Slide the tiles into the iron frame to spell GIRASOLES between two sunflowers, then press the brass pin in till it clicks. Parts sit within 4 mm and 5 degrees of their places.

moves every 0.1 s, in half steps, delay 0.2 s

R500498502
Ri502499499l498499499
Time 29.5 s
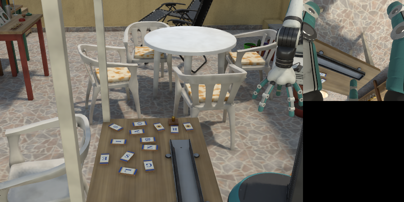C526 R619648547500600500464500407158t500410647i585472647m553573647r447573647l415472647e660528621

Ri510497495l490497495
Ri519494489l481494489
Ri518494489l482494489
Ri516495489l484495489
Ri512496491l488496491
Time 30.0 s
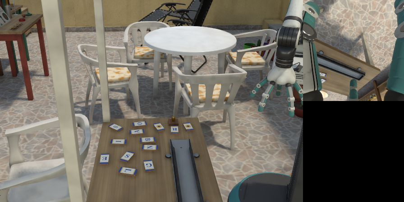C526 R619648547500600500464500407158t500410647i598468640m553573647r447573647l402468640e660528621

hold
hold
R498498506
R484498520t500504500m498497500r502497500
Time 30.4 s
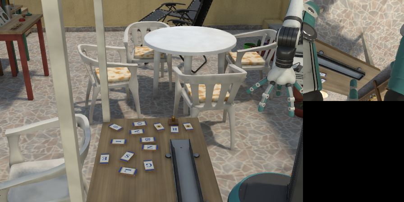C526 R619648547500600500464500407158t500410647i612463630m553573647r447573647l388463630e660528621

R465498540t500507500m496494500r504494500
R441498565t500510500m494492500r506492500
R425496589t500510500m494492500r506492500
R416496611t500509500m494492500r506492500
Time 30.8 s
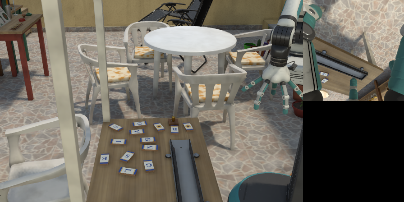C526 R614648552500600500464500407153t500416647i613463629m549568647r451568647l387463629e659527623

R418496623t500507500m494492500r506492500
R428498631t500505500m494491500r506491500
R438498635t500505500m494491500r506491500
R448498639t500506500m494491500r506491500
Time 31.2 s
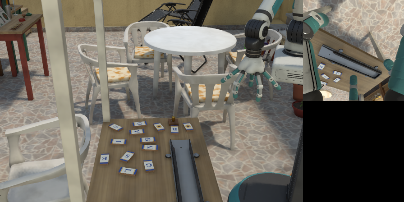C526 R597647576501600499464500407128t500427647i613463629m542558647r458558647l387463629e656525632

R458498639t500507500m493491500r507491500
R470498640t500508500m493491500r507491500
R480498640t500508500m493491500r507491500
R492498638t500508500m493491500r507491500
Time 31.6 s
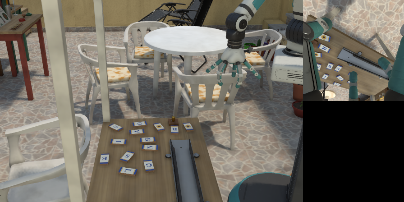C526 R586647605501600499464499407105t500435647i613463629m534547647r466547647l387463629e657522642

R502500636t500508500m493491500r507491500
R512500632t500509500m493490500r507490500
R520500628t500510500m493490500r507490500
R530500622t500510500m493490500r507490500
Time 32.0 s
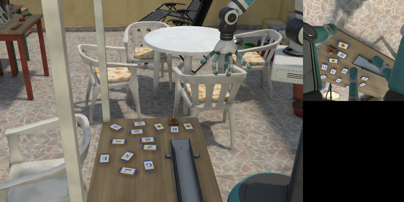C526 R584647634500600499464499407081t500445647i613463629m526536647r474536647l387463629e661521650

R538500617t500511500m497495500r503495500
R543500603t500511499m497496499r503496499
R543502589t500511499
R537502567t500506500
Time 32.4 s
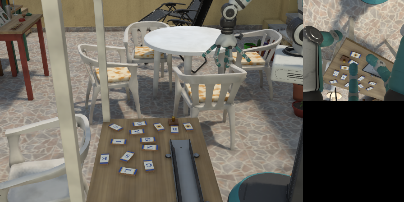C526 R591648660500600499464499407056t500458647i613463629m520527647r480527647l387463629e668520654

R527500544t500504500
R514498522t500502499m498498499r502498499
Rt500511495i498501502m494491496r506491496l502501502
R502500502t500502500i500500499m500500501r500500501l500500499
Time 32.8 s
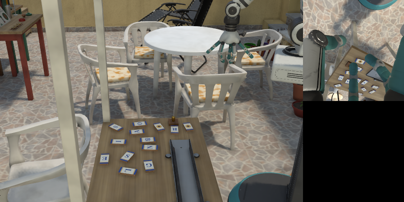C526 R597648672500600500464499407048t500467646i613463629m518525646r482525646l387463629e673519655

Rt500505499i499501501m498496499r502496499l501501501
Rt500496503i501500499m503505502r497505502l499500499
hold
R502498502
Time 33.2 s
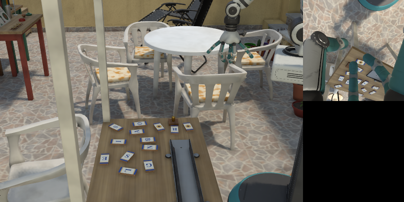C526 R598648672500600500464500407038t500472645i612464630m516521645r484521645l388464630e673519655

hold
hold
R502498502 B501502500
B505510500
R502498502 B510521500
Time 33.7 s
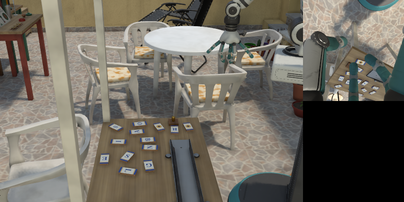C526 R598648672500600500464500407046t500469647i612464630m518525646r482525646l388464630e673519655

B515531500
B519540500
B523548500
B526555500
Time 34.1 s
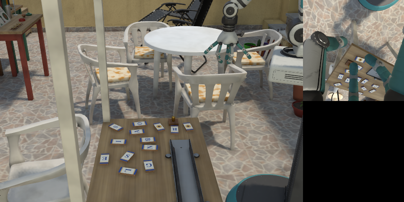C526 R592648667500600500464500407046t500469647i612464630m518525646r482525646l388464630e667519649

B528558500
B529559500
B529559500
B527557500
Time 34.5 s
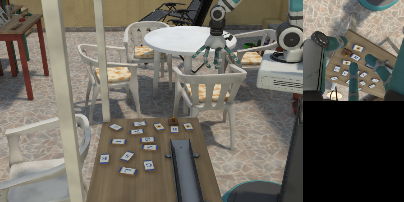C526 R573648650500600500464500407046t500469647i612464630m518525646r482525646l388464630e649519632

B525553500
B522546500
B518538500
B514529500
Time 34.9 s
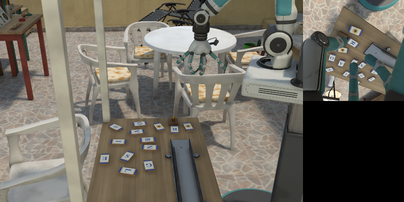C526 R553648631500600500464500407046t500469647i612464630m518525646r482525646l388464630e629519613

B509519500
B504508500
hold
hold
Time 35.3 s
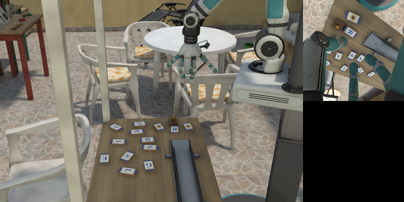C526 R542648621500600500464500407046t500469647i612464630m518525646r482525646l388464630e618519603

R502502500 B500501500
R498512498e498514500
R498528498e500530500
R502542500e498542500
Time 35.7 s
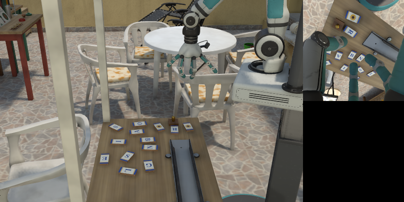C526 R543648621500600500464500407046t500469647i612464630m518525646r482525646l388464630e618519603

R504550502e492542502
R502546502e494540502
R502542502e496540500
R502538502e500540500
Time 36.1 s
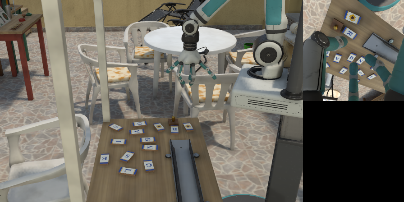C526 R542657620500600500464500407046t500469647i612464630m518525646r482525646l388464630e617527603

R502536502e502540500
R502536502e502540500
R502538502e502540500
R502538502e502542500
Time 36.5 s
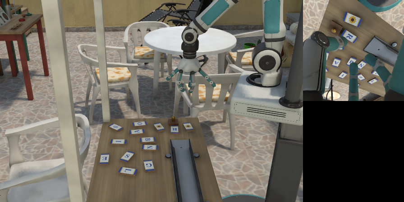C526 R542666620500600500464500407046t500469647i612464630m518525646r482525646l388464630e616535603

R502528502e510542498
R502514500e510528498
hold
hold
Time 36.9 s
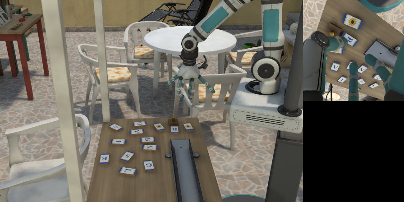C526 R542674620500600500464500407046t500469647i612464630m518525646r482525646l388464630e617544603

hold
hold
R492508504500506500500
R480518504500514500500
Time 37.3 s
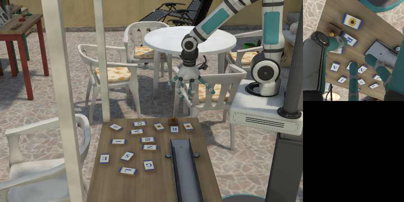C526 R542674620500600500464500407046t500469647i612464630m518525646r482525646l388464630e618545603

R462534503500528500500
R446548505500540500500
R432566507500546500500
R426578507500550502500
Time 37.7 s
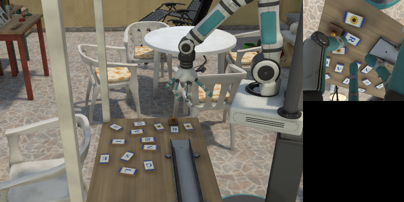C526 R538678621500600500454500411046t500469647i612464630m518525646r482525646l388464630e610546604

R426586507500552502500
R428584507500552502500
R432578505500550502500
R440568505500544502500
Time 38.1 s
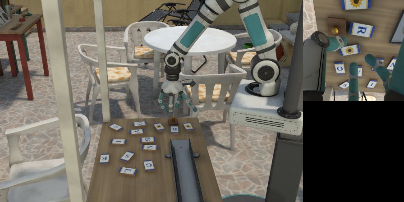C526 R522694622501600500425501434046t500469647i612464630m518525646r482525646l388464630e586553609

R456550505500532502500
R474532504500520502500
R490514502500510502500
hold
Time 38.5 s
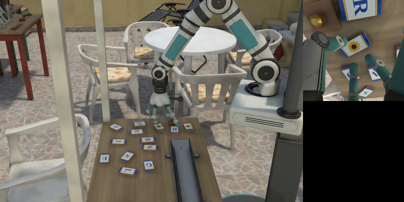C526 R509709623501600500408501461046t500469647i612464630m518525646r482525646l388464630e568564612

hold
hold
R502498500
R502500500
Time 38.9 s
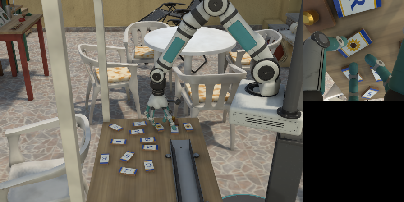C526 R507711623500600500406500465046t500469647i612464630m518525646r482525646l388464630e566566612

R500514502500498500500
R498530502
R500532502
R502526500
R502520500
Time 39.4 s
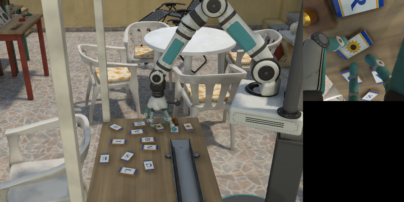C526 R507715623501600500407501464046t500469647i612464630m518525646r482525646l388464630e564568612

R502516500
R502516502
hold
hold
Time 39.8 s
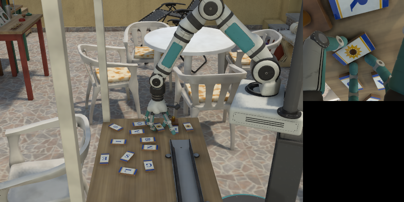C526 R507718623500600500407500464046t500469646i612464630m518525646r482525646l388464630e561570613

R504504502t500503500m499498501r501498501
R504496502t500504500m498497501r502497501
Rt500505500
R504500500t500505500m497496500r503496500
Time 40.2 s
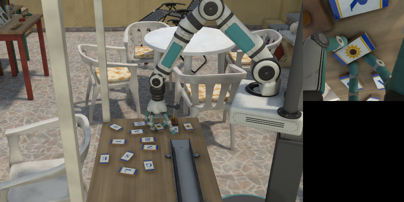C526 R506718623500600500407500464045t500470647i612464630m518524646r482524646l388464630e561570613

R504502500t500499500m496496500r503495500
R504504500t500502499m498498499r501498499
Rt500507497i497501502m497496497r503496497l503501502
Rt500512495i494502505m496494496r505494496l506502505
R504502502t500512495i494502505m495493496r506493496l506502505
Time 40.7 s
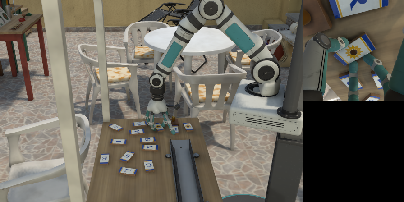C526 R506718623500600500407500464039t500472647i612464630m516521647r484521647l388464630e562570613

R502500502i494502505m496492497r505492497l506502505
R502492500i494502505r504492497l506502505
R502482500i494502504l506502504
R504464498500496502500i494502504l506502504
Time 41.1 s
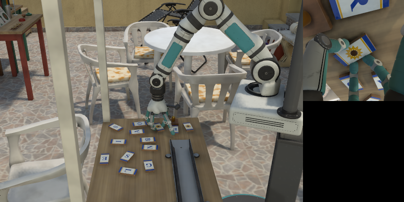C526 R507718623500600500407500464036t500474646i606466635m515521646r485521646l394466635e562570613

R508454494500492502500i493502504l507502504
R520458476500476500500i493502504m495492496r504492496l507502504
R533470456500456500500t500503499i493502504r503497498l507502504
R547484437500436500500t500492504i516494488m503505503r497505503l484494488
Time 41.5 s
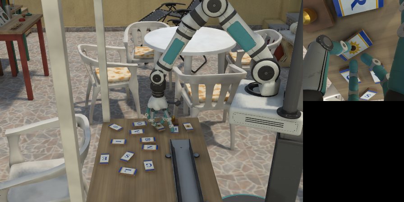C526 R507712622500600500408500461023t500482643i599468640m512516644r488516644l401468640e566566612

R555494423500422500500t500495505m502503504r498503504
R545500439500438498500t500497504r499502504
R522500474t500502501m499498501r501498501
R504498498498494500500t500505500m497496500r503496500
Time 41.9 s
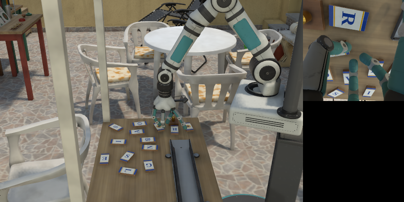C526 R516708609499600500433500426026t500479645i607465634m512517645r488517645l393465634e573560605

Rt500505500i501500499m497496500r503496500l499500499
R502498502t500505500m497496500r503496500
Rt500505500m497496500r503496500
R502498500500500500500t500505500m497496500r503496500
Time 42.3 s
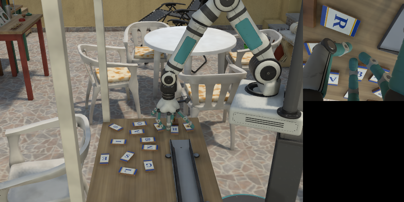C526 R518708606500600500443500418019t500483646i612463629m510514647r490514647l388463629e574560604

R502498502t500498500m501501500r499501500
R498498508500508500500t500493500m504505500r496505500
R490498518500518500500t500489500m506508500r494508500
R478500536500534500500t500489500m507510500r493510500
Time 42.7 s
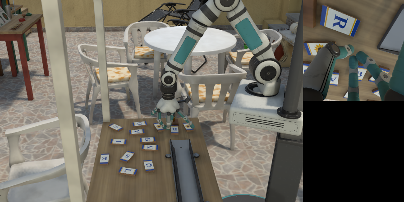C526 R518708606500600500443500418010t500488647i612463629m508510647r492511647l388463629e574560604

R467504552500550500500t500489500m507510500r493510500
R463512559500558500500t500489500m507510500r493510500
R463518557500558502500t500492500
R473518544500544502500
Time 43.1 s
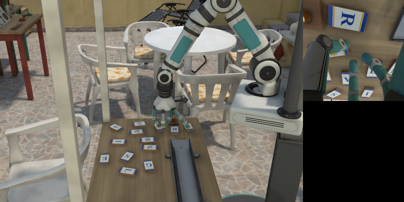C526 R514709613500600500425500434035t500474646i612463629m515520646r485520647l388463629e571562607

R484514528502528500500
R494506514502514500500
hold
hold
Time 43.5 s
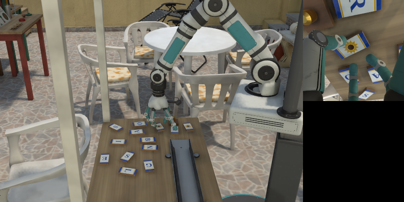C526 R507712622500600500408500462051t500466646i612463629m520527647r480527647l388463629e565567612

hold
hold
R502514502500504500500t500503500m498498500r502497500
R500528504498508500500t500505500m497496500r503496500
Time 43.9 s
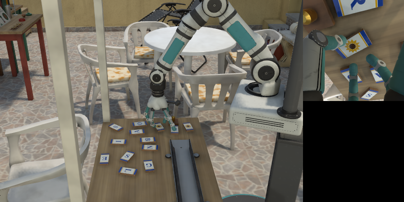C526 R507713623500600500407500464052t500466646i612463629m520527647r480527647l388463629e565567612

R500528504r503496500
R502516502t500505500m497496500r503496500
R504508502t500499500m497496500r503496500
Rt500499500m497496500r503496500
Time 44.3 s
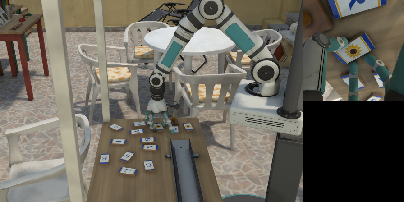C526 R506718623500600500406500467043t500471647i612463629m517524647r483524647l388463629e562570613

R504502500m497496500r503496500
R504500500m497496500r503495500
R504494500m498498500r501499500
R504482500t500505498i499501501m498497498r502498498l501501501
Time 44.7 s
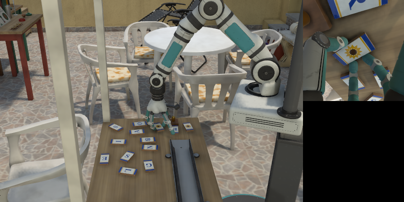C526 R506718623500600500406500467038t500470647i612463629m515520647r485520647l388463629e562570613

R504464498500498500500t500510496i497501503m497495496r504495496l503501503
R508454494500492500500t500513495i495502505m495492496r505492496l505502505
R520458476500474500500t500511495i494502505l506502505
R533470456500456500500i494502505m496492496l506502505
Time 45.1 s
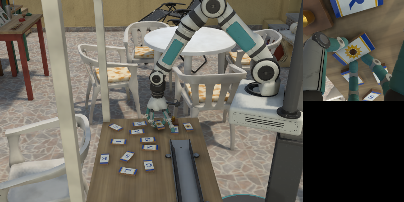C526 R507712623500600500406500465034t500472646i610464631m513519646r487519646l390464631e566566612

R547484437500434500500i494502505l506502505
R557494423500420500500t500510496i494502504r503492496l506502504
R561498415500412500500i494502504m497492496l506502504
R561500415500412500500i494502504l506502504
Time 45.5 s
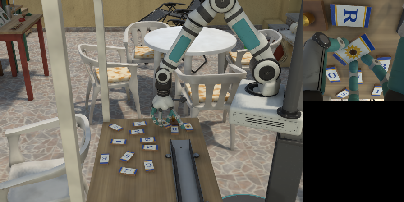C526 R514708612500600500426500433034t500472646i604466637m513519646r487519646l396466637e571562608

R559506419500416500500i493502504l507502504
R553510429498426500500i493502504l507502504
R539510449498446500500t500511495i493502504l507502504
R524508468498466500500i494502503m498493497r502492497l506502503
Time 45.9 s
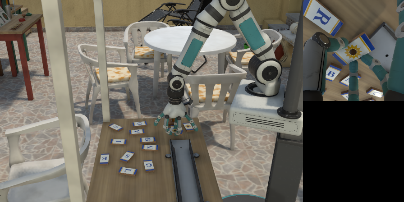C526 R527709594500600501480501402034t500471646i596469641m513519646r487519646l404469641e577558599

R512504486500484500500
hold
hold
R504502494
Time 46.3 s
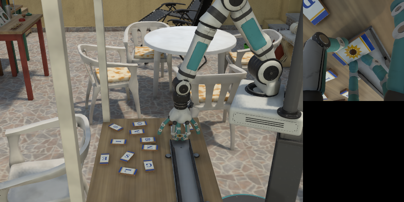C526 R531711588499600500503500400034t500471646i590471645m513519646r487519646l410471645e578557595

R504506486502500500500
R504508490
R502510496
R502512500
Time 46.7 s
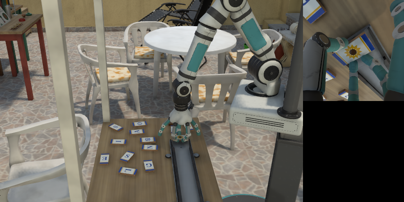C526 R531712586500600501503501400034t500471646i589471645m513519646r487519646l411471645e577558594

R502512496
R502508486m499492497
R502504474
R504500466
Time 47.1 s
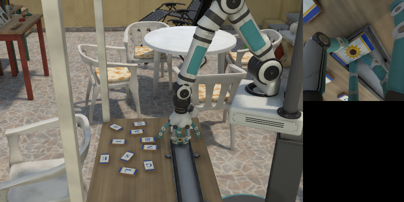C526 R531715585500600501502501400034t500471646i589471645m513519646r487519646l411471645e575560593

R504500464
R503500462
R503500462
R502500468r501492497
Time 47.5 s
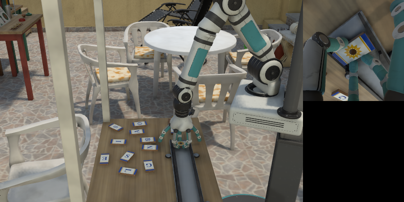C526 R532715577500600501502501400034t500471646i589471645m514518646r487518646l411471645e574560589

R504500476
hold
R502500498
hold
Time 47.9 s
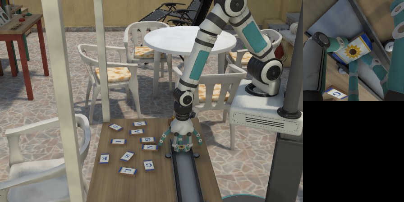C526 R532715571500600501502501400034t500471646i589471645m514518646r487518646l411471645e575561585

hold
Rt500506498m499496499r500496499
R500498502t500499500m500499500r500499500
R502492502m500501500r500501500
R502484502m501501500r499501500
R500472500500502500500t500500499
R496466498500508500500t500499500i502500499m502502500r498502500l498500499
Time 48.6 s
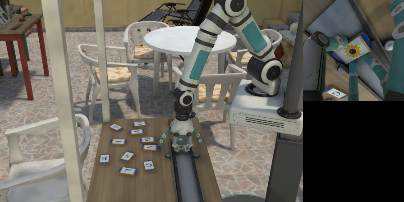C526 R532715571500600501502501400036t500469647i589471645m514519646r486519646l411471645e575561585

R482472488500524500500t500495500i512496494m505507500r495507500l488496494
R466482476498540500500i513496492m505507500r495507500l487496492
R449492461498560500500t500498500i513496492r496506500l487496492
R437496453500574500500i512496491l488496491
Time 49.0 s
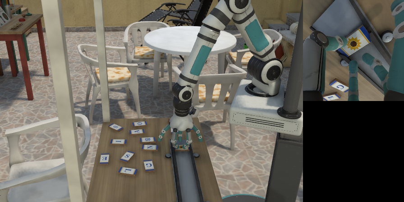C526 R530709570500600501494501400041t500468646i593470643m516521646r484521646l407470643e579558586

R431498451500580500500t500501500i510497492m501502500l490497492
R431498451498582502500i507498494l493498494
R431502449498582502500
R433504449498582502500i502499498l498499498
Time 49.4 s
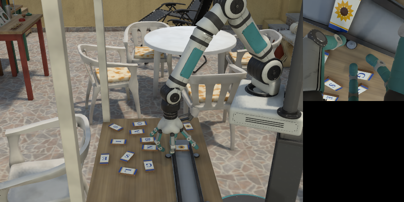C526 R517708560501600501446501416051t500466646i609465633m520526646r480527646l391465633e573563582

R437512453498578500500
R445518459498570500500
R458518469500550502500
R476512482500532502500
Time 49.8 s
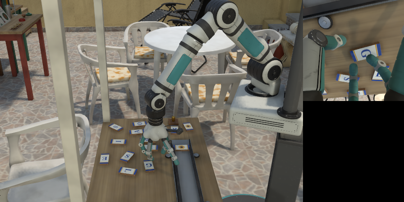C526 R502709549501600500408501461052t500466646i612464630m520527646r480527646l388464630e565571577

R490504492
hold
hold
hold
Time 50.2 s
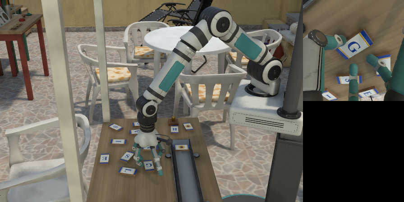C526 R495713544500600500401500487052t500466646i612463629m520527646r480527646l388464629e560577574

R502512500500498500500t500503500m498498500r502498500
R500526500500494500500t500504500m498497500r502497500
R502528500t500504500r502497500
R502518500t500504500m498497500r502497500
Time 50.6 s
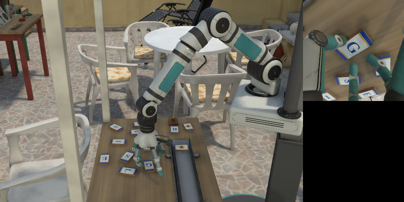C526 R495715544500600500401500486049t500468646i612463629m519527646r481526646l388463629e560577574

Rt500504500m498497500r502497500
Rt500504500m498497500r502497500
Rt500505500m498497500r503497500
Rt500499500m497497500r500501500
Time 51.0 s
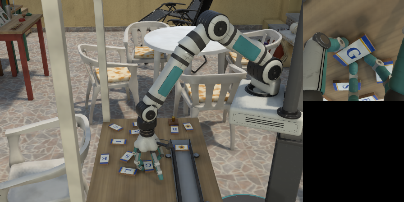C526 R495718544500600500401500484041t500472646i612463629m517523646r483523646l388463629e558580573

R502492502t500503498i499500501m498498499r501498499l501500501
R502482502t500508496i495502504m497495497r504495497l505502504
R504464504500502502500t500512495i494502505m496493496r505492496l506502505
R510454508500508502500i494502505l506502505
R524456524500526500500i494502505m496493497l506502505
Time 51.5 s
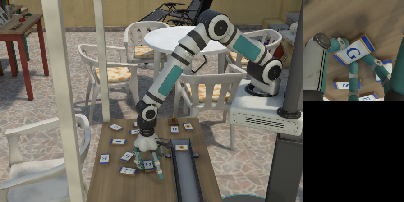C526 R495717544500600500401500484038t500473646i611464631m516522646r484522646l389464631e559579573

R537468545500548500500i494502505l506502505
R553484563500570500500i494502504l506502504
R565494577500586500500i494502504m497492497l506502504
R573498585500594500500i493502504l507502504
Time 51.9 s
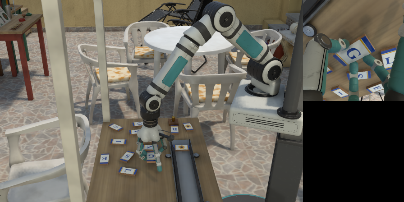C526 R499709549500600500400500504037t500474646i604466637m515522646r485522646l396466637e564571577

R575498585500596500500i493502504l507502504
R573498585500596498500i493502504l507502504
R571500585500596498500i493502503l506502503
R569506579500590500500
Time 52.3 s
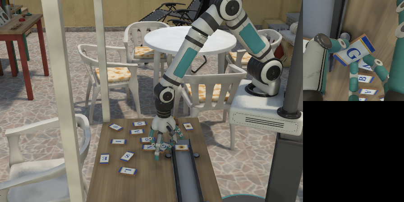C526 R514708566499600500424500565037t500474646i596469642m515522646r485522646l404469642e572563585

R563510571500580500500
R545510553500558500500
R528508532502536500500r502492497l501500501
R514504514502518498500
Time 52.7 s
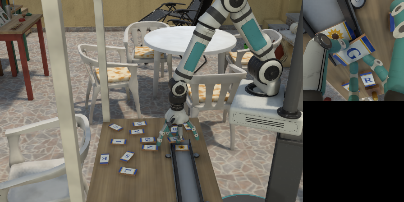C526 R528710583500600499481501598037t500474646i589471645m515522646r485522646l410471644e577558593

hold
hold
R504508500502496500500
R506516500504494502500
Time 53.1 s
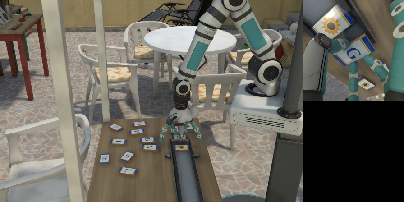C526 R531711587500600500498500600037t500474646i589471645m515522646r485521646l411471645e578558595

R506518498
R504514494
R502508486
R502502476
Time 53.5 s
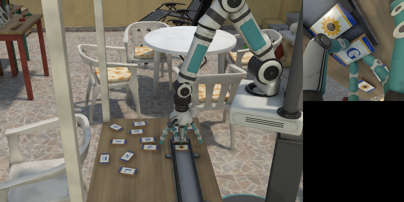C526 R532714587500600502496498600037t500474646i589471645m515522646r485521646l411471645e575559594

R504502468m498491496
R505502462
R503502460
R503502460
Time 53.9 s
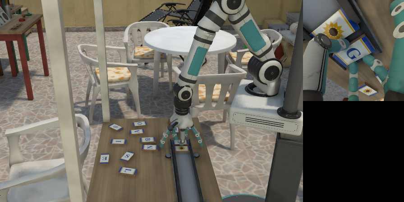C526 R532715582500600502496498600036t500475646i589471645m515522646r485522646l411471645e574560591

R502502466
R502502476
R502502488
hold
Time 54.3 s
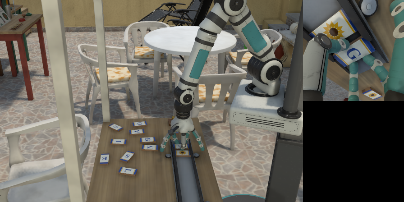C526 R532715574500600502496498600036t500475646i589471645m516522646r485522646l411471645e575560587

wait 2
R502500502500500500500t500504498m499495498r501496499
R502498502t500501500m500499500r500499500
R502492502t500499500m500501500r500501500
R502484500m501501500r499501500
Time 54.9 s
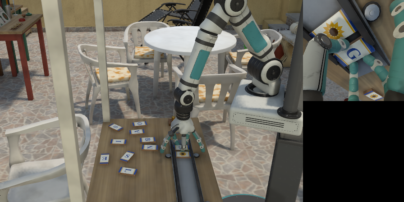C526 R533715573500600501496499600037t500474646i589471645m516522646r485522646l411471645e575561586

R498474502
R492466504t500498500i504499498m502502500r498502500l496499498
R470470510500502500500t500494500i514496492m503504500r497504500l487496492
R444482515i514495492r497504500l484495489
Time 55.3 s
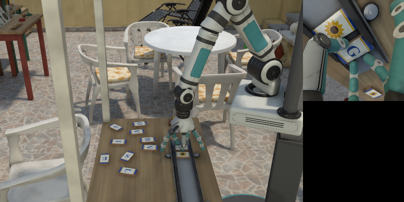C526 R532712573500600502496498600039t500473646i589471645m516523646r484523646l411471645e577559587

R416494523500504500500t500496501i516495489r497503501l485495489
R398498527498504500500i511496492l488496491
R390498528498504500500i509497493l492498494
R388498528500504502500t500499500
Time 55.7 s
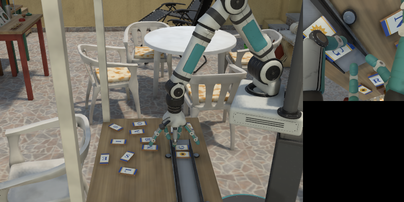C526 R521708575500600501497499600049t500468646i603466637m519527646r481527646l396466636e575560589

R388498528500504502500i503499498l498499498
R388498528500504502500
R388500528500504502500
R390502528500504502500
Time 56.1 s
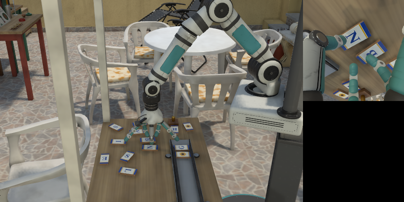C526 R496708581500600501500499600051t500466647i612463630m519527646r480527647l388464630e563569592

R396510527500504502500
R408518525498504502500
R434518517
R460512511500502502500
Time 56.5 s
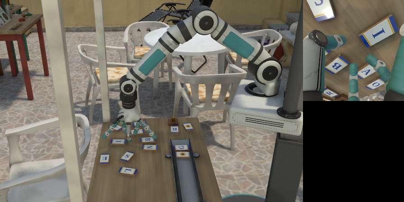C526 R472709587500600500504500600051t500466647i613463629m519527646r480527647l388463629e551582595

R482504506
hold
hold
hold
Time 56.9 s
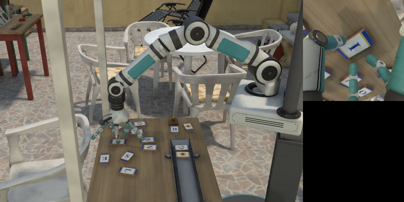C526 R461713590500600500505500600051t500466647i613463629m519527646r480527647l388463629e545591596

hold
hold
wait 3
R500512500500498500500t500504500m499498501r502497500
R500524502t500505500m498497501r503496500
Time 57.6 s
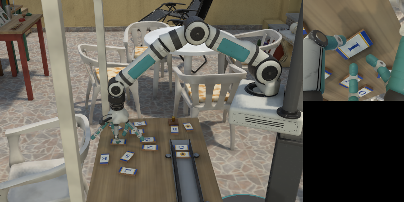C526 R461713590500600500505500600051t500466647i613463629m519527646r480527647l388463629e545591596

R500526502t500505500m498496500r503495500
R500516502t500505500m497495500r503495500
R502508500t500505500m497495500r503495500
Rt500501500m497496500r503496500
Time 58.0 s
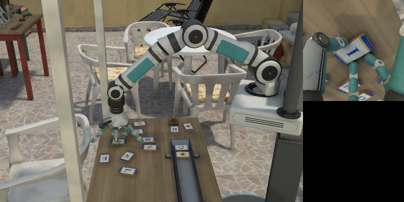C526 R461717590500600500504500600042t500471647i613463629m517524647r483523647l388463629e543594596

Rt500503499m499498499r502498499
R502500500t500507497i498501501m497496497r504495497l503501503
R504494500t500512495i495502504m495493496r505493496l506502505
R504482502t500512494i494502505r505492495l506502505
R506462502t500512494i494502505m495492496r505491495l506502505
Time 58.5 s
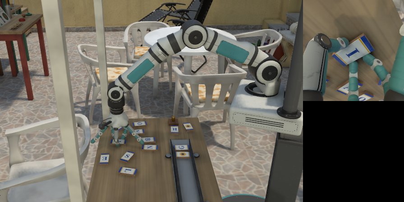C526 R461718590500600500504500600038t500473647i612464630m516522647r485521647l388463630e543595596

R514452500i494502505r505491496l506502505
R534456498500498500500t500511495i494502505m495491496l506502505
R560470499i494502504r504491496l506502504
R586482499500498500500i494502504l506502504
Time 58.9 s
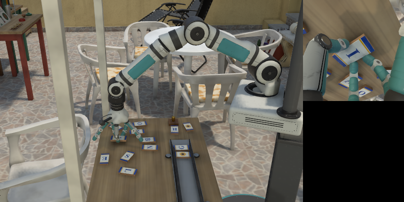C526 R462712590500600500504500600036t500474646i605466636m515521646r485521646l395466636e545590596

R606492499500498500500i493502504m496491496l506502504
R616498498500498498500i493502504l506502504
R616498498500496498500
R616498498i495502503r504490496l502501501
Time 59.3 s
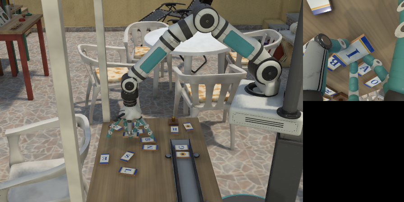C526 R478708589499600500503500600036t500474646i598468641m515521646r485521646l403468641e555577596

R618498498500498500500
R618498498500496500500
R614500498i498500500l502501501
R608506497500498498500
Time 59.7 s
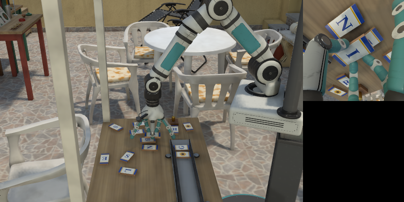C526 R503708589499600500500500600036t500474646i591470644m515521646r485521646l407469644e567565596

R598510499500498498500
R572510499
R544508501
R520504500
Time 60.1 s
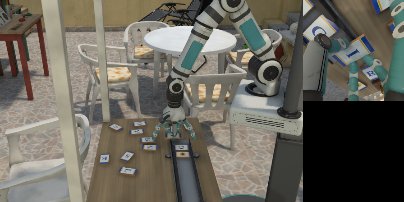C526 R526709588500600500498500600036t500474646i589471645m515521646r485521646l408470644e577558595

R508500500
hold
R502498502
Ri500501501m497490496r503490496l501500500
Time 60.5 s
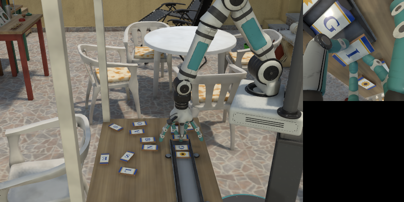C526 R532711588500600500498500600036t500474646i589471645m515521646r485521646l408470644e578557595

hold
R502504500500498500500
R502512498502496500500l502501501
R500516498
R500516496
R502512490
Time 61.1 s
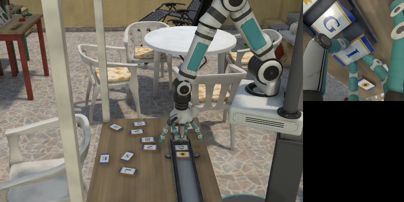C526 R532712588500600501497499600036t500474646i589471645m515521646r485521646l410470645e577558594

R504506480
R504500472
R504500466
R503502462
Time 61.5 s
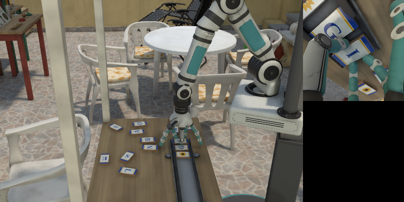C526 R532715584500600501496499600036t500474646i589471645m515521646r485521646l411471645e574560592

R503502458
R503500462
R502500472
R502502482
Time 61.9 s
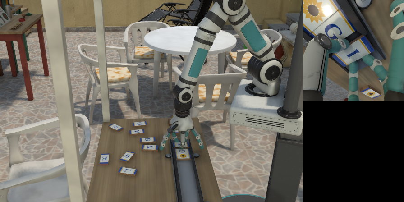C526 R532715577500600501496499600036t500474646i589471645m515521646r485521646l411471645e574560588

hold
Rm498490496r503489495
hold
hold
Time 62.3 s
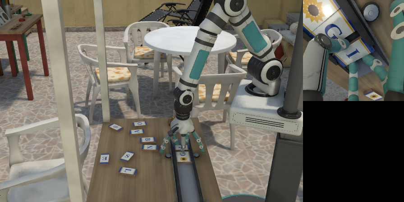C526 R532715573500600501496499600036t500474646i589471645m515521646r485521646l411471645e575561586

R502500502t500506498m499495498r501494498
R502498502t500500501m499500500r500500501
R502492502t500499500m500501500r500501500
R504484502m501500500
R502472504502498500500t500500499m501500500r499500499
R502466510502492500500t500499500i502499499m502501500r498501500l498499499
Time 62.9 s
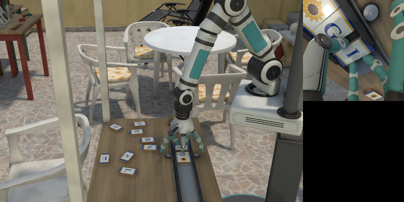C526 R532714573500600501496499600039t500472647i589471645m515523647r485522647l411471645e576560586

R500472524500476500500t500495500i512496493m503504500r496505500l488496493
R495482544498458500500t500494500i516494490m504505500l482494489
R491492562498440500500i517494488r497504500l482494488
R489496574500428500500i512496491l488496491
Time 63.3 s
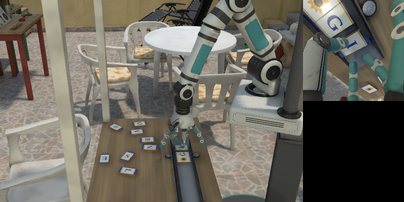C526 R532708576500600502484498599044t500470647i596469642m517524647r482524646l405469642e580557590

R491500578500422500500i508497493l493498494
R491500578500422500500
R491500578500422500500i503499497
R491502578500422500500l498499497
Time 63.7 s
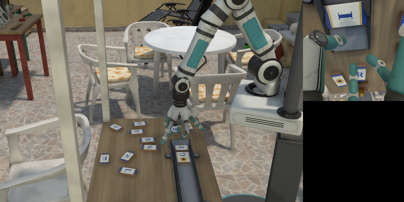C526 R530708589500600500442499581051t500467646i610464632m520527647r480527647l390464632e580556596

R493508576500424500500i501500499
R491516574502426500500l497499497
R493520562502438500500l498499498
R497516542500456500500
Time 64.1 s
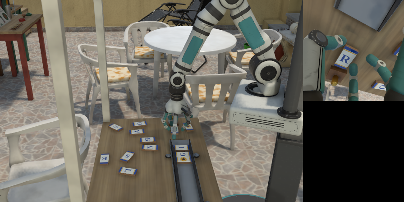C526 R528709606500600499407500537052t500467646i612463629m520527647r480527647l390464632e577557604

R500508522500476500500l496499496
R500502508
hold
hold
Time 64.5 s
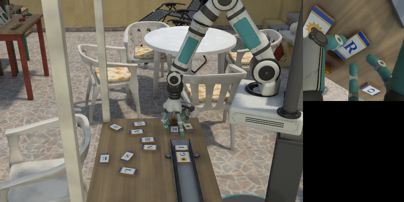C526 R526713616500600499400500503052t500467646i612463629m520527647r480527647l390464632e574560609

hold
R504514502t500503500m498497500r502497500l498499498
R506526502t500505500m497496500r503496500
R504526502m497496500r503496500
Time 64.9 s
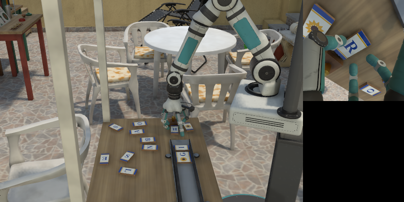C526 R526713616500600500400500503052t500467646i612463629m520527647r480527647l389464631e573560609

R502518502t500505500m497496500r503496500
Rt500505500m497496500r503496500
Rt500502500m497496500r503496500
R504502500t500502499m498498499r502498499
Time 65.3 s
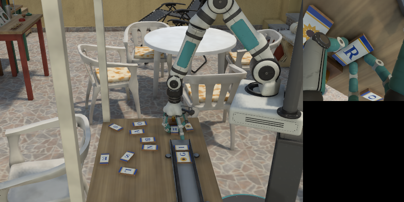C526 R526718616500600500400500503041t500472646i612463629m517523647r483523646l389464631e569563610

R504502500500498500500t500506497i497501503m497496497r504496497l501500501
R504494500t500511495i494502505m495493496r505493496l504502504
R504482500500500500500t500511495i494502505r505493496l507502506
R504464500500504500500i494502505m495492496r504492496l508503506
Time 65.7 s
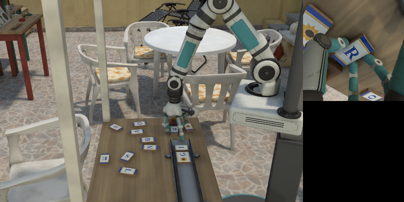C526 R526718616500600500400500503038t500473647i612463630m516522646r484521646l389464631e569563610

R504454496500508500500i494502505l507502505
R504458486500524500500i494502504l505502504
R506470474500542500500i494502504m496492497l506502504
R511484460500562500500i494502504
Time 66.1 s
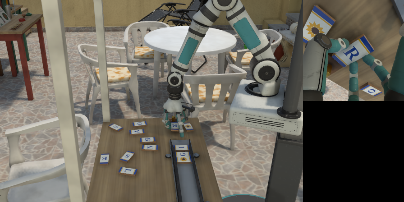C526 R527712615500600500400500505036t500474646i605466636m515521646r485521646l398467638e575559609

R513494452500576500500i493502504l503501502
R513498448500584500500i493502504r503492497l503501501
R513498446498586500500i493502504l503501501
R513498446498586502500i494502503
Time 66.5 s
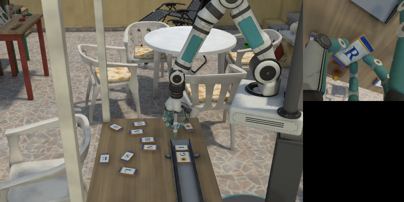C526 R528708607500600500411500546036t500474646i597468641m515521646r485521646l403469642e578557604

R513500448500586500500m497492496l504501502
R513506450500580500500l505502502
R513510456498572500500
R510510468498554500500
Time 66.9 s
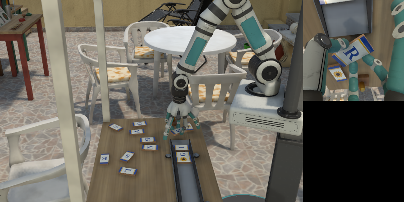C526 R530708596500600500456500590036t500474646i590471645m515521646r485521646l407470643e580556599

R506508482498534500500
R502504492
R502500498500504502500
hold
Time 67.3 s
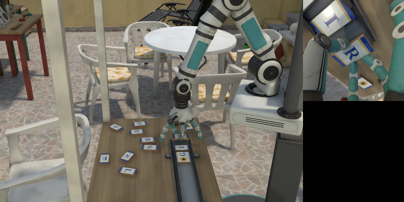C526 R532711588500600500496500600036t500474646i589471645m515521646r485521646l411471645e578557595

R504498502500500500500
R502500502m498491497r503491497
R500508500502500500500
R500516498504500500500
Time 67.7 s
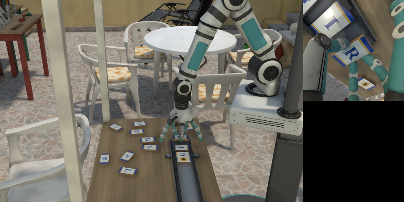C526 R532711588500600500497500600036t500474646i589471645m515521646r485521646l411471645e578557595

R502516496
R502512494
R502508486
R502504476
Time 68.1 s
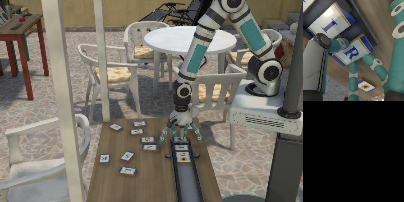C526 R532714587500600502498498600036t500473646i589471645m516520646r485520646l411471645e575559594

R504500468
R505502462r502491496
R505502460
R505502460
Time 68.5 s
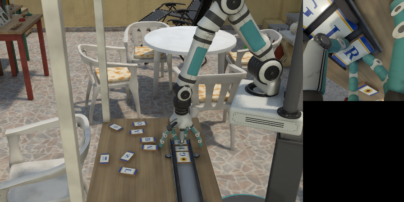C526 R532715583500600502497498600036t500474646i589471645m516520646r485521646l411471645e574560591

R502502466
R502502476
R502502488
hold
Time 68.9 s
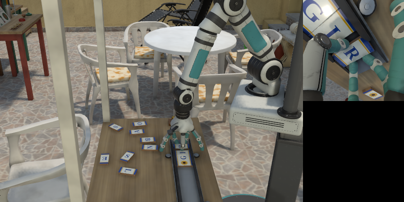C526 R532715574500600502498498600036t500474646i589471645m515521646r485521646l411471645e574561587

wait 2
R502500500t500505498m499495498r501495498
R502498500t500501500m500499500r500499500
R502492502t500499500m500501500r500501500
R502484502m501501500r499501500
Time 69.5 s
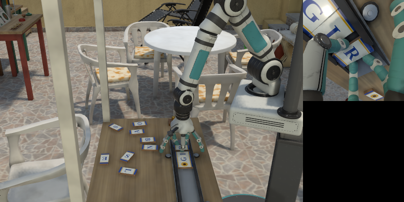C526 R532715573500600502497498600036t500474646i589471645m516521646r485521646l411471645e575561586

R500472504t500500499
R494466508t500499500i503499499m502502500r498502500l497499499
R476472524500498500500t500494500i512496494m504505500r496505500l489496494
R451482539500496500500t500495501i513496492l487495492
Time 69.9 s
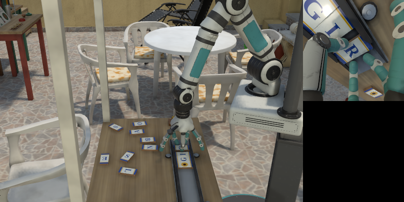C526 R532712573500600502497498600039t500473646i589471645m516522647r484522646l411471645e577559587

R427492557500496500500t500496500i513496492l487496492
R411498569498494500500i512496491l489497493
R405500577498494500500t500499500i510497492l492497494
R403498577500494500500l493497494
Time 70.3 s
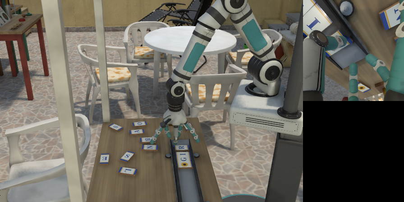C526 R522708580500600502495498600050t500467646i602467638m520527647r481527646l399467638e575559591

R403500577500494502500i504499496l495498495
R403504575500494502500
R409512571500494502500i504499496
R419518563500494502500
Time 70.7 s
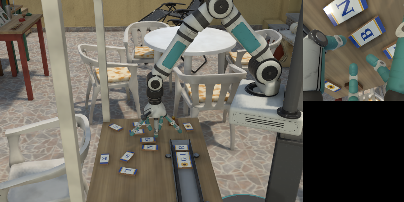C526 R501708596500600500490500600052t500466646i610464632m520527647r480527647l389464631e565566599

R443518547
R466512530
R486504514
R498500504
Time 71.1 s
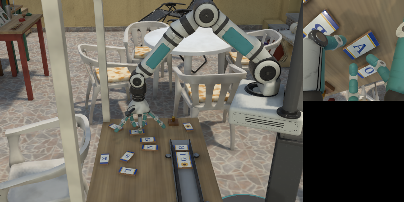C526 R482712610500600500487500599052t500466646i611464631m520527647r480527647l388463629e554577606

hold
hold
R502512502500498500500t500503500i502499498m498497500r502497500
R502526502500496500500t500504500m497496500r503496500
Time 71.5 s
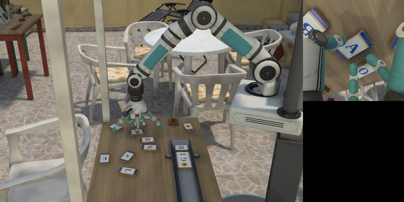C526 R481713611500600500487500599052t500466646i611464631m520527647r480527647l388463629e553578606

R502526502t500504500m497496500
R502518502t500504500m497496500r503496500
R502508500t500504500m497496500r503496500
Rt500504500m497496500r503496500
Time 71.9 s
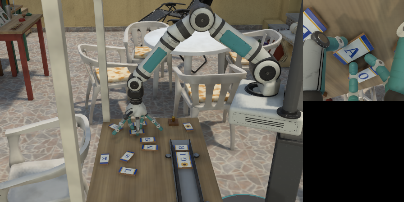C526 R481717611500600500485500599044t500470646i611464631m518524647r482524647l388463629e551580607

Rt500501500m499500500r501500500
R502500500t500504498i501500499m498497498r502497498l501500501
R502494500t500508496i498501502m496494496r504494496l503501503
R504482500t500511495i495502505m494491496r506492496l505502505
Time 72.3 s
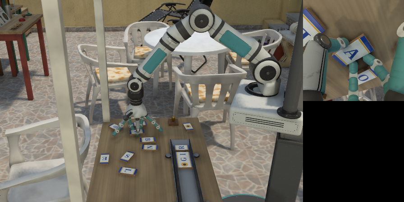C526 R481718612500600500485500599039t500472647i611464631m516522647r484522647l388463629e551581607

R506464500i493502506m495492496l506502505
R512452498i493502506l506502505
R530458488500502500500i494502504r504493497l506502505
R552470477500504500500i496501503l506502504
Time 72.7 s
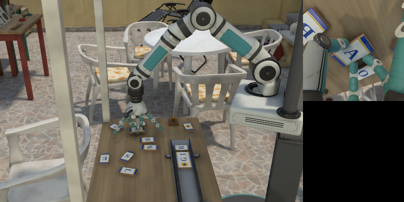C526 R481713611500600500485500599036t500473646i605466636m515521646r485521646l393465634e553579606

R576484467500506500500i496501503m496493497l506502504
R591492459500506500500i496501503r503493497l506502504
R601496455500506498500i499500501l507502504
R601498455498506498500l507502504
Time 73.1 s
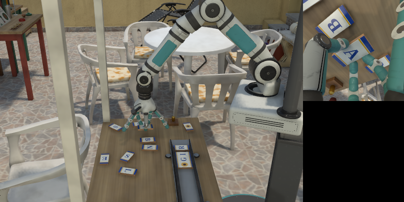C526 R494708606499600500488500599036t500473646i600467640m515521646r485521646l400467639e561570604

R601500455498508500500i501500499m496492497l507502504
R601500455500508500500l506502503
R597504457500506500500
R585510463500506500500
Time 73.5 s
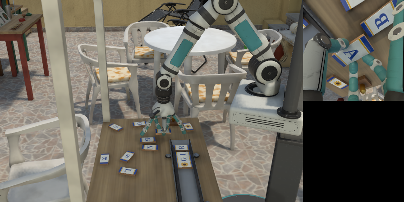C526 R515708596500600500494500600036t500473646i597468642m515521646r485521646l408470644e571562600

R562512475
R538508485498502498500
R518504492
hold
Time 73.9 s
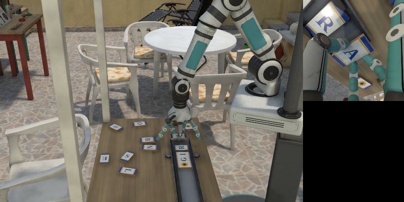C526 R531710588499600500497500600036t500473646i595469643m515521646r485521646l411471645e578557595

hold
R502498502
R502500502m497492496r502492497
R502508500502500500500
R500516500504500500500
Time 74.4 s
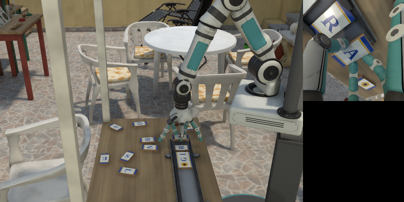C526 R532711588500600500497500600036t500473646i595469643m515521646r485521646l411471645e578557595

R502516498504500500500
R502512494
R502508486
R502504476
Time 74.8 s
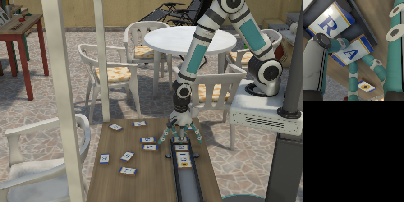C526 R532714587500600502497498600036t500473646i595469643m515521646r485520646l411471645e575559594

R504500468m498492497
R505502462
R503502460
R503502458
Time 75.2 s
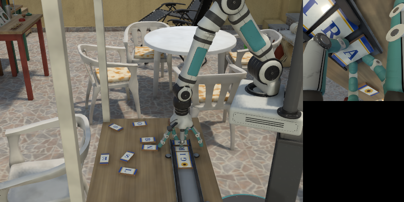C526 R532715582500600502497498600036t500474646i595469643m515521646r484520646l411471645e574560591

R502502466
R504502476m498490496
R504502488
hold
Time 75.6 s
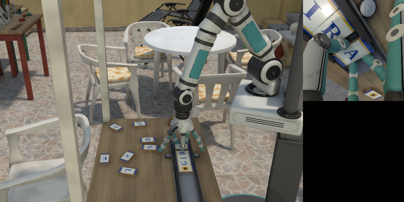C526 R532715574500600502497498600036t500474646i595469643m515521646r485521646l411471645e574561587

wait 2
R502500500t500505498i502499499m499495498r501496498
R502498500t500501500i501500500m500499500r500499500
R502492502t500499500m500501500r499500500
R502484502m501500500r499500500
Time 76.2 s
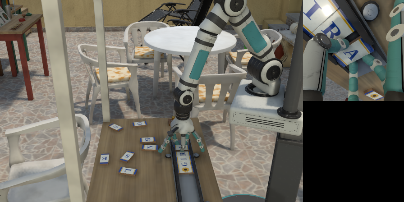C526 R532715573500600502497498600036t500474646i595469643m515521646r485521646l411471645e575561586

R500472502500498500500t500500499m501501500r499501500
R492466500500494500500t500499500i503499498m502502500r499502500l497499499
R470472494500482500500t500494500i510497493m504505500r497505500l488496493
R444482489500470500500t500495501i514495490l484495491
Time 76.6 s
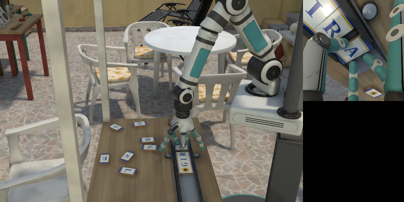C526 R532712573500600502497498600039t500473646i594470644m516522646r484522646l411471645e577559587

R414492483500456500500t500496501i511496492l485495490
R394498481498444500500l488496491
R386498478498438500500i508497493r499501500l495499496
R386498478498438500500i507498494l496499497
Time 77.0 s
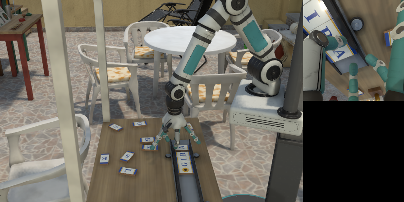C526 R520708570500600502475498597049t500467646i604466637m519526646r481526646l395466636e574561586

R386500478498438500500i504499496l496499496
R386504478498438500500i503499497
R394512479498440502500l496499496
R406518481498448502500l497499498
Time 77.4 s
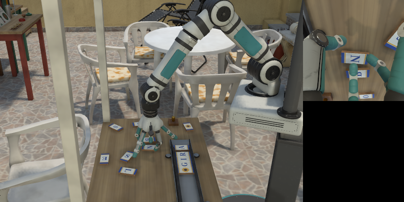C526 R495708565501600501435500576051t500467647i611464631m520527647r480527646l390464632e562571584

R430516487500462502500
R458512493500476502500l497499497
R482504498500488502500l498499498
hold
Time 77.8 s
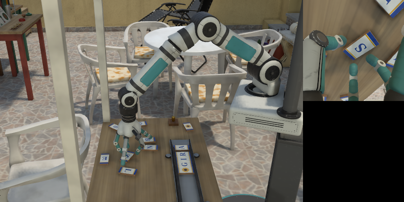C526 R474712561501600500410501544051t500467647i613463629m520527647r480527646l389464631e550586582

R502498500
hold
R502500500t500502500m499499500r501499500
R502512500t500505500m497496500r503496500
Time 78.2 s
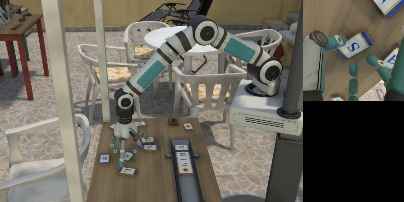C526 R472713561500600500409500541051t500467647i613463629m520527647r480527646l387463629e550587582

R502524500t500505500
R502524500t500505500m497496500r503496500
R502518500t500505500m497496500r503496500
Rt500503500m497496500r503496500
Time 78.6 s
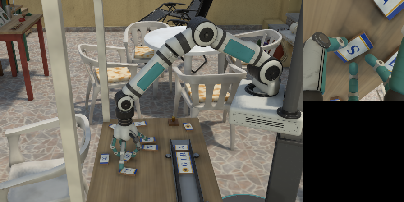C526 R472716561500600500409500541044t500471647i613463629m518524647r482524647l387463629e549589581

Rm500499500r500499500
Rt500506497i498501502m498496498r502497498l502501502
R504500502500502500500t500510495i494502505m496493496r504494496l506502505
R502494502t500512494m494491495r505492495l506502505
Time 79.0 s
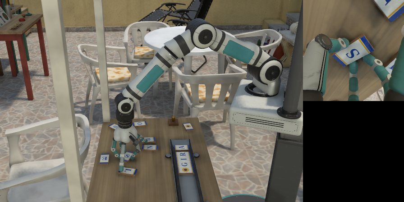C526 R472718560500600500409500541039t500473647i613463629m516522647r484522647l387463629e548590581

R504482502t500511495i494502505m495492496r505492496l506502505
R506462502500496500500i494502505l506502505
R512452504500490500500i494502505r504492497l506502505
R528456512500474502500i494502504l506502504
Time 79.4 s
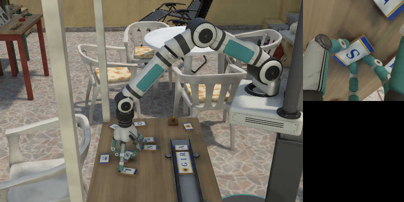C526 R472716561500600500409500542037t500475646i606465635m515522646r485522646l394465635e548589581

R550470523500454500500i494502504l506502504
R574484533500432500500i494502504m496491496l506502504
R589494539500416500500i493502504l507502504
R597496541500408500500
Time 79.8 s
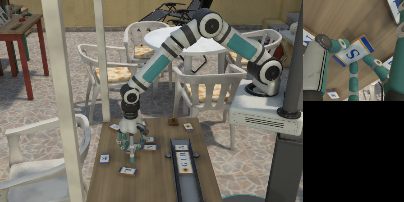C526 R480708564500600500401500517037t500475646i599468640m515522646r485522646l401468640e554580583

R599496541500406498500
R599498543500406498500i496501502l504501502
R597500543500406500500
R597500541500404500500
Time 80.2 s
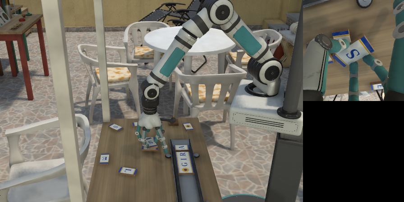C526 R500708572500600500413500451037t500475646i593470643m515522646r485522646l407470643e564569588

R597500541502406498500i498501501l502501501
R591504541502412498500
R582510535500420500500
R560510525500442500500
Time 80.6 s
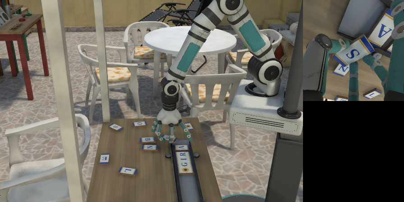C526 R521709581500600500464500407037t500475646i590471645m515522646r485522646l410470645e573560592

R538508517500464500500
R518504508500482500500
R508500504r503491496
hold
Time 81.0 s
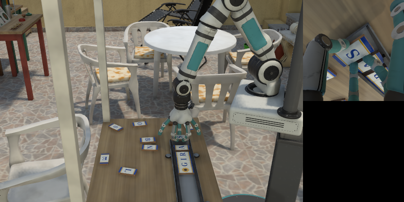C526 R532711586500600499502499400037t500475646i590471645m515522646r485522646l410471645e578557594

hold
R502508500504500500500
R502516500506500500500
R502518500
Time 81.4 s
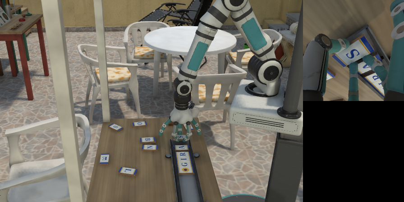C526 R532711586500600500503500400036t500474646i590471645m515522646r485521646l410471645e578557594

R502514498
R502508486
R502502474
R504500466m497491497r503492497
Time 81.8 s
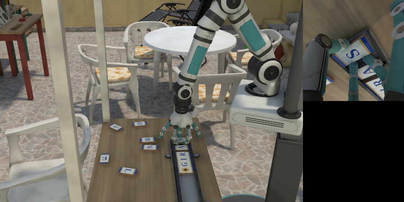C526 R532715586500600502503502400036t500474646i590471645m515522646r485521646l410471645e575560593

R504502464
R505502460
R503502458
R502502466
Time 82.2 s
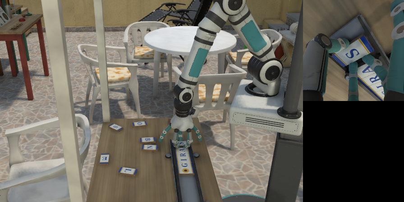C526 R532715578500600502503502400036t500473647i590471645m515520646r485520646l410471645e574560589

R502502476m498493497
R504502488
R502502496
hold
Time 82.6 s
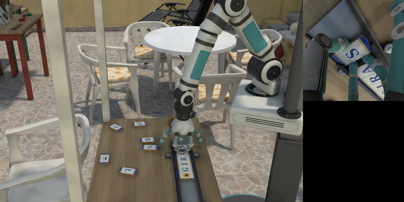C526 R532715572500600502503502400036t500473647i590471645m515520646r485520646l410471645e575561585

hold
Rt500506498m499497499r501497499
R502498502t500501500m499500500r500499500
R502494502t500499500m500501500r499500500
R502486502m501500500r499500500
R500472504t500500499m501500499r499501499
R496464510t500499500m501501500
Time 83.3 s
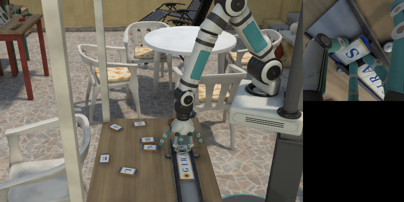C526 R532715571500600502503502400038t500472648i590471645m515521646r484521646l410471645e575561585

R482470528500498500500t500495500i510497495m503505500r497505500l490497495
R463482547500496500500t500495500i513496492m503505501r497505501l485495491
R443492569500494500500i513496492m503504501l483495488
R429498585500492500500i511496492r498503501l487496490
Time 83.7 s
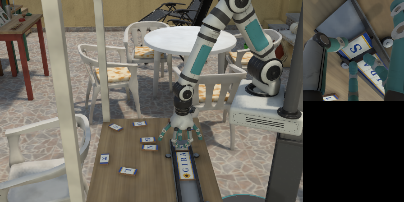C526 R531709574500600502503502400042t500470647i592470644m517523646r483522645l408470644e579558588

R425500593498492500500i511496491l491497492
R425500595498492500500l494498495
R425498595500492500500i505498495m500501500
R423498593500492502500
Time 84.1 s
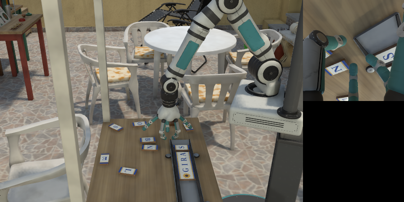C526 R516708591500600501508501400051t500467647i607465634m519526647r480527646l391465632e572561596

R423500593500492502500i502500499
R425504591500492502500
R431512587500492500500
R439518577500494500500
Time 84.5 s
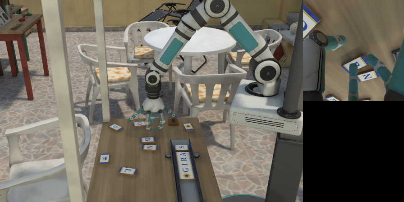C526 R499708611500600500515500401051t500467647i612463629m519527647r480527647l387463629e564567606

R455518557502496502500
R474512536
R490504516
hold
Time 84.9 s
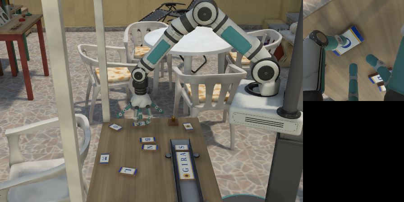C526 R485712628501600500519500402051t500467647i613464629m519527647r480527647l387463629e555577615

hold
hold
R502512500t500504500m498497500r502497500
R502526502t500506500m497496500r503496500
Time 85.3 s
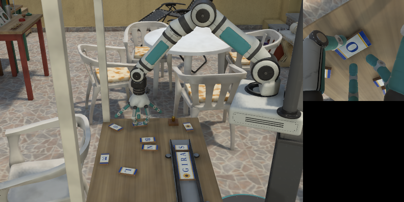C526 R484713629500600500519500402051t500467647i613464629m519527647r480527647l387463629e555578615

R502528502m497496500r503496500
R502518502t500506500m497496500r503496500
R502508500498502500500t500501500m497496500r503496500
Rm499498500r503496500
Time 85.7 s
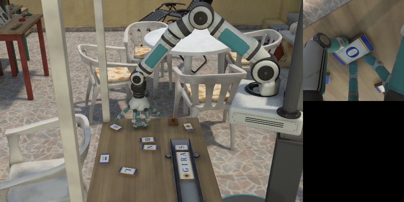C526 R484718629500600500519500402042t500472647i613464629m517523647r483524647l387463629e553580615

R502502500500500500500t500504498m499498499r501498499
Rt500509496i497501503m496496497r503496497l504501504
R504494502t500513495i494502505m494493496r505493496l506502505
R504482500t500512495i494502505l506502505
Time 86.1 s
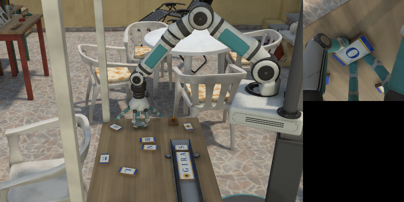C526 R484718629500600500519500402039t500473647i613464629m516522647r484522647l387464629e552581616

R506464498i494502505m496492496r504492496l506502505
R512452492i494502505m496491496l506502505
R528456478500504500500i494502505l506502505
R549470461500506500500i494502504l506502504
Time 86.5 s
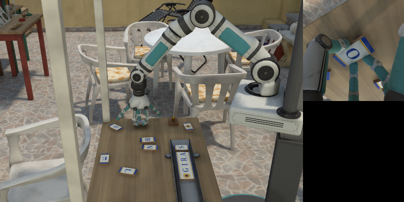C526 R484713629500600500519500402037t500475646i606466635m515522646r485522646l394466635e554579615

R571484439500506500500
R587494425500508500500i497501502
R595498419500508500500i495501503l504501502
R595498417498508500500l505502503
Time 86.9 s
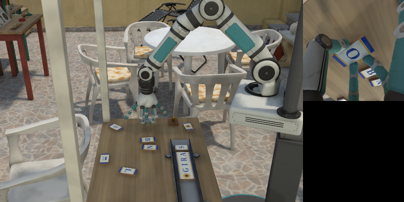C526 R496708618500600500515500401037t500475646i599468640m515522646r485522646l401468640e562570610

R595498417498510498500
R595500419498510498500i498501501m497491496l505501502
R589506425500508500500
R581510433500508500500i498501501l503501501
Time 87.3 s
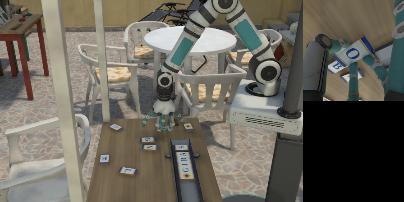C526 R516708600500600500508500400037t500475646i595469643m515522646r485522646l406470643e571561602

R561510451i498501501r503492497l502501501
R536508470498502498500
R516504486
R506500496i498500501
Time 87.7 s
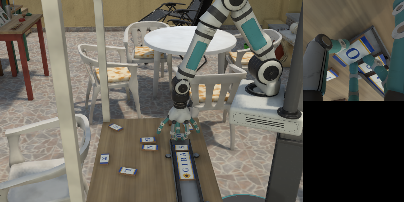C526 R531710587500600501503501400037t500475646i593470644m515522646r485522646l410471644e578557595

hold
hold
R502508502502502500500
R502518502504502502500
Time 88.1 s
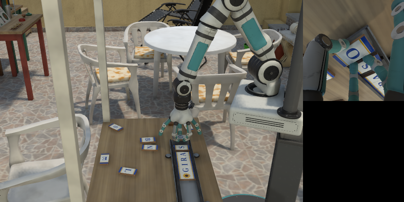C526 R532711586500600500503500400037t500475646i591470645m515522646r485522646l411471645e578557594

R500518500
R500512496502500500500
R502508486
R504504476r502491496
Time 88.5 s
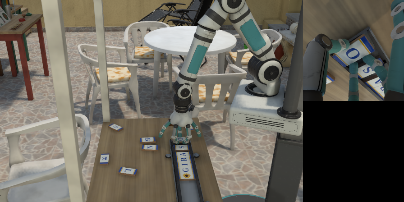C526 R532714586500600502502502400037t500475646i591470645m515522646r485522646l411471645e575559593

R504502468
R505502462
R505502458m498493498r502493498
R503502458
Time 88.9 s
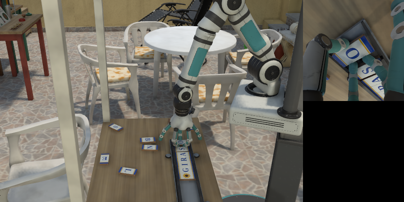C526 R532715581500600503502503400036t500474647i591470645m515521645r484521645l411471645e574560590

R502502466
R502502476
R502502486
hold
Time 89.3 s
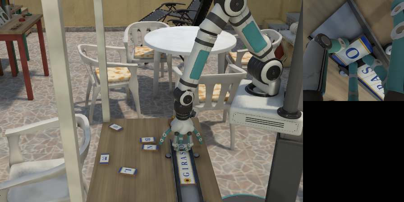C526 R532715573500600503502503400036t500474647i591470645m515521646r484520646l411471645e575561586

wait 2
Rt500506498m499496499r501497499
R502500502t500499500m500499500r500499500
R502494502m500501500r500501500
R502486502m501501500r499501500
R500472500t500500499
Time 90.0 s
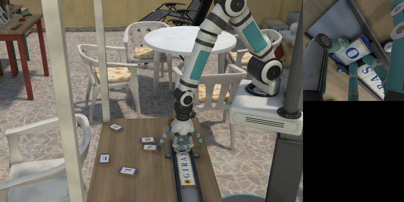C526 R532715571500600502502502400037t500472647i591470645m515521646r484521646l411471645e575561585

R494464496500502500500m501501500r499501500
R470470482500504502500t500495500i510497494m503505500r497505500l489497494
R444482465500506502500t500495500i516495490m503505500l487496492
R419492447498510500500t500496500i516495489m503504501r497504501l487496492
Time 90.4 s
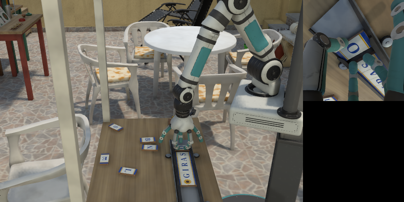C526 R532710571500600503501503400039t500472646i591470645m516522646r483522646l411471645e578558586

R401498435498514500500i510497492l488496492
R391498430498514500500l491497493
R391498430498514500500i506498494r500501500l493497494
R391500431498514502500l496499496
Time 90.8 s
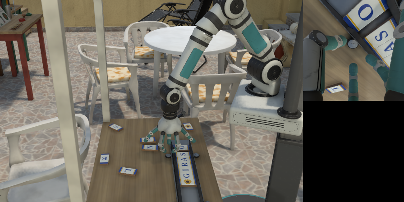C526 R515708560500600502494502400050t500467647i606465635m519527647r480526646l395466636e572564582

R393504431498514502500i509497492l497499498
R399510435498512502500
R409518441498510502500i504499496l497499497
R433518457498508502500
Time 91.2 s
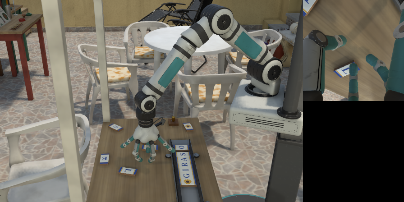C526 R491709545501600501484501401051t500466647i608465633m519527647r480527647l391465632e560577574

R460512473498506502500
R482502490i501500499
R496498498
hold
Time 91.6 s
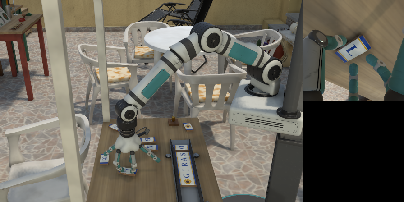C526 R476713535501600501478501403051t500466647i612464630m519527647r480527647l388464630e552591569

hold
R502512500t500502500m499498500r501499500
R500526498t500505500m497496500r503496500
R500526498m497496500
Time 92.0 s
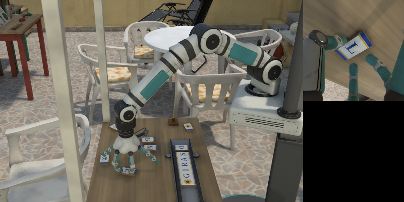C526 R475713535500600500477500403051t500466647i613464629m519527647r480527647l388464630e551591569

R502516498t500505500m497495500r503496500
R504508500t500505500m497495500r503496500
Rt500502500m497496500r503496500
Rt500499500m500500499r503496500
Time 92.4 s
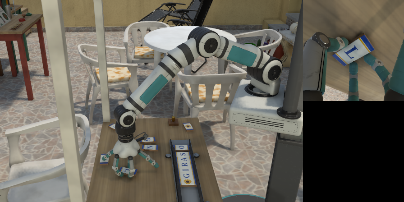C526 R475718534500600500477500403040t500472647i613464629m516522647r483523647l388464630e550595568

R502500504t500505498i499500501m497497498r502497498
R504494504t500510496i496501504m495494497r503495497l505501504
R504482504500500500500t500513494i494502505m494491496r504493496l506502505
R504462504500502500500t500512495i494502505r504492496l506502505
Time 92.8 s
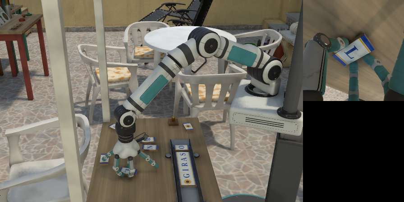C526 R475718534500600500477500403037t500473647i612464629m515521646r485521647l388464630e550595568

R510452508500508500500i494502505m496491496l506502505
R522456518500528500500i494502505l506502505
R536470532500550500500i494502504l506502504
R551484549500572500500i494502504l506502504
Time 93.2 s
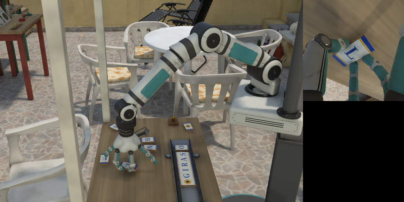C526 R476711535500600500472500404036t500474646i605466636m514521646r485521646l395466636e552590570

R565494559500590500500i493502504l506502504
R571496563500598500500i493502504m497491496l507502504
R571496565500600500500i493502504l506502504
R569498565500600500500i494502503l505502503
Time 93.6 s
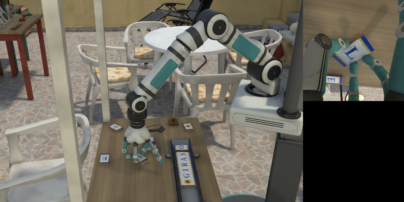C526 R487708546500600500425500434036t500474647i597468641m514521646r486521646l402468641e558579575

R569498565500600498500
R569498565500600498500i497501502r503492497
R571498565500600500500
R571498565500600500500
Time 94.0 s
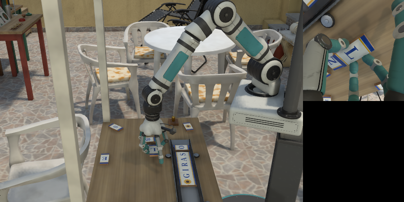C526 R502708560500600500400500503036t500474647i591470644m515521646r486521646l408470644e565569581

R571498565500600500500
R569498565500600500500
R569500565500598498500
R565506561500592498500i501500499m498491497r502491497
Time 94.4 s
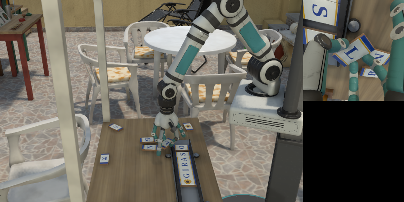C526 R519708575499600500436500576036t500474647i590471645m515521646r486521646l408470644e574560590

R559510555500582500500
R543510541502562500500
R528508524502538500500i499500500m498490496
R514504510500518500500
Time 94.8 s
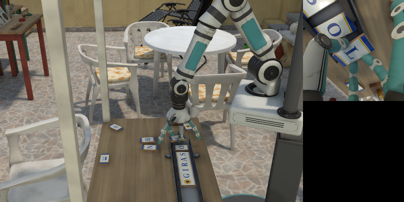C526 R530710586499600499486501599036t500474647i590471645m515520646r485521646l408470644e578558594

hold
R502498502
hold
hold
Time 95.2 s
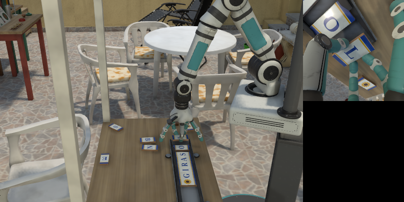C526 R532711588499600500498500600036t500473647i589471645m515520646r485521646l408470644e578557595

hold
R502508500504502500500
R502518500506504500500
R502518498
R502512494
R504506486
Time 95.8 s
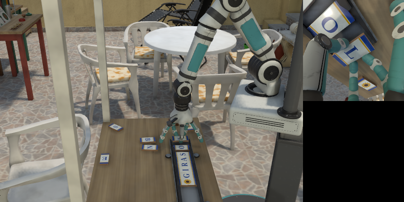C526 R532713588500600502499498600036t500473647i589471645m515520646r485521646l408470644e576559594

R504502476
R502504468
R503504462
R505504458r501490496
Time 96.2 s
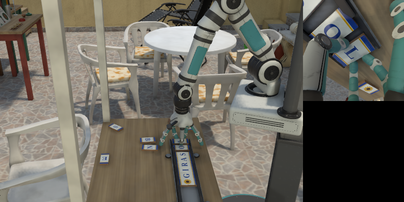C526 R532715585500600502500498600036t500474647i589471645m515520646r485521646l408470644e575560592

R505504456
R504504464
R502504474
R502504488
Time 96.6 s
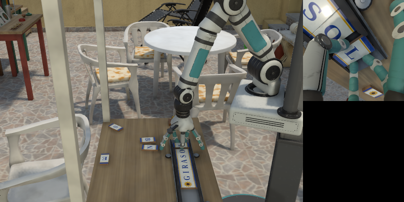C526 R532715576500600502500498600036t500475646i589471645m515521647r485522647l408470644e575560587

hold
hold
Rt500508497m498492497r502492497
R504500500t500503499m500497499r500497499
R504494500t500499500m501500500r499500500
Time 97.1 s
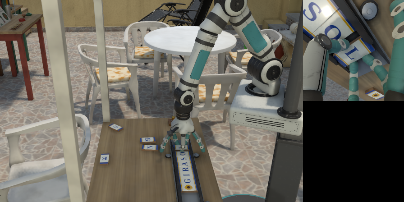C526 R532715573500600502500498600036t500475646i589471645m515521647r485522647l408470644e575561586

R502488500m501500500r499501500
R498474500500498500500m501501500
R492464498500494500500t500500499r499501500
R470468496500482500500t500496500i509497495m502503500r498503500l492497495
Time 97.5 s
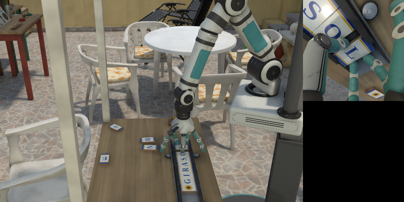C526 R533714573500600502500498600039t500473647i589471645m516522647r485523647l408470644e576560586

R444482491500468498500t500493501i516495491m504505500r496504500l488496492
R414492485500454498500i516495490l484495489
R396498481500444500500i514495490l488496491
R388498478498440500500i509497492l491497492
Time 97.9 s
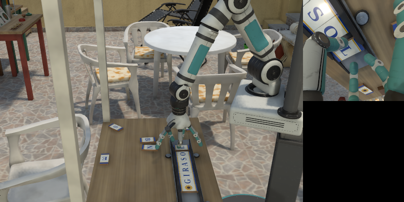C526 R526708571500600502486498599045t500470646i597469641m518525647r483525647l402468641e577559587

R386498480498438500500i506498495l494498495
R386498480498436500500i504499497
R386498478500436500500
R386498478500436500500
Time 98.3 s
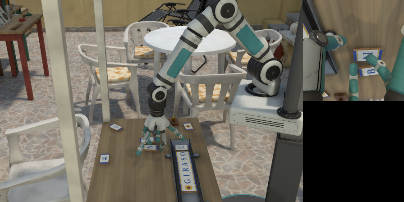C526 R499708566500600501441499581051t500467647i611464630m520527647r480527647l388464630e562571584

R386498478498438502500
R386498478498438502500
R388502478498438502500
R398510481498444502500
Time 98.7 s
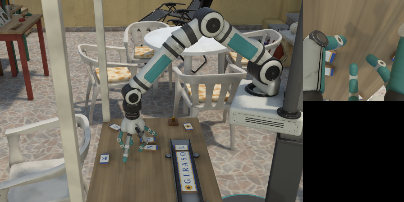C526 R477708562501600501413500550051t500467647i612464630m520527647r480527647l387463629e553581583

R410516483498450502500
R432514487498462502500
R454512491500474502500
R476504496500486502500
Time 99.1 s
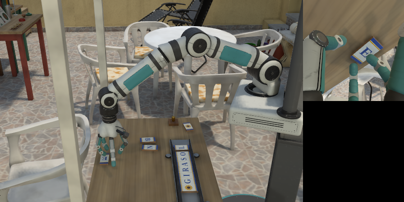C526 R455711558501600500400501510051t500467647i612464630m520527647r480527647l387464629e542601581

hold
hold
R502498502
hold
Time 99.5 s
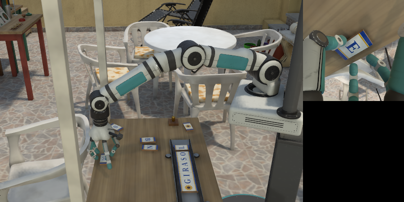C526 R448713556501600500400501497051t500467647i612464630m520527647r480527647l387464629e539611580

Rt500501500m499499500r501499500
R502506500500498502500t500505500m497496500r503496500
R502520498500496502500t500506500r503495500
R502526498t500506500m497495500r503495500
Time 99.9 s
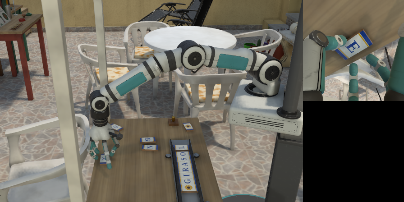C526 R448713556500600500400500497051t500467647i612464630m520527647r481527647l387464629e539611580

R502522500t500506500m497495500r503495500
R504510502t500501500m497495500r503495500
R504502502t500503499m499499499r501498499
Rt500507497i499500500m497496497r503495497l502500501
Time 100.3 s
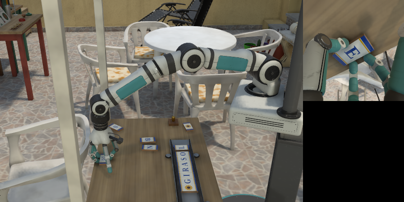C526 R447718556500600500400500495039t500473647i612464630m516523647r484522647l387464629e538614580

Rt500512495i496501503m495493496r505493496l505501504
R504496502t500512494i493502506m495492495r505491495l506502505
R504486502i494502505m495491496l506502505
R504468502i496501503l506502505
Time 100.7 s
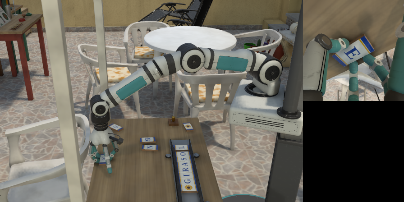C526 R448718556500600500400500495037t500474647i608465633m515522646r485522647l390464631e538614580

R508452502500502500500i497501502l506502505
R528454510500514500500l506502504
R554466521500528500500l506502504
R578478529500540500500i501500499r504491496l506502504
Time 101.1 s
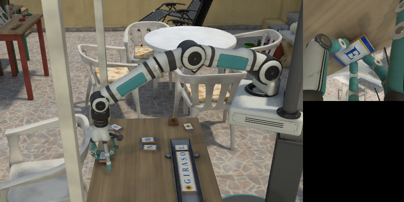C526 R448713556500600500400500496036t500474646i600467640m515522646r485521646l397466637e540610580

R592488535500548500500m496492496l506502504
R601496539500554500500
R611500544500558498500
R617498546498562498500
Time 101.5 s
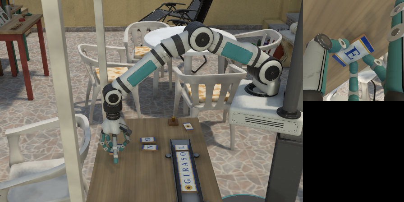C526 R465708563499600500404499528036t500474646i595469643m515521646r485521646l405469643e550586584

R619498546500564498500
R619498544500564498500
R619500544500562498500m497491497r504491496
R619498546500562498500
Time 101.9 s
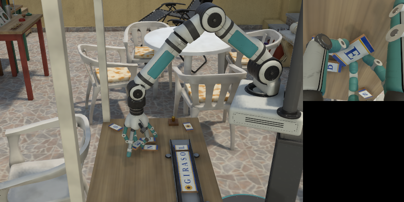C526 R487708571499600500423500564036t500474646i595469643m515521646r485521646l406469644e558574587

R617498546500562498500
R613502544500562500500
R607508539500558500500
R590512533500546498500
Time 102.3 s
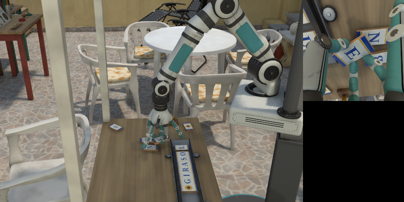C526 R512708580500600500460500592036t500474646i595469643m515521646r485521646l407469644e571562592

R562510523500532498500
R534506514500518498500t500512495r503490496
R514502506
R504500502
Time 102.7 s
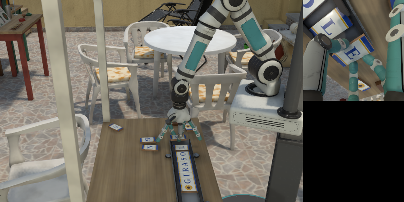C526 R530710587499600499494501600036t500474646i595469643m515521646r485521646l407469644e578558595

R502498500502500500500
hold
hold
hold
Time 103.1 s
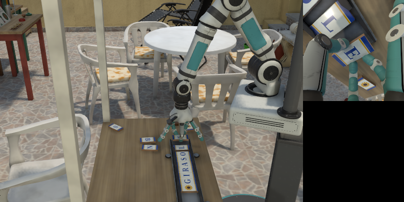C526 R532711588500600500497500600036t500474647i595469643m515521646r485521646l407469644e578557595

R502508500502498500500
R502518500504498500500
R500518498504498500500
R500512494
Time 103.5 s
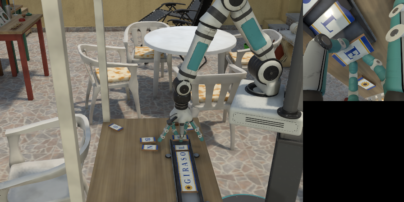C526 R532712588500600501497499600036t500474647i595469643m515521646r485521646l407469644e577558595

R502508486
R504504476m498491496r502491496
R504504468
R505504462
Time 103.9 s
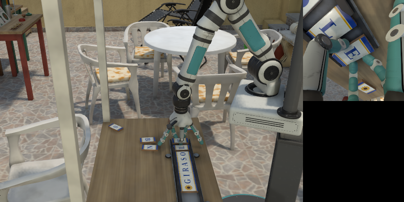C526 R532715586500600503496497600036t500474646i595469643m515521646r485521646l407469644e574560593

R505504458
R505504456m498489496r503489496
R503504462
R502504474
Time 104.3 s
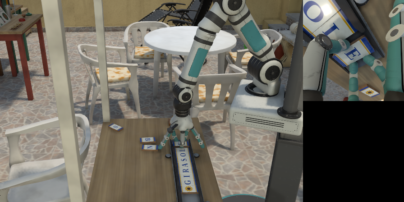C526 R532715579500600503496497600037t500476646i595469643m515523647r484522647l407469644e574560589

R504504488
hold
hold
R502504500
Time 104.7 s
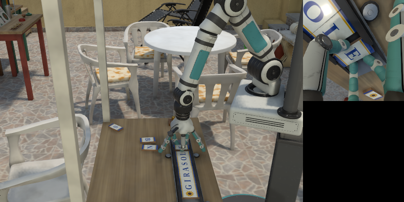C526 R532715573500600503496497600037t500476646i595469643m515523647r484522647l407469644e575561586

Rt500507497i504499498m498492497r503491497
Rt500502499i501500499m499497499r501497499
R502500500t500499500i499500500m501500500r500501500
R502494500m501500500
R502486500t500499500i497501502m501500500r499500500
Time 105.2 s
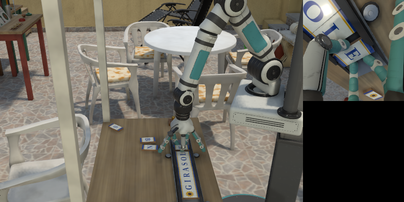C526 R532715573500600502496498600038t500475646i596469643m515523647r484523647l407469644e575561586

R500474504500502502500t500499500i499500501m501501500r499500500
R494464508t500497500i501500500m502502500r498502500l496499498
R474470522500508500500t500493501i511496492m503504500r497504500l490497493
R448482535500514500500i509497494m503503500l487496490
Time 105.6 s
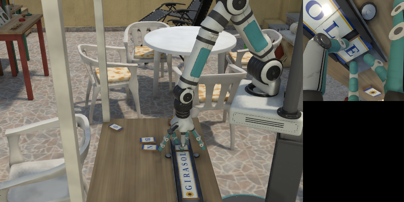C526 R532711573499600503497497600041t500474646i594469644m516524647r484524647l406469644e577559586

R421492551500520500500t500496500i512496491l488496491
R405496563498526500500i509497493l490497492
R397500571498528500500i505499496l494498495
R395500571500528502500i504499496l497499497
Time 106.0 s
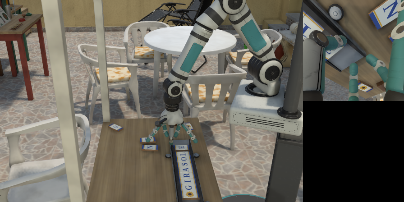C526 R519708581500600502509498600051t500467647i604466637m519527647r481527647l392465634e575560591

R397498571500528502500i505499496l497499497
R397496569500528502500i505498495
R397498569500528502500l496499497
R395498569500528502500i502499498
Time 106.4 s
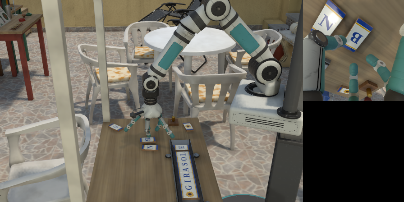C526 R493708598500600501532499595051t500467646i611464631m520528647r481527647l390464632e561570600

R395500571500528502500l498499498
R397504569500526502500
R405512565500526502500
R415518557500524502500
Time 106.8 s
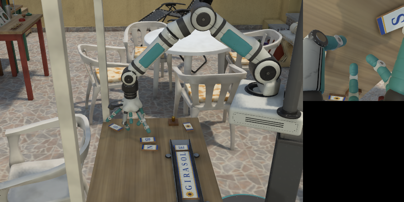C526 R472709611501600500549499587051t500467646i613463629m520528647r481527647l387463629e553579605

R437518541500516502500
R462512527500510502500
R484504512
hold
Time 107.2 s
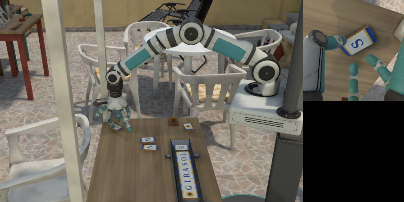C526 R456713622501600500561500579051t500467646i613463629m520528647r481527647l387463629e543595611

R502496500
hold
R502500502t500501501m499498500r501497500
R502512502t500504501m497495500r503495500
R502524502t500505500
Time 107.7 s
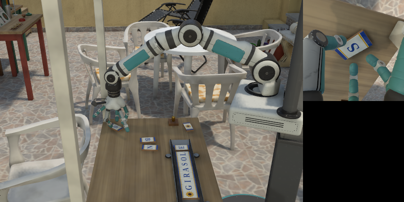C526 R455713623500600500562500578051t500467646i613463629m520528647r481527647l387463629e542598612

R502526502t500506500m497495500r504495500
R502518500t500506500m496495500r504495500
R502506500t500506500m496495500r504495500
Rt500503498m498497498r502497498
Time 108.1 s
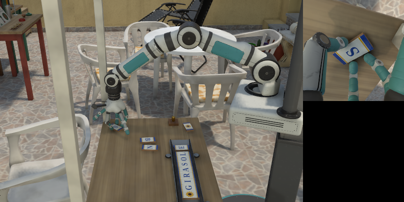C526 R455717623500600500562500578041t500472647i613463629m517523647r484523647l387463629e541600612

Rt500507496i496501503m497495496r504494496l502501502
Rt500511494i494502505m495492495r505491495l506502505
R504494500t500512495i494502505l507503506
R504482500i494502505m495492496l506502505
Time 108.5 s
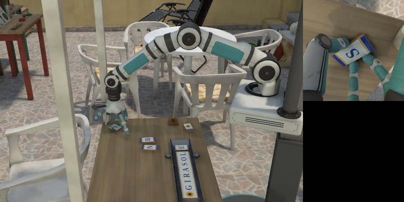C526 R454718623500600500562500578037t500473647i612464630m515521647r485521647l387463629e540601612

R504464500500498500500t500511495i494502505l506502505
R508452498500492502500i494502504l506502505
R522456492500474500500i494502504l506502504
R536468484500452500500i494502504l506502504
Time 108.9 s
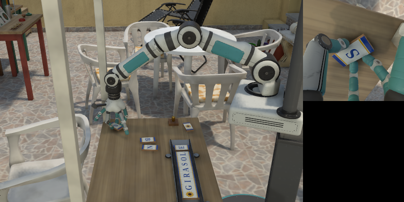C526 R455715623500600500562500579036t500474647i605466636m515521646r486521646l395466636e541599612

R550484479500430500500i494502504
R562492473500414500500i493502504l505502503
R568496471500408500500i493502504
R568498471500406500500
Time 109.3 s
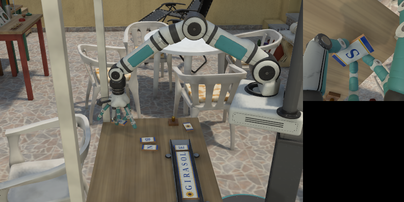C526 R461708620500600500533500595036t500474647i597468641m515521646r486521646l402468641e546589610

R568498469500404498500i496502502m496491497r504491496l503501502
R568498469500404498500
R568498471500404500500
R570498471500404500500
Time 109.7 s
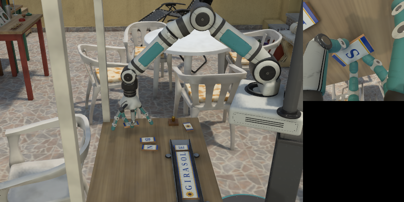C526 R476708613499600500464500593036t500474647i591470644m515521646r486521646l406470643e553578607

R570498469500404498500
R568498469500404498500
R568498471500404500500m496491496l499499499
R568498471500404500500
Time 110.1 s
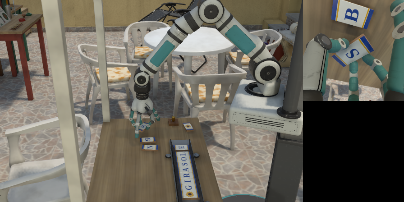C526 R490708606499600500412499547036t500474647i589471645m515521647r486521646l407470644e560571604

R568498471500406498500
R568498469500406498500l501500500
R568498469500404500500
R568498469498404500500l502501501
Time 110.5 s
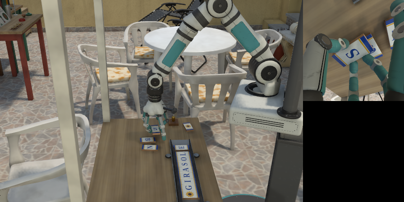C526 R505708599500600500403500477036t500474647i589471645m515521647r486521646l407469644e567564601

R568498471500404498500l503501501
R566500471500406500500
R564506471500412500500
R558510475500420500500
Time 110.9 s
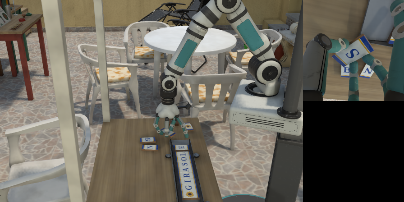C526 R519708593500600500441500419036t500474647i589471645m515521647r486521646l409470644e574560597

R542510483500442498500
R526508490498464498500
R514504496498482500500
Rm497491496r503490496
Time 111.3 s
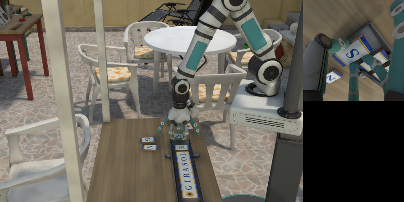C526 R530710587500600500494500400036t500474647i589471645m515521647r486521646l411471645e578557595

hold
hold
R502508500504500500500
R502518498508500500500
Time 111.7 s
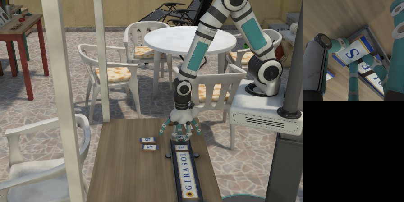C526 R532711586500600499503499400036t500474647i589471645m515521647r485520646l411471645e578557594

R502518496
R502512496
R504506488
R504502476
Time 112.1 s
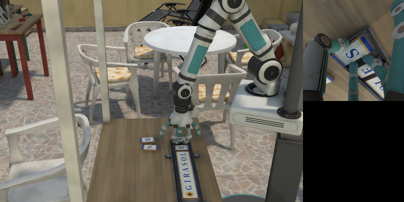C526 R532714586500600503502503400036t500473647i589471645m515521647r485520646l411471645e575559593

R502502466
R503504462r503492497
R503504458
R505504456t500513494m498494497r502494498
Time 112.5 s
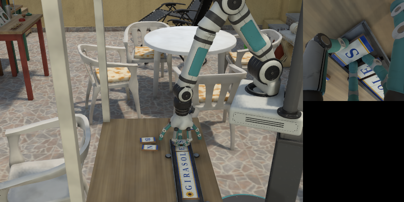C526 R532715581500600503502503400035t500473647i589471645m515520646r485519646l411471645e574560590

R505504462
R502504474
R502504488
hold
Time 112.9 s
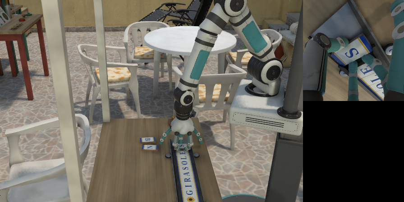C526 R532715573500600503502503400035t500472647i589471645m515519645r486518646l411471645e575561585

hold
Rt500511496m499496499r501496499
R502500500t500504499m500499500r500499500
R502494500t500499500m500501500r500501500
R504486500
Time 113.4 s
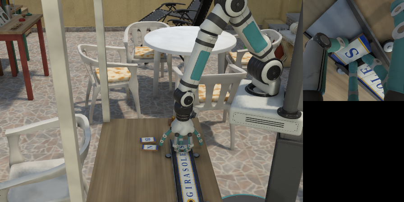C526 R532715571500600503502503400035t500472647i589471645m515519646r486519646l411471645e575561585

R504474504500502500500t500500499m501500499r499500499
R506464514500508500500t500499500m501501500r499500500
R509470536500526502500t500496500i510497495m503504501r496505501l490497495
R515482562500548502500t500495500i513496492m504507501r496507501l487496492
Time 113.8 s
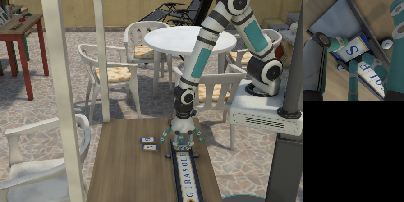C526 R532711571500600503501503400037t500470647i589471645m516520645r485519645l411471645e577559585

R521492592498570502500t500497500i513495492r496507501l487496492
R526498612498586502500i512496491l488496491
R530500622498592502500i511496491l491497493
R530504622498594502500i508497493l493498495
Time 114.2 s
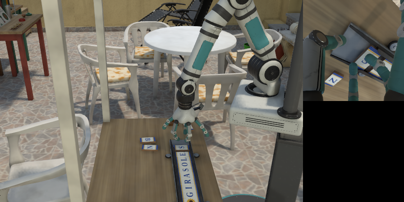C526 R536708587500600502461502408050t500466647i602467638m519526646r481526647l398467638e582555593

R528512616498590500500i505498496l496499497
R527520604500580500500i503499498l496499497
R519520576500558500500
R511514546500536500500
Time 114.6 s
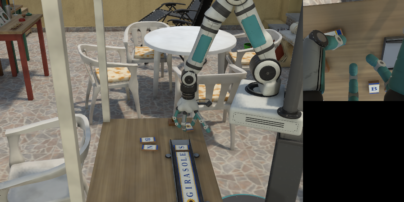C526 R542710612500600499412500452052t500466647i612463629m520527646r480527647l390464631e584554605

R506508522502516500500
R502502508502504500500
hold
hold
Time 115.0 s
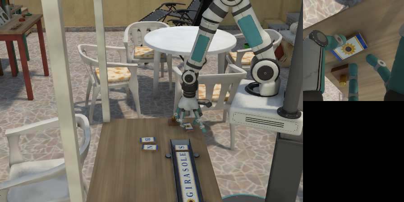C526 R544713621500600500403500474052t500466647i613463629m520527646r480527647l387463629e581556612

R504512502t500503500m499499501r501498500
R504526502t500506500m497497501r503496500
R502528502t500506500m497496500
R502518500t500506500m496495500r504496500
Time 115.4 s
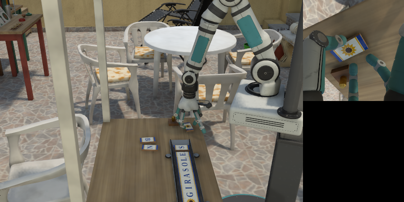C526 R544715621500600500403500474050t500467647i613463629m520526647r481526647l387463629e580556612

R504508500t500506500m496495500r504496500
Rt500501500m499499500r503496500
Rt500500499r503495499
Rt500505498m498496498r501497499
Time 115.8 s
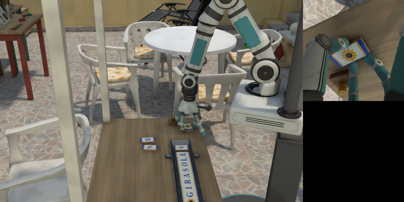C526 R544718621500600500403500474039t500473648i613463629m516523648r485522647l387464629e576559613

Rt500510496i498501502m495493497r503495497l503501503
R504502502t500514495i494502505m493491496r505493496l506502505
R502494500i493502506m494490496r505492496l506502505
R502484500t500513495i494502505l506502505
R502466500500502500500i494502505r505491496l506502505
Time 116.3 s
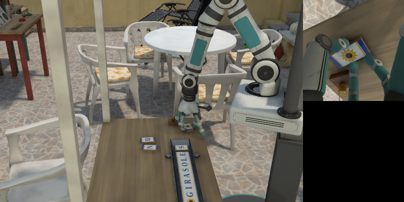C526 R544718621500600500403500474036t500474647i609465633m515522647r486521647l391465633e576559613

R500454496500508500500i494502505l506502505
R496458486500524500500i494502504l506502504
R490470476500542500500l505501503
R485484462500560500500
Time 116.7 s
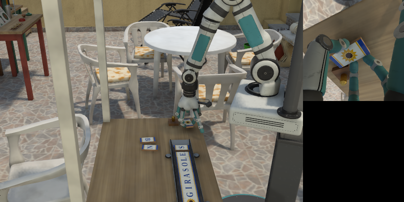C526 R544710619500600500402500482036t500474647i601467639m515522647r486521647l399467639e584554610

R481494454500576500500i496502503l505502503
R479498450500582500500i494502503l505502503
R479500448498584502500
R479500448498584502500i498501501r504491495l503501502
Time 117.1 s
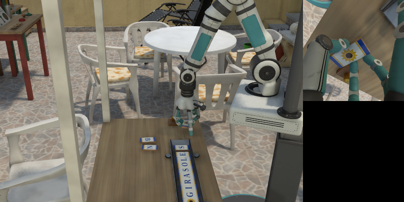C526 R540708611500600501403500526036t500474647i597469641m515522647r486521647l404469642e585554607

R479498450498586500500i497501502l503501501
R479498450498586500500
R481500450500584500500
R483506452500578500500i499500500m496490495r504491496l502501501
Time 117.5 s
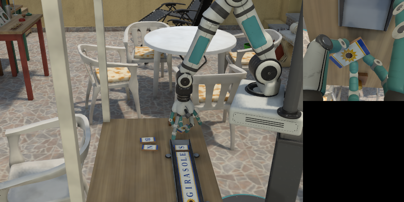C526 R535708600500600500437500578036t500474647i592470644m515522647r486521646l408470644e582555601

R483510456500570502500
R488510470498552502500
R492506482498534502500t500513494i499500500m496490496r503491497
R498504492
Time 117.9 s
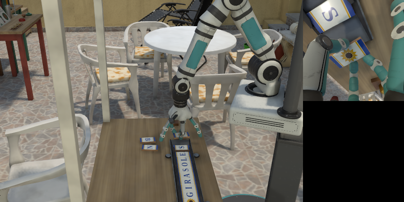C526 R530710590500600501487499599036t500474647i590471645m515522647r486521646l410471645e578557596

R502500498500504500500
hold
hold
R502508500502494500500
R502518498506490500500
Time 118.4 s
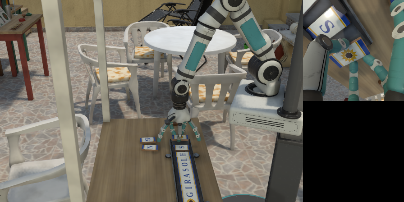C526 R530711588500600500498500600036t500474647i589471645m515522647r486521647l411471645e577558595

R502518496506492500500
R502514494
R502506486
R504502476
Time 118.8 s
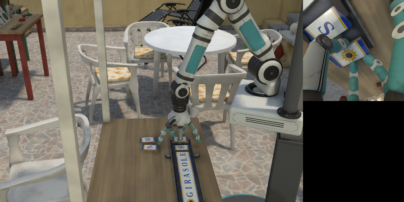C526 R530714587500600503493497600036t500474647i589471645m515522647r486521647l411471645e574560593

R504504468
R505506462
R505506462t500511495m496488495r503489495
R504504464
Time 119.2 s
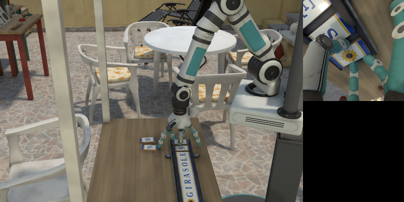C526 R530715583500600503493497600036t500475646i589471645m515523647r486521647l411471645e573561591

R504504470
R502504476
hold
R502504496
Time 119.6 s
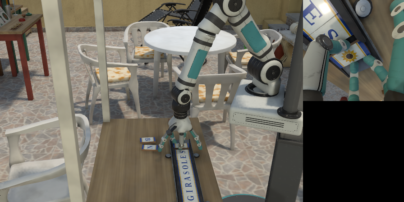C526 R530715575500600503493497600036t500476646i589471645m515524647r486522647l411471645e574561587

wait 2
Rt500505498m498494497r502493497
R502502500t500501500m500499500r500499500
R502494500t500499500m501500500r499500500
R504486502m501500500r499500500
R508478506500502500500t500499500m501500500r499500500
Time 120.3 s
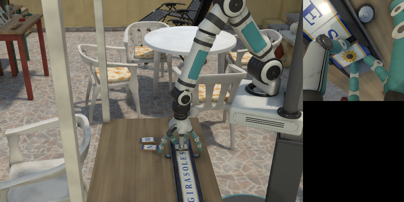C526 R530715573500600503493497600038t500476646i589471645m515525647r486523647l411471645e574561586

R510474516500506500500m501501500r499501500
R511482538502506502500t500495500i509497495m502502500r497503500l491497495
R511492560502506500500t500495500i515495491m502501499r497502499l485495491
R507498564504504500500t500496500i516495490m501500499l485495490
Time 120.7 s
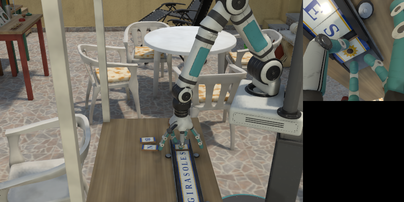C526 R531711575500600503495497600040t500475646i589471645m516525647r485524647l411471645e577559587

R501504556506502500500i514496490l486495490
R502512536506500500500t500499500i509497493l490497492
R502518516506500500500i506498495l493498494
R502516502i504499497
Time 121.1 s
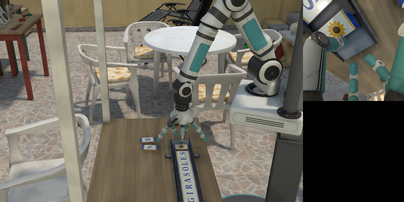C526 R532711587500600506498494600046t500470646i606466635m518526647r482525646l394466635e578558593

R500512494
R502506484l498499498
R504500478
R504500476t500498501
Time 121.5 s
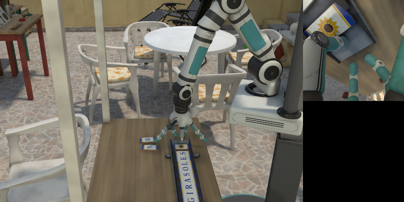C526 R532714588500600508498492600046t500470646i613464629m518526647r482526646l391465632e575560592

R502500476l496499496
R502500480t500497502
R502500484t500496502
R502498490t500495502
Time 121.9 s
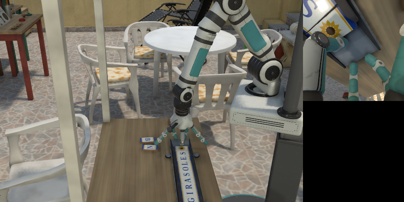C526 R532715583500600509498491600045t500471645i613464629m518526647r482526646l391465633e575560589

R502500494t500494502l496498496
Rt500493502
hold
Rt500491503
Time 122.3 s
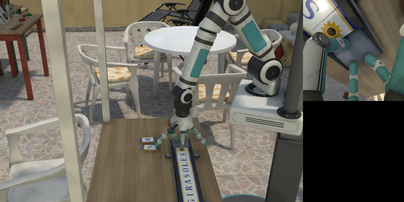C526 R532715581500600509497491600045t500472646i613464629m518526647r482526646l390465632e575560588

hold
Rt500496502m500498500r501499500l499500499
R500498502t500497501
R500494506t500501500i499500500m498497499r502497499l500500499
R502488506t500506498i497501503m496495498r503495498l502501501
R502478510t500510496i494502505m494493497r505492497l504501504
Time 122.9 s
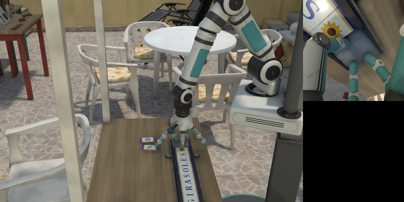C526 R532714581500600508497492600043t500472646i613464629m518524646r482525646l389464631e575560588

R500466528t500509496i494502505m495493497l505502504
R497460554502500496500t500495503i503499497m502502502r498503502l494498494
R493466588502500494500t500492504m503504503r497504503l494498495
R486476614504500492500l493498494
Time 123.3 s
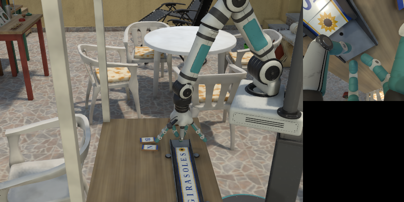C526 R532709585500600509497491600026t500481642i607466634m512517644r487518644l395466636e578558591

R486488630504500492500l497499497
R484496632504500492500
R486500628504500492500
R488500616506500492500
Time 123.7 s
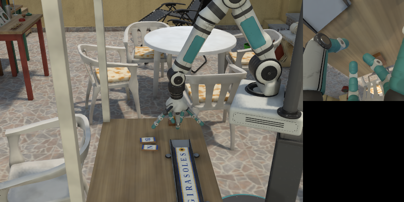C526 R529705610506599510497490599038t500473646i613464629m516522647r484522647l388464630e580556601

R493500584
R495500552504500496500
R500498524
R500498508
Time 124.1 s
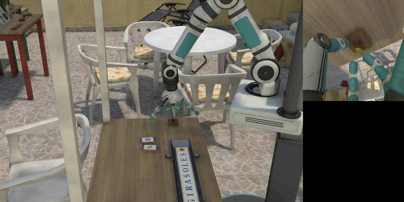C526 R527705631510599512497488599039t500473646i613464629m516522647r484522647l387464629e576559611

hold
hold
R504508504t500502500m499498500r502498500
R504518508t500505500m497496500r503496500
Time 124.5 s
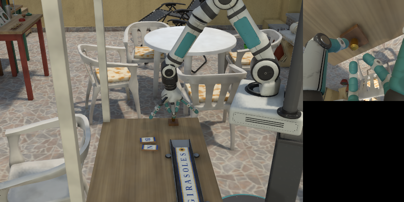C526 R526705633512598513496487599039t500473646i613464629m516522647r484522647l387464629e575559612

R504524506m497496500r504495500
R504524504t500505500m497495500r504495500
R504518502t500505500m497495500r504495500
R502512502t500505500m497495500r504495500
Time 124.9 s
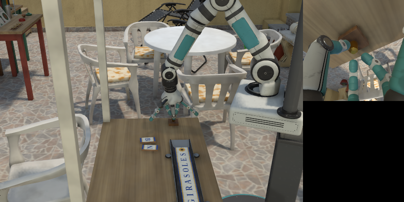C526 R527709634512598513496487599030t500477647i613464629m513518647r487518647l387464629e573561613

Rt500505500m496495499r504495499
R502500500t500505500m496495499r504495499
Rt500505500m496496500r503495500
Rt500504498m497497498r502496498
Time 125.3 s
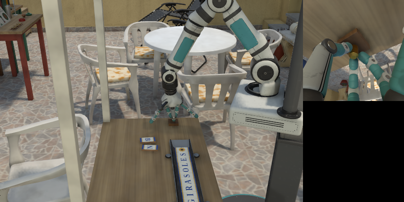C526 R527712634512598513496487599017t500483647i613464629m510513647r491513647l387464629e571563614

Rt500513491i495501504m493490492r508489492l503501503
R502498502t500522485i494502505m488483486r512483486l506502505
R502492502t500524483i494502505m487482486r513483485l506502505
R502486500i494502505m488483487l506502505
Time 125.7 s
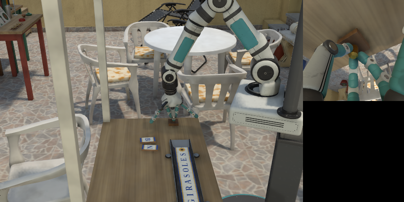C526 R527712634512598513496487599012t500485646i609464632m508511646r492510646l390464631e571563614

R502484500t500521485i494502505m489485488r511486488l506502505
R504480500t500516490i494502504m492488492r508489492l506502504
R504472498i494502504l506502504
R502466490i494502504l506502504
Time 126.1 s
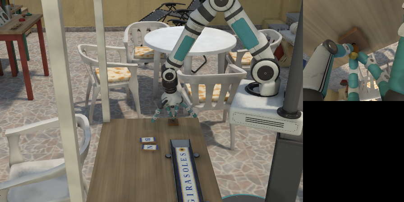C526 R527709634511598513496487599012t500485646i602467638m508511646r492511646l397467637e573561613

R504472468498500502500t500518489i493502504m491487491r509488491l507502504
R507482444t500520487i493502504m490485489r510486489l507502504
R509492418498500502500t500522485i493502504m489483487r512484487l507502504
R513498396496500502500t500523484i494502503l506502503
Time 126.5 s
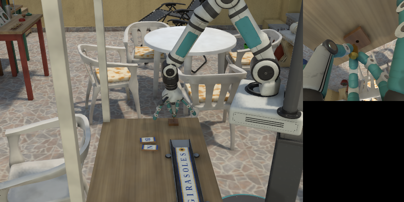C526 R527704629511599513496488599012t500485646i596469642m508511646r492511646l404469641e577558611

R514498388
R514498386496500502500
R514500386496502504500
R514502388496502504500
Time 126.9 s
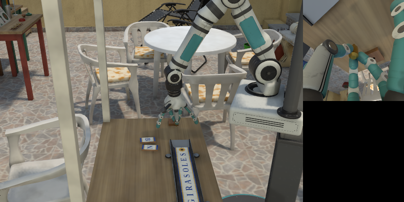C526 R529703607509599512497489599012t500485646i589471645m508511646r493510646l411471645e579556602

R513506394494500502500
R511512404494500502500
R509514430
R507510456
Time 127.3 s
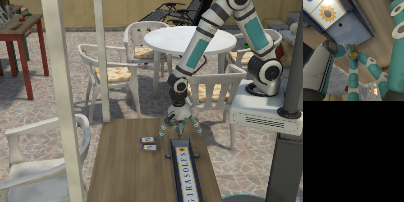C526 R531704583507599509497491600012t500485646i589471645m508511646r493510646l411471645e581556592

R502504482
R502500496m489482486
hold
hold
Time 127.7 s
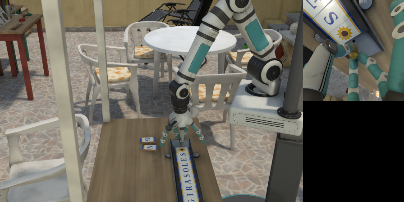C526 R532706575507599508498492600012t500485646i589471645m508511646r493510646l411471645e579558587

R502506500
R504514500
R502514500
R502510502
R502508502
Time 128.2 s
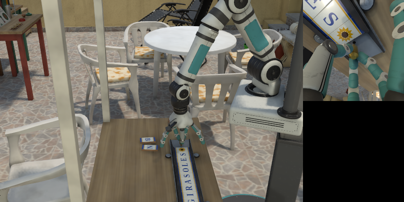C526 R532708575507599508498492600012t500485646i589471645m508511646r493510646l411471645e578558587

R502508502
R502508500
R502508500
hold
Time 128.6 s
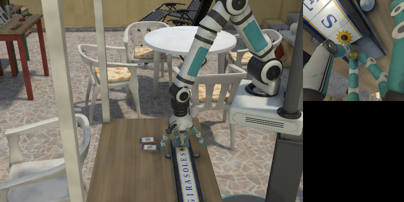C526 R532711575507599508498492600011t500485646i589471645m508511645r493510645l411471645e576560586

hold
hold
R502504500496500504500t500528479m487478483r514480484
R502508500492500508500t500529478m486477482r515479483
R502512500490500510500t500529477m486477481r515479482
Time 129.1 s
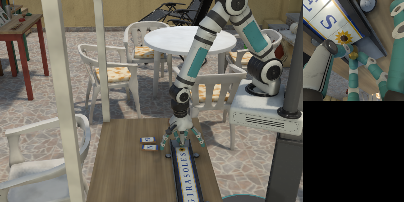C526 R532711575507599508498492600011t500485646i589471645m508511645r493510645l411471645e576560586

R504516500490500508500
R502520500492500506500
R502524500494500504500m484479482r515479482
R500522498
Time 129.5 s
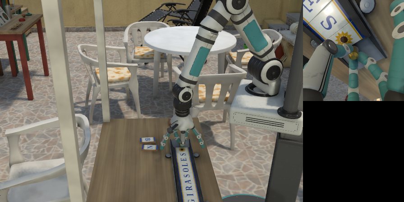C526 R533712575501600502498498600011t500486645i589471645m508510645r493510645l411471645e576559587

R500522498
R500516500
R500506500
R500500498
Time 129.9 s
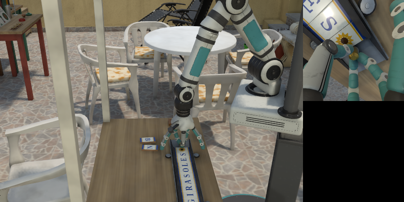C526 R533713575500600500498500600011t500487644i589471645m507512645r493511645l411471645e576559588

R500494498
hold
R500494498
hold
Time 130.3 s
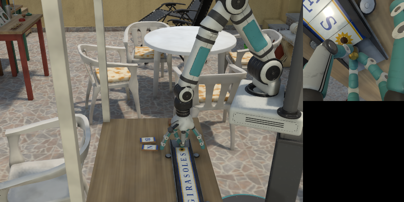C526 R533713575500600500498500600011t500486645i589471645m507512645r492510645l411471645e577559588

hold
R500496500t500524483m487481486r513482486l501500501
R500498502t500519488i499500501m490485490r510486490l502501501
R500500502t500514492m493489494r508490494
Rt500512494i499500500m494491495r506492495l501500500
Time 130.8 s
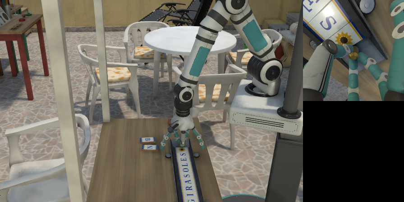C526 R533713575500600500498500600012t500486645i589471645m507512645r492510645l411471645e577559588

Rt500510495m495493496r505493496l499500500
Rt500509495i501500499m496493496r504494496
Rt500506497i501500500m497495498r503496498
R502500500t500502499m499498499r501498499l501500500
Rt500499500i499500501m500500499r501500500
R502498500m500500499r500500499
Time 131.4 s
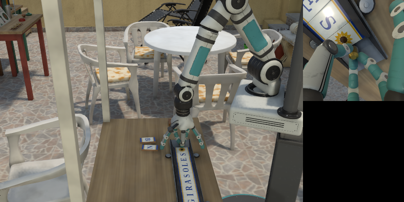C526 R532713575500600500498500600013t500485646i588471645m508512646r492511646l411471646e577559588

R502496500t500499500i499500500m501500500r500501500
R502488502m501500500r499501500
R502474502t500497500i502500499m502502500r498502500l498500499
R502454502t500493500i510497495m504506500r496506500l491497495
R506436500t500490500i516495491m506508500r494509500l487496493
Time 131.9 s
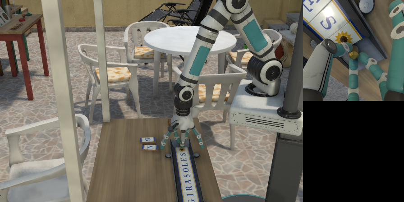C526 R532712575500600500498500600017t500483646i587471646m509514646r491513646l413472646e578558589

R510424500t500489500i518494488m507510500r493510500l483494490
R514420500t500489500i514496490m508510500r492510500l485495490
R518432500t500489500i510497492m508510501r492510501l489496492
R522450498t500489500i506498495m508510501r493510501l493498494
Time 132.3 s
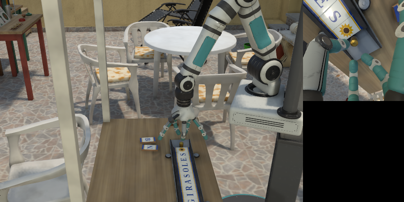C526 R533697575500600500498500600039t500471646i604466636m515522646r484522646l397467637e593551593

R518470498t500492500r495508500
R510486500i502499498m503504500
R504496502
Rr499501500
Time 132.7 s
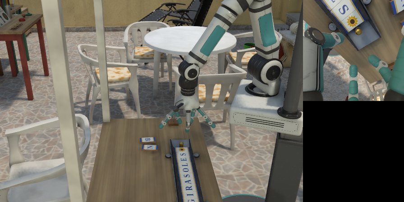C526 R537688575500600500498500600064t500460646i612464630m523532647r477532647l388464630e601548595

hold
hold
hold
hold
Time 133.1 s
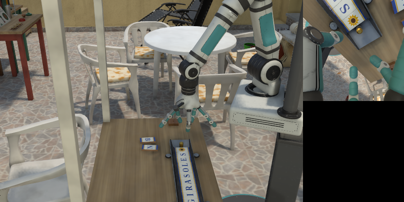C526 R537688575500600500498500600068t500458646i613463629m524534647r476534646l388464630e601548595

hold
hold
hold
hold
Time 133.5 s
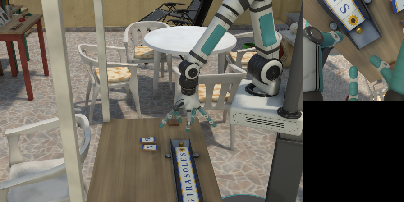C526 R537688575500600500498500600068t500458646i613463629m524534647r476534646l388464630e601548595

done
